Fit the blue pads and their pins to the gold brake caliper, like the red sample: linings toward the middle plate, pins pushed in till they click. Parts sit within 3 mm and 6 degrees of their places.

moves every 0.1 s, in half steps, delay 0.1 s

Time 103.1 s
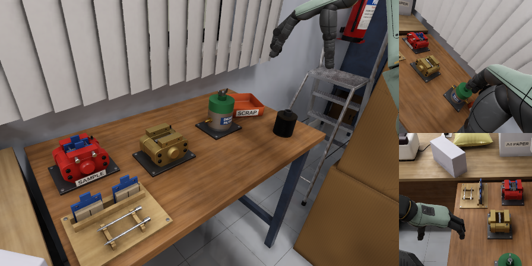C532 R567538406500600500417500556115t519487648i527625649m505626650r484626645e603544336

hold
Rm500498500
Ri497500500m500477498r500488501
Ri495500500m501448482r500451492
Ri493500499m502435455r502430465
Rm502452449r503439438
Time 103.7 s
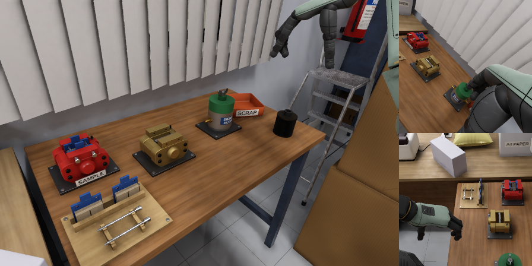C532 R567538406500600500417500556099t519487648i524624649m506587641r483593643e603544336

Rm502479463r504471444
Rm501495485
Rm501498492
Rm500500494
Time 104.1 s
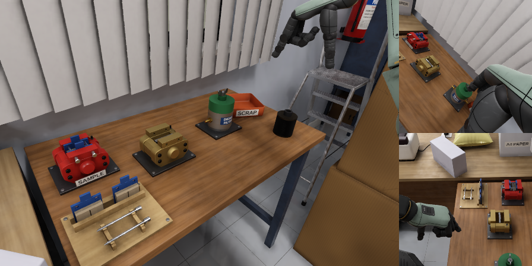C532 R567538406500600500417500556081t520487647i520621650m508553595r487548582e603544336

Rm500500496r500500499 B505500500
B516500500
B527500500
B530500499
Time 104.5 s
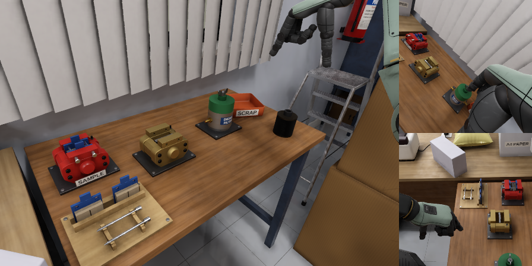C532 R564537408500600500417499556081t520487647i520621650m508553590r487548580e600544337

B523500499
B511500500
hold
hold
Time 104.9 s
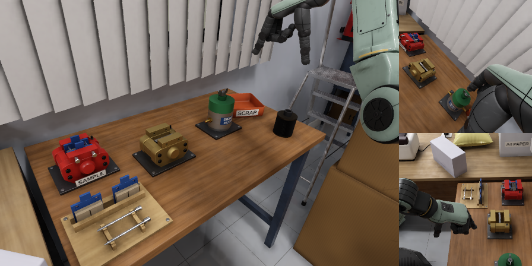C532 R555539414501600500418501557080t520487647i520621650m508552590r487548580e592544343

hold
hold
hold
hold
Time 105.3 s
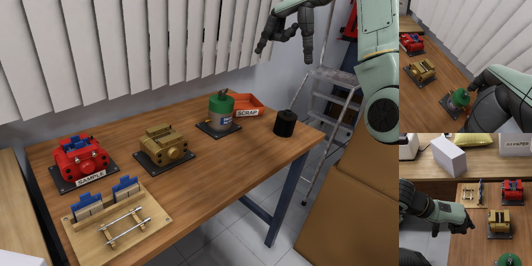C532 R556538413500600500418500557080t520487647i520621650m508552590r487548580e593544343

hold
hold
hold
R487506495500502500500t500502500i500499500
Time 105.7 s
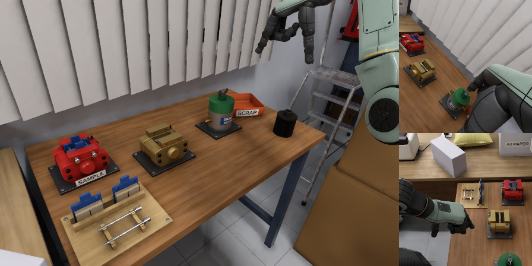C532 R557538413500600500418500557080t520487647i520621650m508552590r487548580e593544343

R475510486t500505501i500495500
R454516469501506502500t500508501i500493500
R433524457502510503500t500510501i500494499
R414532448502512503500t500511500
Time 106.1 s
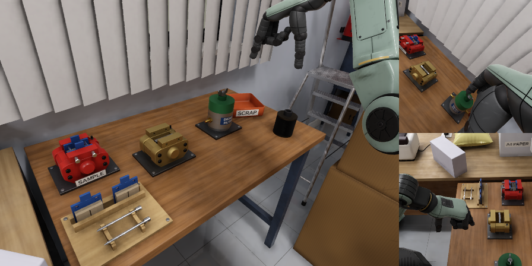C532 R549541408499600500420499560070t520493649i520612652m508552590r487548580e590546339

R403536444502512503500t500511500i500495499
R401538440503512505500t500511500i500493500
R401538440503514505500t500511500i500491500
R404542441503514505500t500511500i500490500
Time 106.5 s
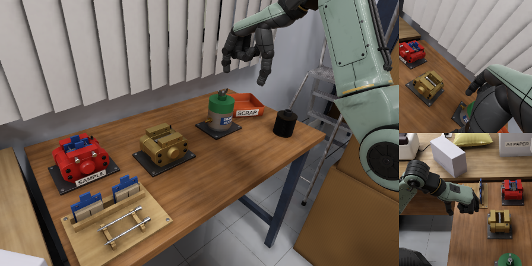C532 R528549396497600502426496567052t520507649i520605650m508552590r487548580e583552325

R405546442505512504500t500510500i500489500
R406550444504512502500t500510500i500489500
R407552446502512503500t500509500i500489500
R411556448503512505500t500509500i500489500
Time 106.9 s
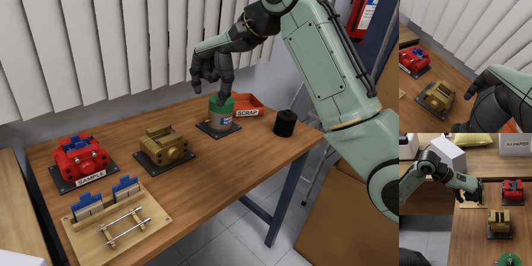C532 R509558385496600505432494573035t520518649i520593650m508552590r487548580e580555312

R414558448503510505500t500509500i500489500
R417560449503510505500t500510500i501489500
R418564450503512505500t500510500i500493500
R419568452502510503500t500503500i500498500
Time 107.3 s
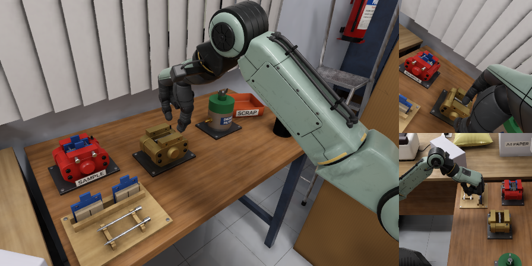C532 R488572373494600508440490579015t520531649i521578651m508552590r487548580e577556304

R420568454502510503500t500507498i501490497m500500498r500500498
R428564458502510503500t499500500i501497500m500500499r499500500
R437556464502508503500t500503500i500499500m500500501
R454542474502506503500t500502501m500500501r500500501
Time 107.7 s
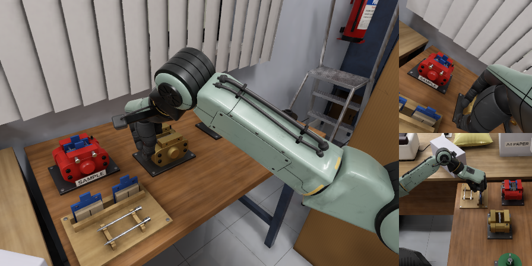C532 R471586363494599511446488583007t519536648i522572650m508552589r486548579e572556301

R474526484t501508498i501492498m500500499r500500499
R488510494t502518495i503481494m500499496r500500496
Rt500502500i500499500m500500501r501500500
Rt499495502i498509502m500500502r500500501
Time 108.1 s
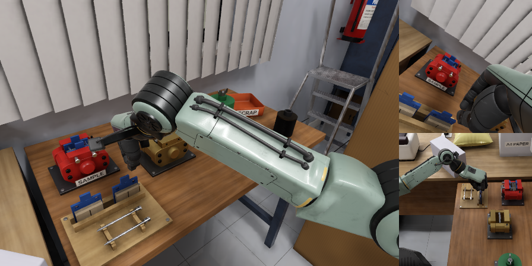C532 R466591360493599512448486584000t521547646i523562647m508552587r486549577e569555300

Ri498511503
R500502500r500500501
R494510495
R486520488
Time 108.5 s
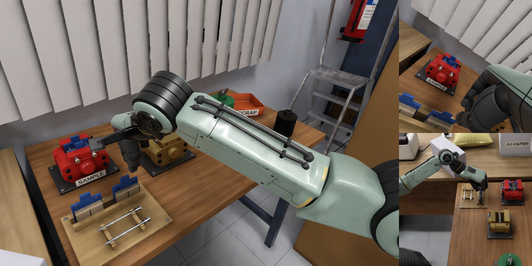C532 R466591360493599511448486584004t519539649i521573650m508552590r487548579e569555300

R484528484499500498500
R486530488
R494530495
R499524498t500503500i500498500
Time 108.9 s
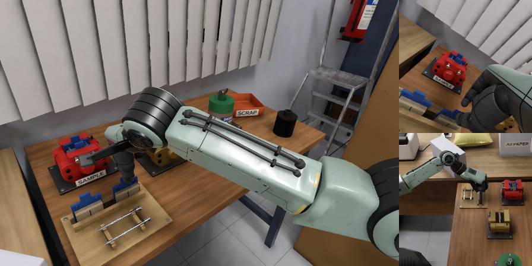C532 R463597357494599511448487584005t519539649i521573650m508552590r487548580e567554300

R500514500t500506500i501495500
R500506500
Rt500505500i501495500
Rt500505500i500495500
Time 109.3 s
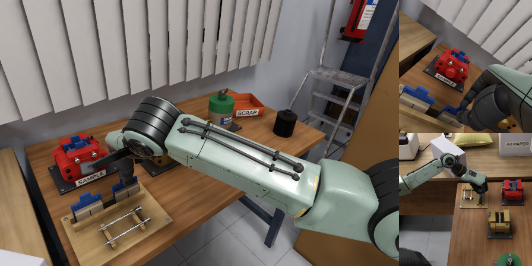C532 R463600357494599511448487584000t519543649i522570650m508552590r487548580e567554299

Rt500505500i500495500
Rt500501499i500498499
Rt501507497i502492497m500500498r500500499
Rt501514494i502486494m500499496r500500496
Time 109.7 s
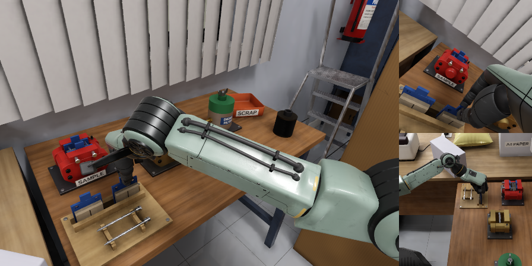C532 R463600357494599511448487584000t519546649i522567651m508552590r487548580e567554299

R500500500t502519493i503483493
Rt502517494m500500496r500500496
Rm500500496r500500497
Rm500500496r500500497
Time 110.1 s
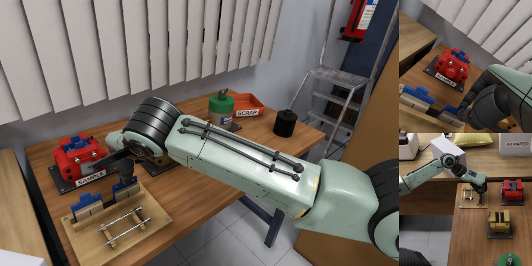C532 R463601357494599511448487584000t519547648i522565650m508552586r487548576e567554299

R500496500m500500496r500500497
R500484500m500500496r500501497
R501466502
R502442506t502517494m500500496r500501497
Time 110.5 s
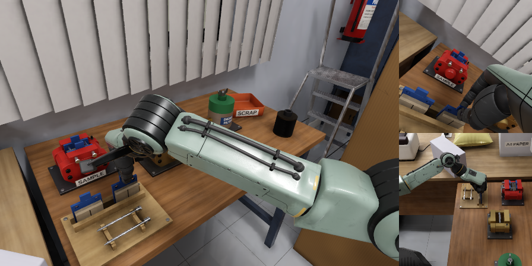C532 R463598357493599511448487584000t519547648i522565650m508552580r487549571e567554299

R506424518
R512420548499500498500
R520428577m500502499r499501498
R527446596497500500500
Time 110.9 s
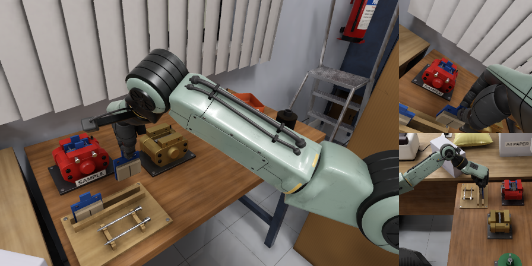C532 R465583364494599511448488584000t519547648i522565650m508552577r487550569e565553302

R529464607497500500500
R533482612498500497500
R533492612
R531498608499500498500
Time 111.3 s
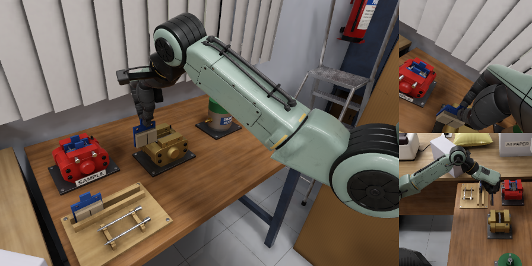C532 R472577387495600508447491585000t519547648i522565650m508554576r486551567e562550312

R527500596
R521498571500500500500
R513498542
R506498518
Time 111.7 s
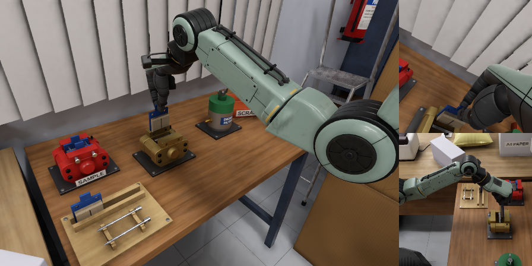C532 R477577406496600507447492584000t519547648i522565650m508554576r486551567e561546323

hold
hold
hold
R503508500499504498500
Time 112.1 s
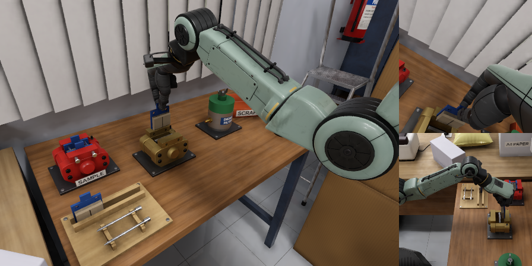C532 R477577407496600507447492585000t519547648i522565650m508554576r486551567e561545324

R503518500496506498500
R500524500
R498524501
R500526500
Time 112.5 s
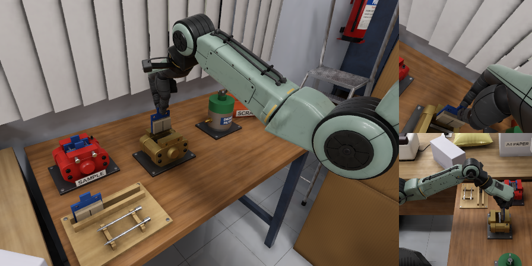C532 R477580408497600506449494586000t519547648i522565650m508554576r486551567e560545324

R498526501
R500530500
R500530500
R500532500
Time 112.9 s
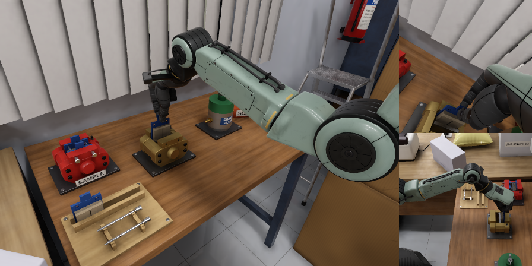C532 R477588408497600506449494586000t519547648i522565650m508554576r486551567e561546324

R500530500
R502528499
R502524499
R500514500
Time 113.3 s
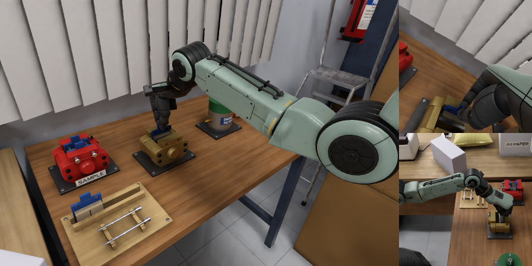C532 R477594408497600506449494586000t519547648i522565650m508554576r486551567e562546323

hold
hold
Rt501509497i501492497r500501500
R500504500t500501500i500501500r500499500
Rt500499500r500499500
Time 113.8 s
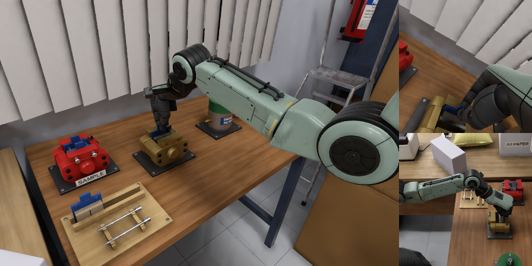C532 R477595408497600506449493586000t519547648i522565649m508554576r486551567e562546323

R500502500i500501500r500499500
Rt501500499i500502500r500501500
Rt500500499
Rt500496499i499507500m500500501r500500501
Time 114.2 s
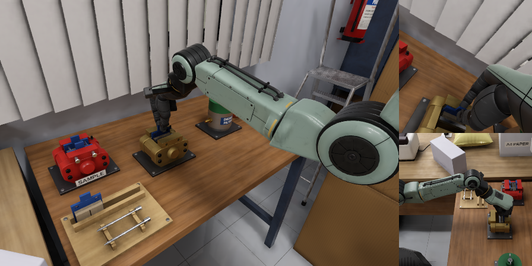C532 R477595408497600506449493586000t519544649i522565649m508554576r486550567e562546323

Rt500493500i498510501m500501504r500498506
Ri498512501m500499508r500499506
R500500500t500497500i498510501m500499505r501499507
R500488500i499507501m500498508r501499507
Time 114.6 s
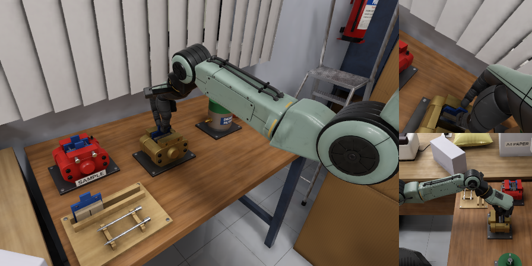C532 R477595408497600506449493586005t519539648i521572649m508554579r486549571e562546323

R499474498m500498505
R494458487498490501500i500497500
R486450473497478500500t500496501i500499500m500501503
R475464454499462498500t501492501i500502500r500500501
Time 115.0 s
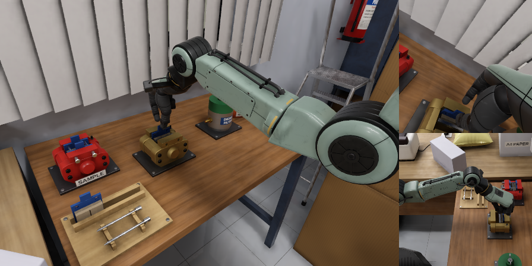C532 R477589406496600505447494584009t519538648i520580650m508551588r487548579e562546323

R461488435499446498500
R457504425498440497500t500496500
R457506425497438500500
R457508425497438500500
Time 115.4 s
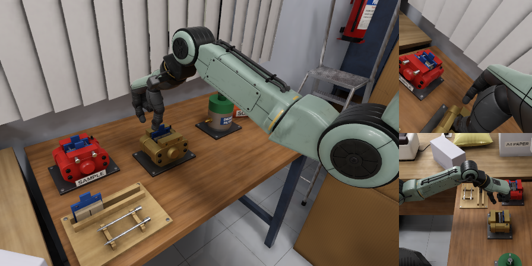C532 R469585394497600503420495560018t520530649i520582650m508553590r487548580e562547322

R457510425497440500500
R457510425499438498500
R455508426499438498500
R454508425496438498500
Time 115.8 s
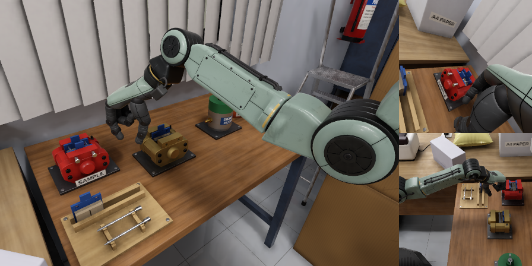C532 R461587379497600501403497524018t519530649i520582650m508553590r487548580e558545322

R455508424496440498500
R457508425499440498500
R457508425499440498500
R460508430499444498500
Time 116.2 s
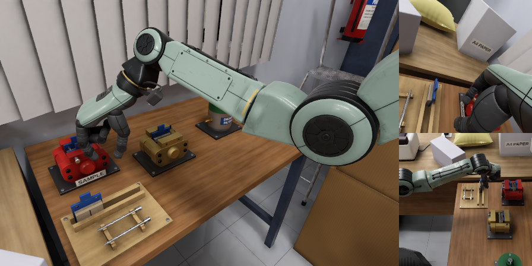C532 R450589361499600500404499472018t519530649i520582650m508553590r487548580e549538324

R465506437500450500500
R475504454500464500500
R485502472500478500500
R494500487497488500500
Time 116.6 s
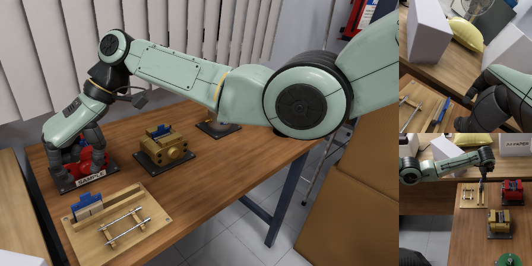C532 R443591348500600501420500440018t519530649i520582650m508553590r487548580e538530326

R498500497
hold
hold
R509508491
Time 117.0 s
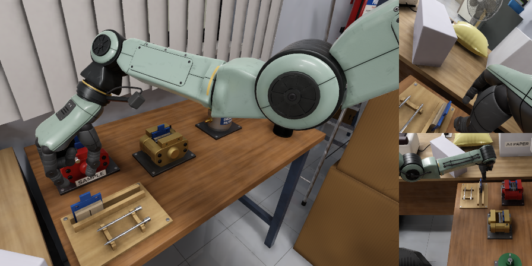C532 R442591346500600499424500435018t519530649i520582650m508553590r487548580e535527326

R516520484
R516530481
R513530484
R507530490500498500500
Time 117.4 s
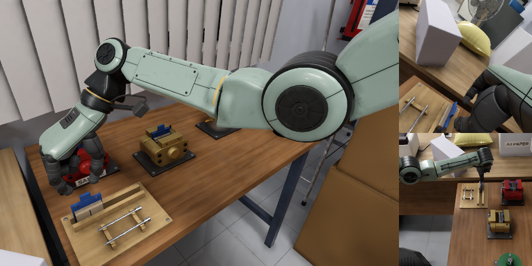C532 R444595343500600499424500436018t519530649i520582650m508553590r487548580e538531324

R503526498t500503500i500496500
R500516500t500506500i500493500
R500506500t500506500
Rt500505500i501493500
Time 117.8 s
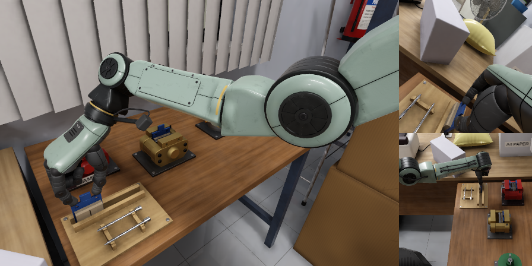C532 R445600342500600499424500435014t519533649i520579651m508553590r487548580e539532323

Rt500505500i501493500
Rt500499500i501493500
Rt500506498i501492497m500499499r500500499
Rt501513496i502487495m500499496r500500497
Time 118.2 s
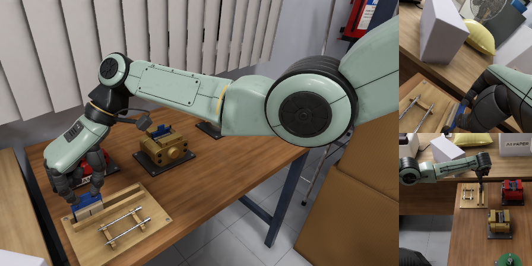C532 R445600342500600499424499435008t519536649i521574652m508553590r487548580e539532323

Rt502521494i503483493r500500496
Rm500500496
Ri503483494m500500496r500500496
Rm500500496
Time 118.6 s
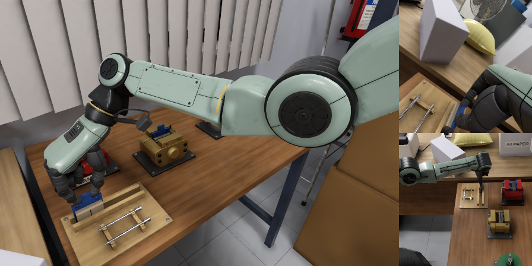C532 R445600342500600499424500435006t520537649i521572650m508552586r487548576e539532323

Rt502518494m500500496r500500497
R500498500m500500496r500501497
R500486500
R500470500m500500496r500501497
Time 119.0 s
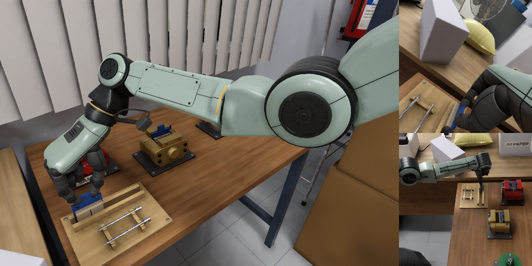C532 R445600342500600499424500435006t520537648i521572650m508552581r487548572e539532323

R501448502500502500500
R505432507500508500500m500501497r500501498
R512434521502524499500
R520442535502542499500t502519495m500501499r499501498
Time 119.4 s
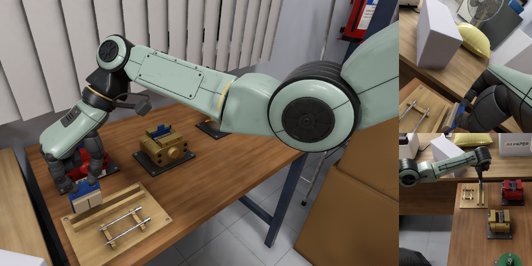C532 R445592342500600500423499436006t520537648i521572650m509552577r487549569e540534323

R527450545499556498500
R530456550498564501500
R532466551500568500500
R532472551502568499500
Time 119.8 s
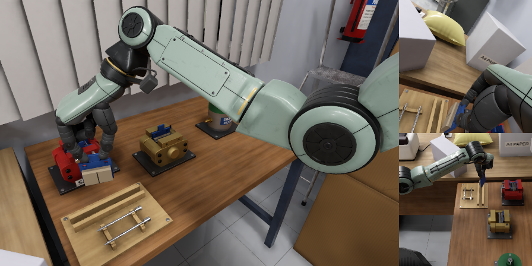C532 R451579352500600500404499472007t519537649i521572650m509554576r486551567e550541320

R528478549502568499500
R528486546502568499500
R527492545502568499500
R524494544502568499500
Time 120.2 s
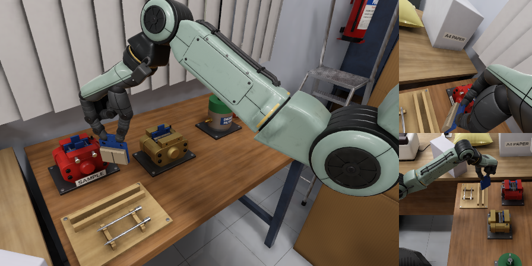C532 R458574362500600499403500524007t519537649i521572650m509554576r486551567e556546316

R525496541502568499500
R526498543502568499500
R524500544502568499500
R523500543500568497500
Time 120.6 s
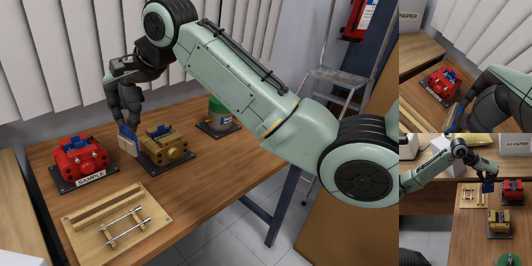C532 R463573371499600499424500565007t519537649i521572650m509554576r486551567e558547314

R523500540500568497500
R525500541502568496500
R525500541502568496500
R523498543502568499500
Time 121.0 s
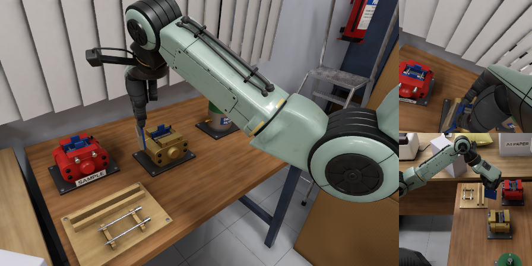C532 R469573382499600499473501596007t519537649i521572650m509554576r486551567e553545314

R523500543500568497500
R525500541500568497500
R525500541500568497500
R526500543500568497500
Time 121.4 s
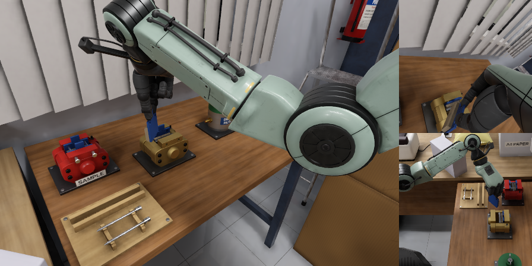C532 R475573391499600500524501597007t519537649i521572650m509554576r486551567e545538319

R523498540500566497500
R521498537499560498500
R517498527499544498500
R512498516499526498500t503519494r500501500
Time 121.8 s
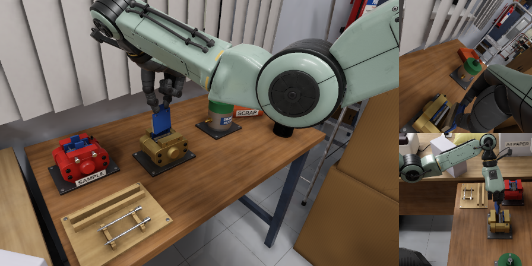C532 R480574400499600500568501574007t519537649i521572650m509554576r486551567e535526329

R505498507499514498500
R501496502
hold
hold
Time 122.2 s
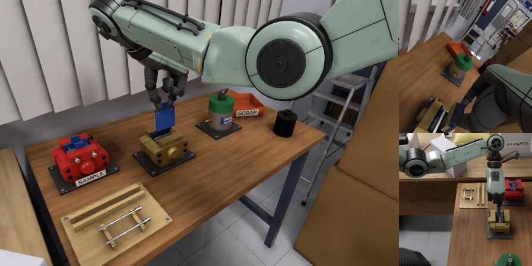C532 R481574402500600499577500564007t520537649i521572650m509554576r486551567e532520332

R502510499
R503522498
R503528498
R502530499
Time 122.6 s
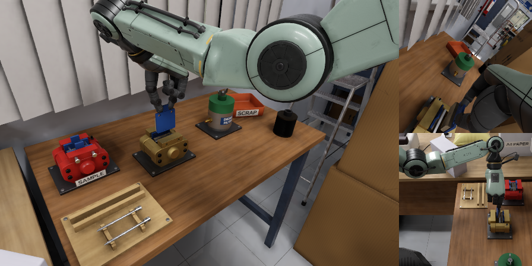C532 R482575402500600499577500564007t520537649i521572650m509554576r486551567e533521332

R500530497501498502500
R502530496
R502532496
R502532499
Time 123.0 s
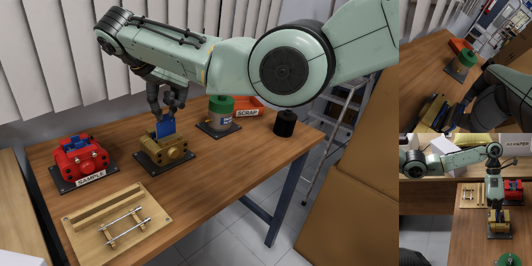C532 R482583401500600500576500564007t520537649i521572650m509554576r486551567e533522331

R502534499
R502534496
R504530495
R502528496
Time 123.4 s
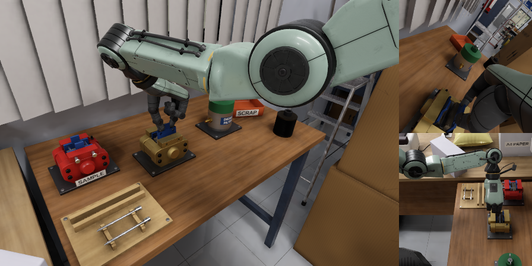C532 R483591401500600500577500564006t520537649i521573650m509554576r486551567e533522331

R500516497
hold
hold
Rt503518495i502488496
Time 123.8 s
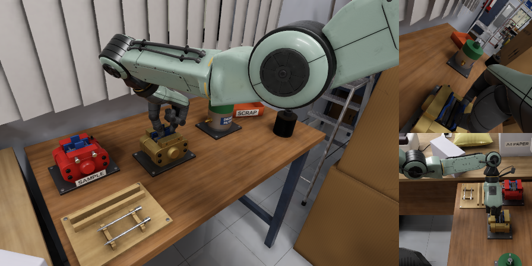C532 R483594400500600500576500564007t520537649i521572650m509554576r486551567e533522331

Rt503511497i501493498m499499503
Rt501491502i500515503m499499527r500499502
Rt499469503i502534503m498525562r501498506
Rt498460501i506542501m497555568r500500508
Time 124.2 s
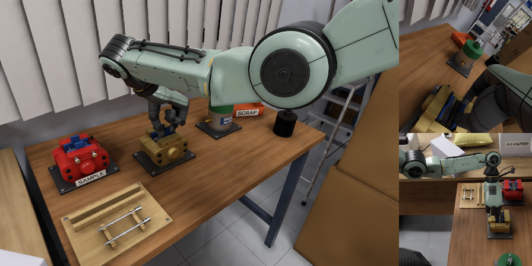C532 R483594400500600500576500565007t521537649i522575651m508551583r486551568e533522331

Rt499459497m500565545r500500508
R501502502i507518497m502545514r500499506
Ri504512497m502521501r500498504
Rm501513499r500498503
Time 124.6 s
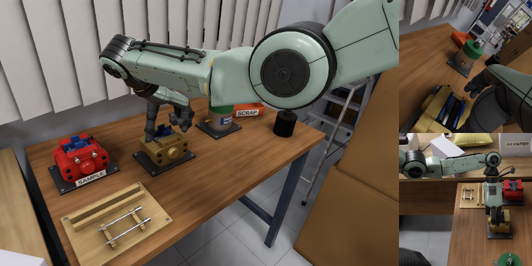C532 R483595400500600500576500565104t519491649i528616652m507612651r486550577e534523331

R500498500i501506498
R498486501
R499472498t500499500
R497464485502490499500
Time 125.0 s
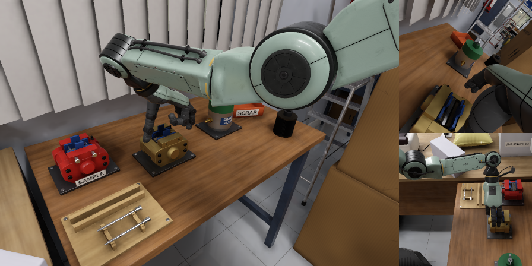C532 R483593400500600500576500564115t520488648i530623650m508625650r486548580e534523331

R495462469500480497500
R492476451500470497500t500503501i500497500m500496500
R490500434503456498500t500507501i500494500m500493500
R486520419505446497500t500510501i501492499m500490500
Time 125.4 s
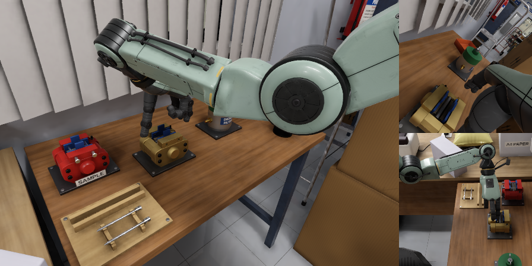C532 R482586394500600501567499574115t520487648i530621650m508625650r486548580e538531324

R487528409505440497500t500511500i501493498m500489500
R486532404506438498500t500510500i501493499m500489500
R485534403504436499500t500510500i500492500m500489500
R485532403504436499500t500511500i500491500m500489500
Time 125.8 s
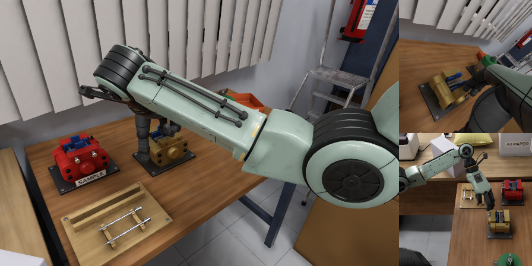C532 R479591376502600505529495596091t520501649i531611650m508611650r486548580e552546309

R486532404506436501500t500511500i500490500m500489500
R486534404506436501500t500511500i500489500m500489500
R486532404504436502500t500510500i500489500m501489500
R486530407502438503500t500510500i500489500m501489500
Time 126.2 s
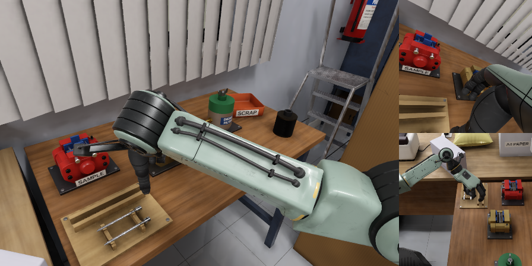C532 R475598355499599510481490598066t520513649i531599650m508598650r486548580e568555297

R487528416502444503500t500509500i500489500m500489500
R490524431502454503500t500509500i500489500m500489500
R492518451501468504500t500509500i500489500m500489500
R494512470500480503500t500510500i500489500m500495500
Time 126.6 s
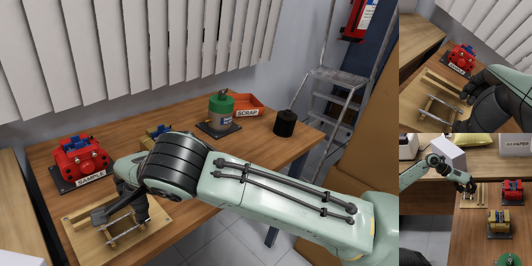C532 R472604337493599511443487581040t520525649i531585650m508584650r486548580e581559292

R498506487498490501500t500510500i500495500m500495500
Rt500500499i500499500m500499500
Rt500504499i499497499m500494499r500500499
Rt500501500i500498500m500498500r500501500
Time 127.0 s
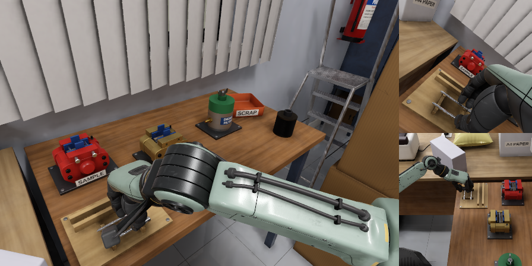C532 R471605333491599511436486576022t520535649i531576650m508577650r486548580e584559291

Rt500503500
R499506498t500499500i500501500
R495516496t500506498i499497499m500497499r500500498
R493526493t499500500i500500501m499500500r500499500
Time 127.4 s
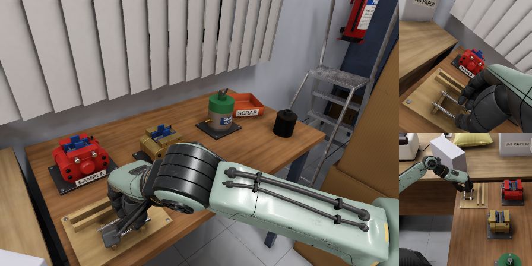C532 R471605333491599510436486576019t520536648i531574650m508574650r486549580e584559291

R494530495t500501500i500501500m500499500
R496530498t500506499i500498499m500497499r500500499
R499524498t501514496i499493497m500494497r500500496
R500516500t500500501i500497501m500498501r500500501
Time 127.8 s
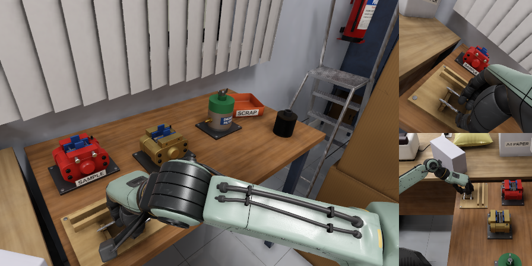C532 R470611332491599510436487576017t520537648i531574650m508573650r486548580e583559291

R502510499m500498501r500500502
Rt499492503i501500502m500499502
Rt500496501i500495500m500496500
Ri500494499m500496500
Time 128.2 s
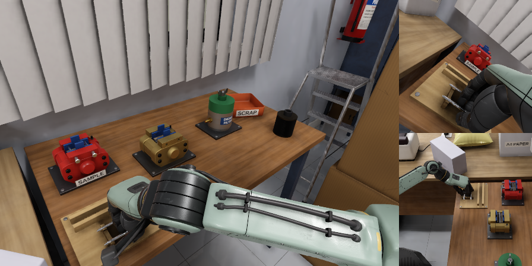C532 R470614332491599510436486576011t520539649i531570650m508569650r486548580e583559291

Ri500494500m500495500
Rt500502500i500497500m500498500
Rt500508499i499498499m500498499r500500499
R500500500t501514496i499495497m500496497r500500496
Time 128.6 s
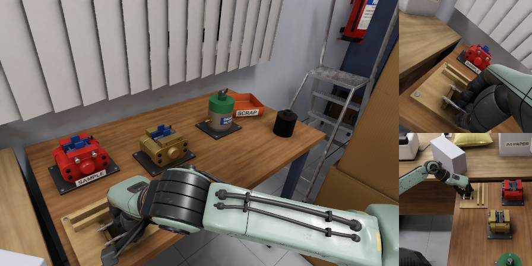C532 R470614332491599510436486576008t520537649i531565651m508565650r486548580e583559291

Rt502518494i498493496m499493496
Rr500500496
Rt501514495i498492497m499492496r500500497
Rt501513496r500500497
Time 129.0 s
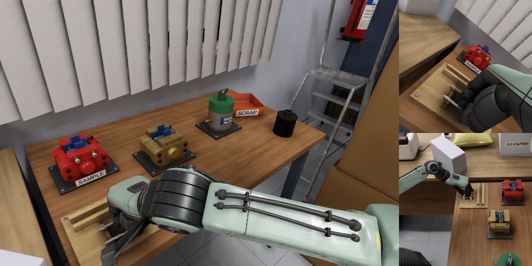C532 R470614332491599510436486576000t520545647i530564649m508564649r486548576e583559291

R500492500r500501497
R500478500r500501497
R506462508500508500500
R513452522499524498500r500501497
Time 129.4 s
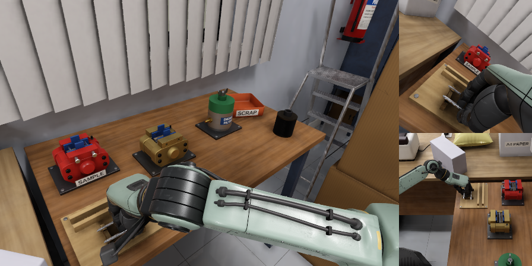C532 R470612332491599510436486576000t519544648i530563649m508564649r486549572e583559291

R522456538498540497500
R532472551495554496500
R537486559495562496500t502514495r500501498
R538490561495564496500
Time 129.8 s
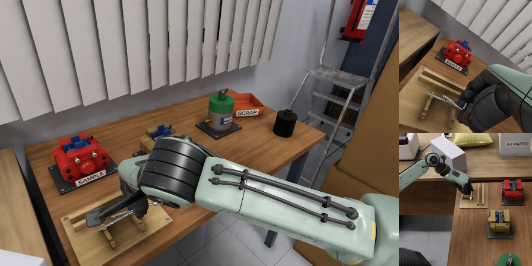C532 R475603339495599510459489591000t519544648i530563649m508564649r486550569e579558292

R538492561495566496500
R538492561496566498500
R538492561496564498500
R540492563494564499500
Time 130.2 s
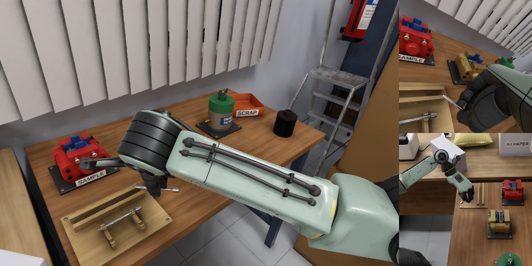C532 R484601352499600507506493600000t520544647i530564649m508564649r486551568e569555296

R539492565494566499500
R538494567496566501500
R532494568496562501500
R523494570496556501500
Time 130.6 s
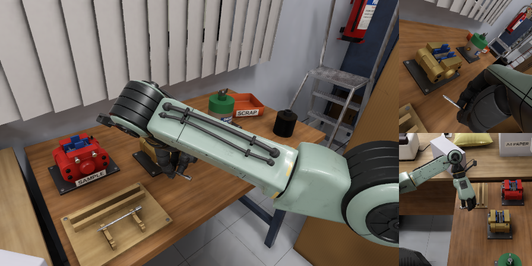C532 R492600366500600502553498585000t520544647i530564649m508564649r486551568e559550304

R509496560498542501500
R492502545500522500500
R489502525
R493500510
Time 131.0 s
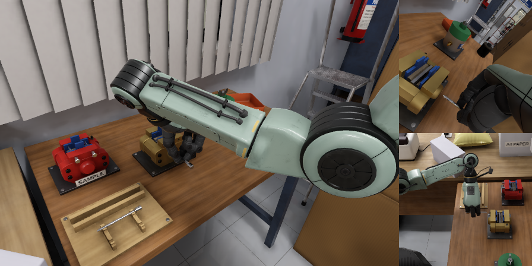C532 R495600378500600500576500565000t520544647i530564649m508564649r486551568e549543315

R498498501
hold
hold
R495502503
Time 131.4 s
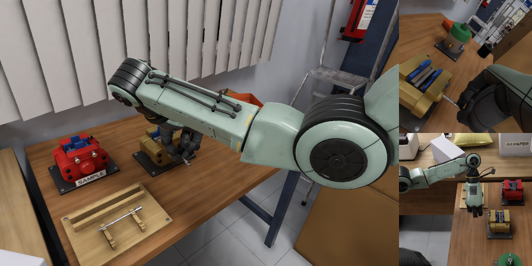C532 R493600380500600500576500565000t520544647i530564649m508564649r486551568e548542316

R493502507500498500500
R493500507
R493498507
R493498507
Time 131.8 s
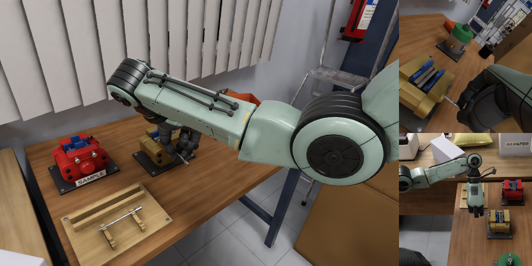C532 R492600381500600500576500565000t520544647i530564649m508564649r486551568e547541317

R494500509
R493498507
hold
hold
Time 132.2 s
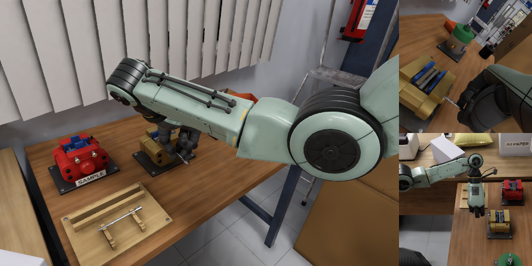C532 R492600382500600500576500565000t518544647i530563649m508564649r486551568e546540317

R495498506
hold
R500498500
R504498495
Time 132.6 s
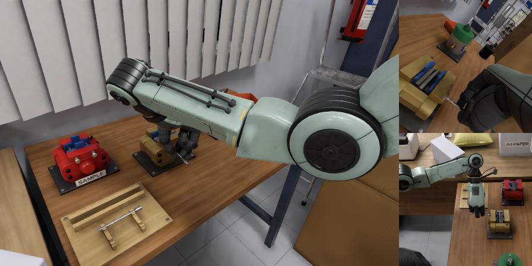C532 R492600382500600500576500565000t518544647i530563649m508564649r486551568e546540317

R507498490
R511500487
R507500490
hold
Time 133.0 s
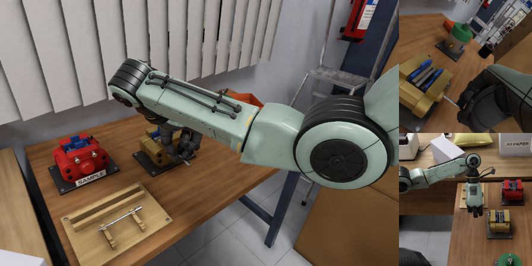C532 R493600380500600500576500565000t519544647i530563649m508564649r486551568e548542316

hold
hold
R498502504
R497502507
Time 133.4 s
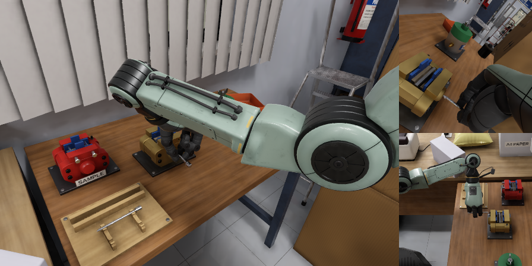C532 R493600379500600500576500565000t519544647i530563649m508564649r486551568e549542315

R496502508
R496502508
R495500506
R495500506
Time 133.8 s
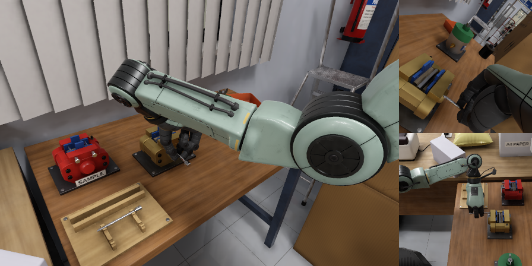C532 R492601381500600500576500565000t519544647i530563649m508564649r486551568e547541316

R493500507
R493498507
R496498505
hold
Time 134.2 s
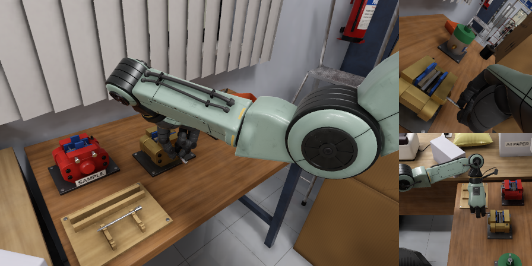C532 R491600383500600500576500565000t519544647i530563649m508564649r486551568e546539318

hold
R496500505
R490500510
R486498515
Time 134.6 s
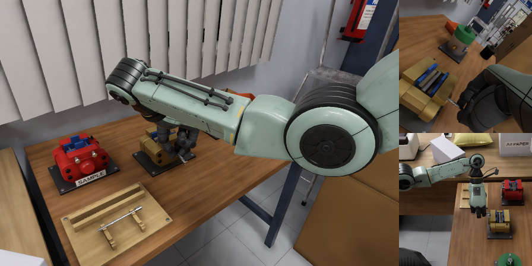C532 R491601383500600500576500565000t519544647i530563649m508564649r486551568e545539318

R484498516
R488498514
R488498511t502510497i499494498m500495498
R491498509t500503499i500498499m500498499
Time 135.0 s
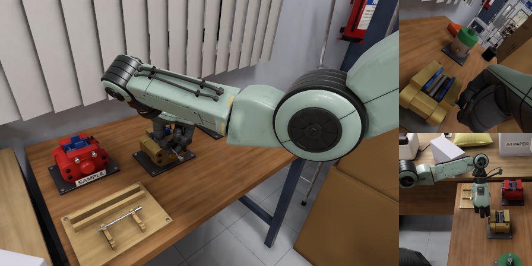C532 R487600387500600500576500565000t519544647i530564649m508564649r486551568e542535321

Rt500499500i500500499m500501500
R498500501i500501500
Rt500499500m500501500
Rt500499500i500501500m500501500
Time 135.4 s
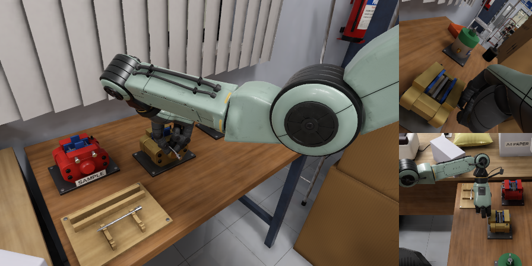C532 R487600387500600500576500565003t519543648i530565649m508565649r486551568e540534322

R502500499t500497500i500503500m500503500
R509500489t500496500i500505500m500504500
R521500475t500497500
R538500456i500505500m500505500r500498504
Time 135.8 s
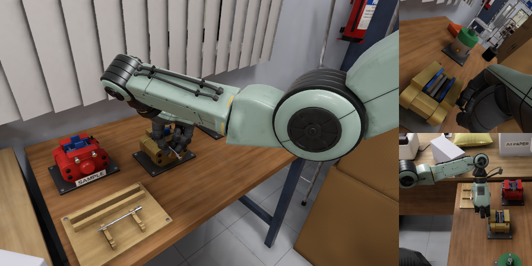C532 R488600386500600500576500565010t519539648i530569649m508569649r486551568e542535321

R548500444500502500500t500500501i500504500m500505500r500497507
R550502442r500498509
R542502448r500499507
R514502458t501500500r500500505
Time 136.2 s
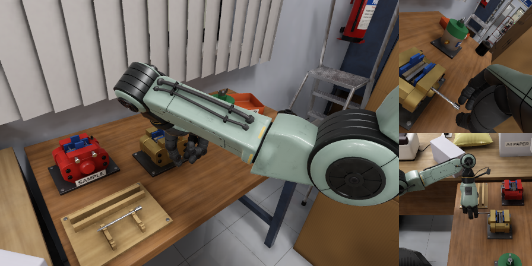C532 R498600374499600501576500565016t519539648i530573649m508574649r486548575e553545313

R489502471
R479502488
R481500504t500499500r500500501
R483498514
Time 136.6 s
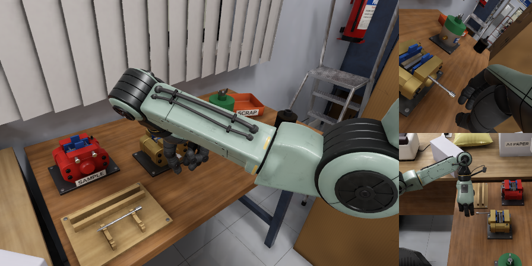C532 R497601369500600501576500565016t520539648i530574650m508574649r486548579e554547309

R485498520
R482498523
R480496524
R475494527
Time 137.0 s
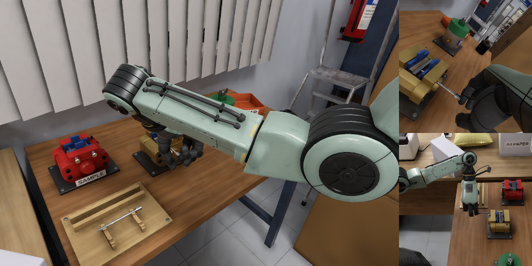C532 R493600373500600500577500564017t520538648i530573649m508574649r486548580e549543312

R475496527i501501501
R470496534i502502501
R470498534
R472498533i502501500
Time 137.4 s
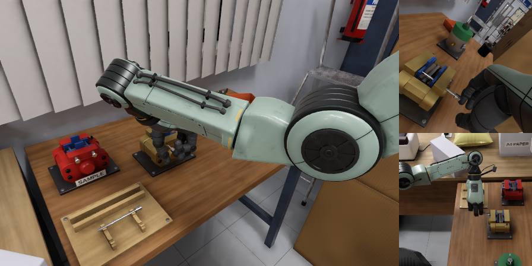C532 R488600378501600500577500564017t520538648i530574650m508574649r486548580e544539316

R472498530i502501500
R477498526i503501500
R481496521
hold
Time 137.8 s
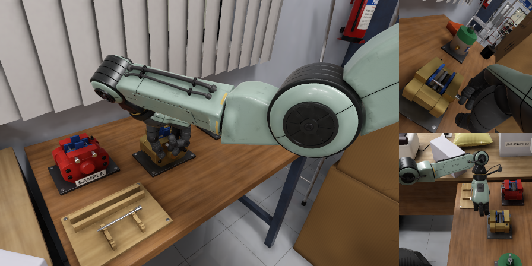C532 R485600383501600499577500564017t520538648i530573650m508574649r486548580e539533320

hold
Ri503502501
hold
R488496511
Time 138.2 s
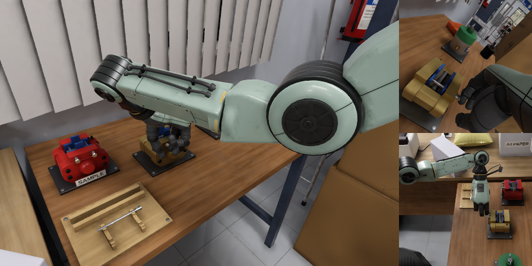C532 R485600383501600499577500563017t520538648i530574650m508574649r486548580e538533321

R497496502
R505496489501494502500
R512498465500484500500
R515498442502472499500i501501500
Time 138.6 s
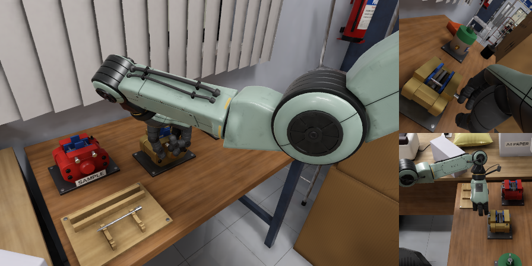C532 R485599381500600500576500565018t520538648i533575651m508574649r486548580e541535319

R504502436503458498500i499500499
R483506438505444497500i498499499
R472510446505438497500
R468512452505438497500
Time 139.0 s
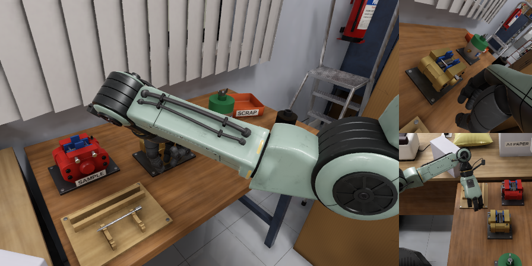C532 R485600369501600502554498584017t520538648i532575650m508574649r486548580e551546308

R468510452506438498500
R468510449506438501500
R468508449506438501500
R468508452504440502500
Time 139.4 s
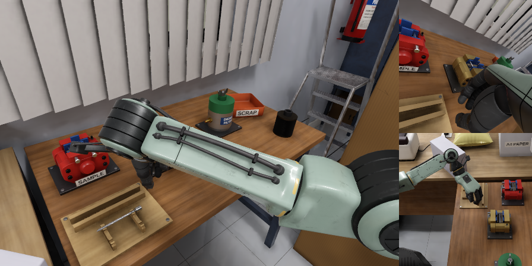C532 R478602359501600507509493599017t520538648i531575650m508574649r486548580e561552300

R468510452505440504500
R468510452505438504500
R472508454503440505500
R474508460503446505500
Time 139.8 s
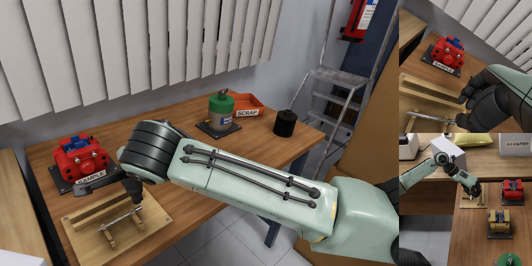C532 R470604347496599511458489590017t520538648i531575650m508574649r486548580e571556295

R481506470502460503500
R487504482500476503500
R494502492500488503500
hold
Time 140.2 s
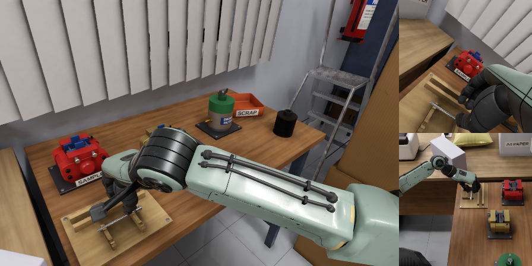C532 R466605341492599511437486576017t520538648i531575650m508574649r486548580e576557294

hold
R500500500
R499502498
R495512496
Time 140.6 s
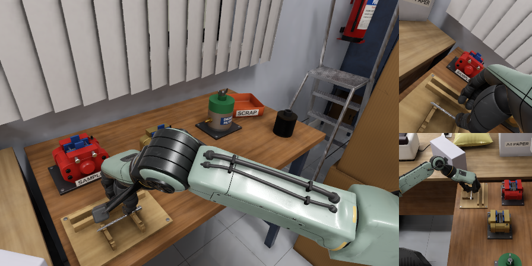C532 R465605341491599511436486576017t520538648i531575650m508574649r486548580e577558294

R491520491
R491526491
R494530492
R497528495
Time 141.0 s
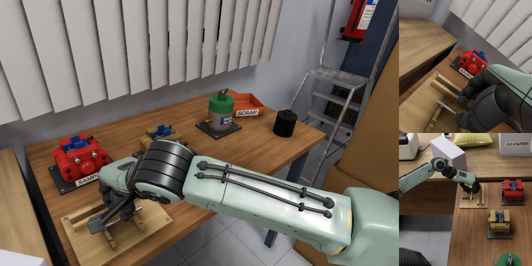C532 R464610340491599511436486576017t520538648i531575650m508574649r486548580e576557294

R499524498t500501500m500499500
R500514500t500504500i499496500m500496500
hold
Rt500504500i500496500m500496500
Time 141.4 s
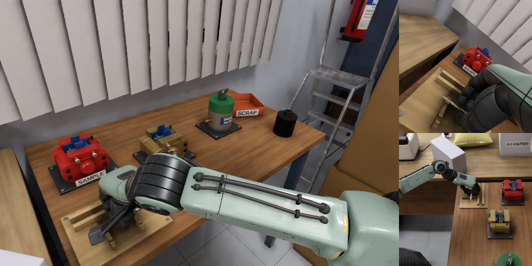C532 R463614339491599511436486576013t520540648i531573650m508572649r486548580e575557294

Rt500503500i500496500m500496500
Rt500503500i500496500m500496500
Rt500503500i500496500m500496500
Rt500501500i500496500m500496500
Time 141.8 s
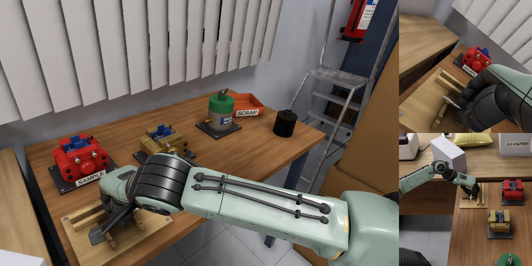C532 R464614339491599511436486576005t520543649i531568650m508567650r486548580e575557294

Rt500499500i500496500m500501500
R500502500t500501500i499500500m500499500
Rt500508498i499498499m500497499r500500499
Rt501515495i499495497m499493497r500500496
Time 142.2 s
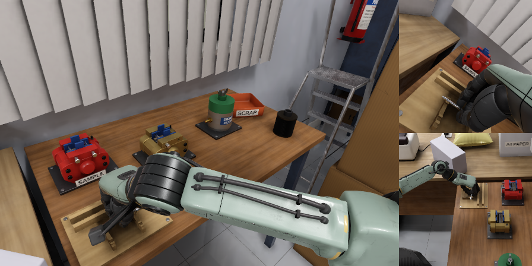C532 R464614339491599511436486576004t520543649i530566650m508567650r486548580e575557294

Rt502518494i499492497m499492496
R500498500m499492496r500500496
R500486500r500500497
R501472502500502500500r500500497
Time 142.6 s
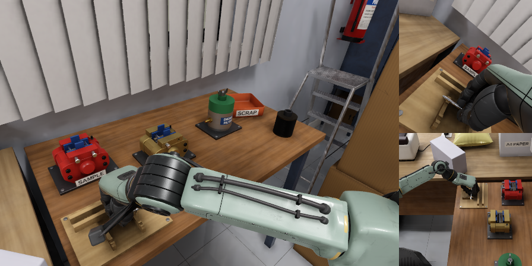C532 R464614339491599511436486576001t520546648i531565650m508566650r486548576e575557294

R509460509499510498500i498492497r500501497
R520454518499520498500r500501497
R534462534496536498500
R545476546495550496500r500501497
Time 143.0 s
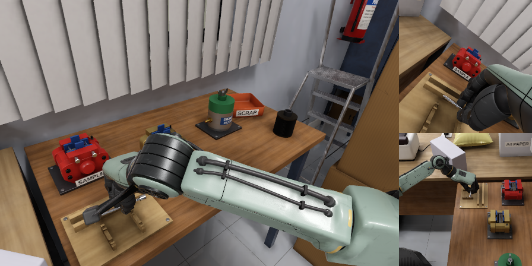C532 R467605342492599511445487582001t520546648i530566650m508565650r486549571e575557294

R550486553495558496500
R552492556496560498500
R553494558496560498500t501516494r500501498
R554494555495558496500
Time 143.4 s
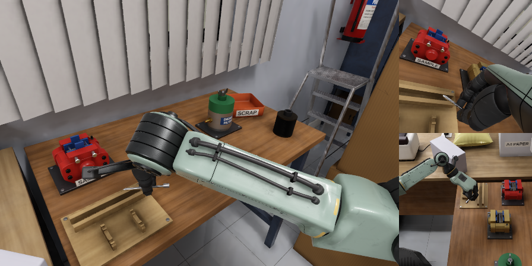C532 R478602353497600508484491598001t520546648i530566650m508565650r486550569e572556296

R554492555496558498500
R554492555496560498500
R552492556494560499500
R552494556494558499500
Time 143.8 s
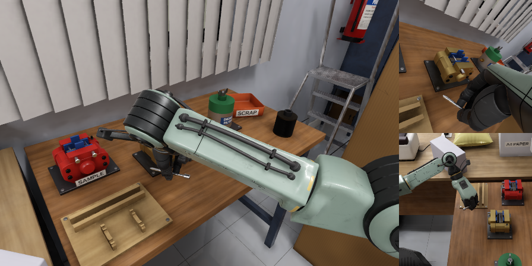C532 R490601365501600505528495596001t520546648i530566650m508566650r486551567e566554300

R553494558496558501500
R548494561496558501500
R537496562497552500500
R521498561497542500500
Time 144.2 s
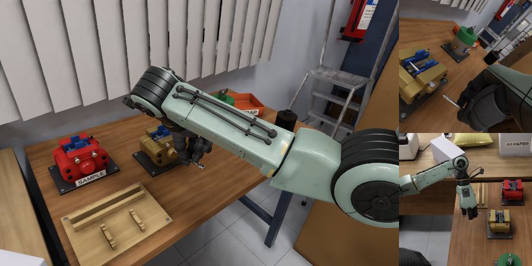C532 R501600378500600501566499575001t520546648i530566650m508566650r486551567e560550309

R504500547498524501500
R489500530500508500500
R489500513
hold
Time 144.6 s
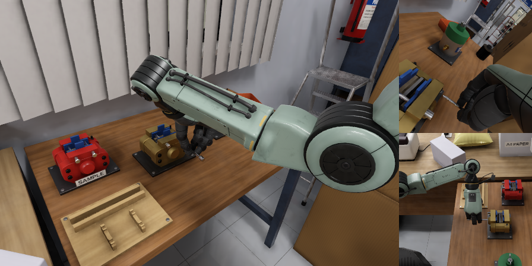C532 R501600386500600499577501564001t520546648i530566650m508566650r486551567e554544317

hold
R498500504
R494500509
R493500510
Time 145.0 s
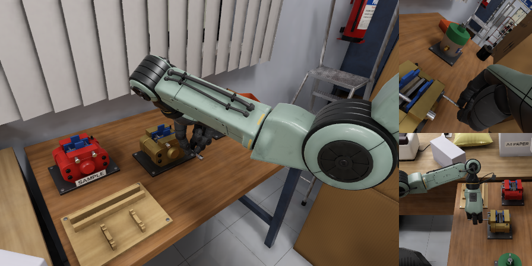C532 R501600387500600500576500564001t520546648i530566650m508566650r486551567e553544318

R493500507
R495500506
R495498506
R496498505
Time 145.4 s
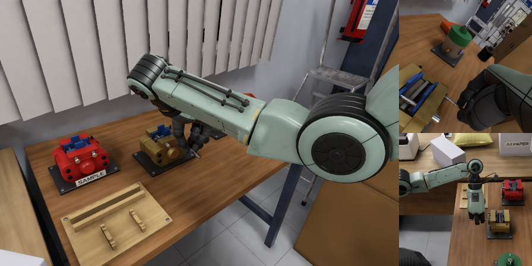C532 R499600388500600500576500564001t520546648i530566650m508566650r486551567e551542319

hold
hold
hold
R495500503
R490500510
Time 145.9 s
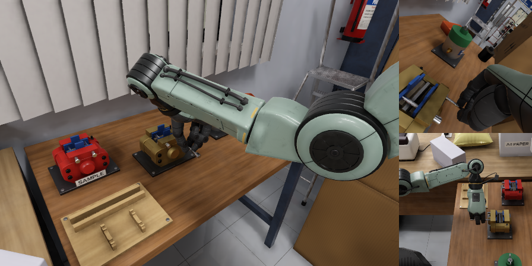C532 R499600389500600500576500564001t520546648i530566650m508566650r486551567e551542320

R487500516
R486500518
R486498515
R488500511t501511497i499494498m500493497r500501500
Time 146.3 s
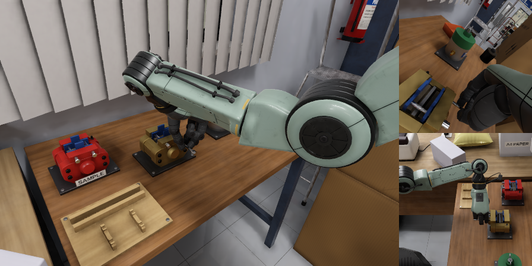C532 R496600393500600500576500564000t520546648i530566650m508566650r486551567e547539322

R493500507t500504499i500498499m500498499r500501500
R496500505t500499500i500501500m500501500r500499500
Rr500499500
Ri500501500m500501500
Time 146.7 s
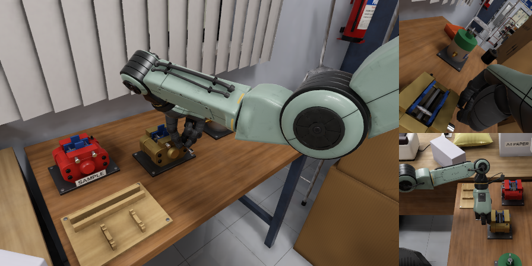C532 R494600394500600500576500564003t519544649i531567650m508567650r486551567e545537324

Rt500499500i500501500m500501500
R502500496t500497500i500503500m500503500
R511500487t500493500i500507500m500507500r500499504
R521500475t500495500i500506500r500499506
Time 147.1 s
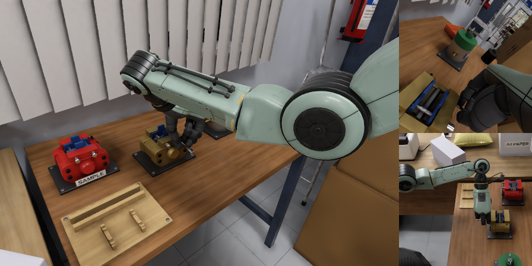C532 R495600394500600500576500564008t519542648i531569650m508569650r486551567e546537324

R536500457m500504500r501497508
R548500444r500499507
R550500442r500499506
R540500449
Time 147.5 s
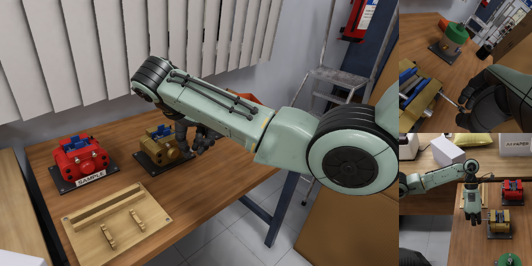C532 R503600384499600500576500565017t519538648i531574650m508574650r487548576e554545317

R514504461r500500502
R489506474
R480502490
R482500503
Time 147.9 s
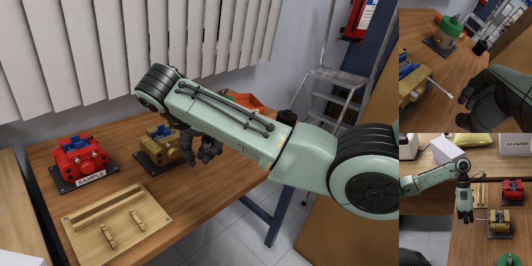C532 R505600376500600500576500565017t519538648i531574650m508574650r486548579e560549311

R485500513
R485498520
R482496523
R479496525
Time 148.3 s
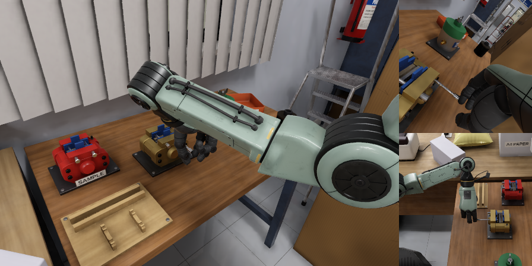C532 R501600379500600500576500564017t519538648i530574650m508574650r486548579e556547313

R475496527
R475496527i501500500
R472494533
R472498533
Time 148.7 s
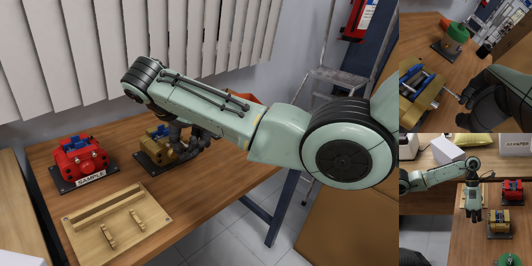C532 R498600384501600499577500564017t519538648i529574650m508574650r486548579e551543317

R472498533i502500500
R472498530
R476496525i502501501
R481496521i502501501
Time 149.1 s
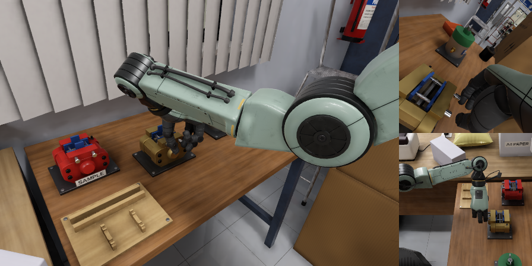C532 R493600389501600499577500564017t519538648i530574650m508574650r486548579e545538321

R488498514
Ri503502500
hold
hold
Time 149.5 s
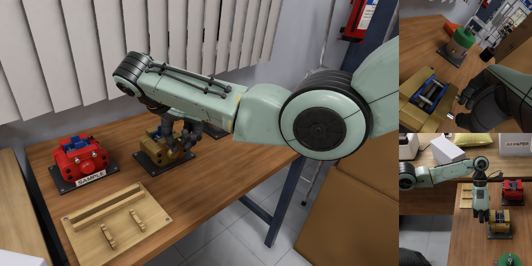C532 R493600390501600499577500563016t519538648i530573650m508574650r486548579e544536323

R495496503
R504494492i503503501
R520490476501494502500
R535486460500488500500t500498501i501504501m500502500
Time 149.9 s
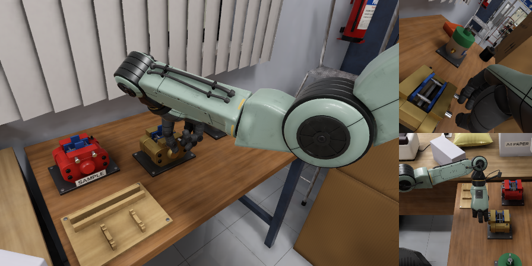C532 R494599388500600500577500564017t519538648i533575650m508574650r486548579e546538321

R543478457500478500500t500494500i499505500m500506500
R541468464500468500500t500491500i498507500m500509500
R537464469500464500500t500489500i498509499m500511500
R535462473499460498500t500489500i499510500m500511500
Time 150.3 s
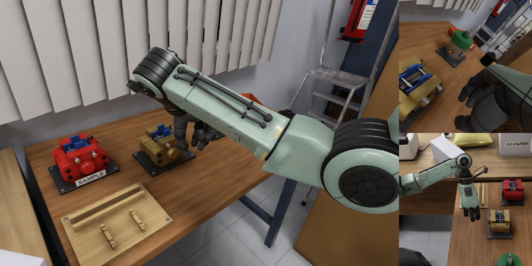C532 R502593380499600500563501577031t519531649i532581650m508581650r486548579e558548312

R531464478500462497500t500489500i500511500m500511500
R523474484502474499500t500489500i500511500m500511500
R515484490500486500500t500488500i500511500m500511500
Rt500488500i500511500m500511500
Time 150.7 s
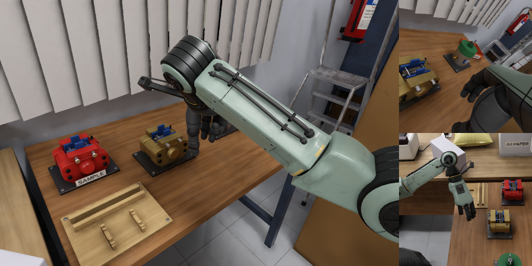C532 R507587376500600500545500589054t519520649i531593650m508593650r486548579e569554306

R501500502499498498500t500488500i500511500m500511500
Rt500489500i500511500m500511500
Rt500489500i500511500m500511500
Rt500489500i500511500m500511500
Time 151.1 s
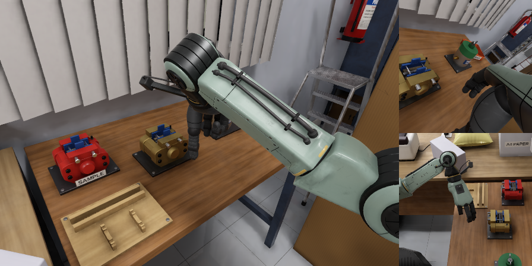C532 R508586376500600500542500591083t519505649i531607650m508607650r486548579e570554305

Rt500489500i499508500m500511500
Rt501489499i500510499m500511500
Ri500507499
Ri500505499
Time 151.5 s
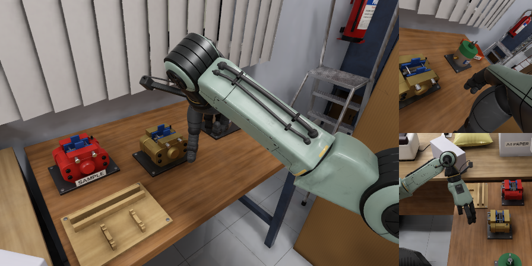C532 R508586376500600500542500591114t519489648i531622650m509623650r486548579e570554305

hold
hold
hold
hold
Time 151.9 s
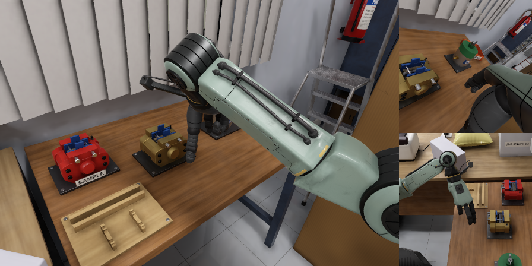C532 R508586376500600500542500591115t520487648i531625649m509625650r486548579e570554305

hold
hold
hold
hold
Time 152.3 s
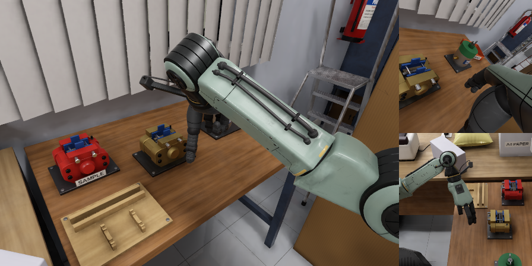C532 R508586376500600500542500591115t520487648i531625649m509625650r486548579e570554305

done
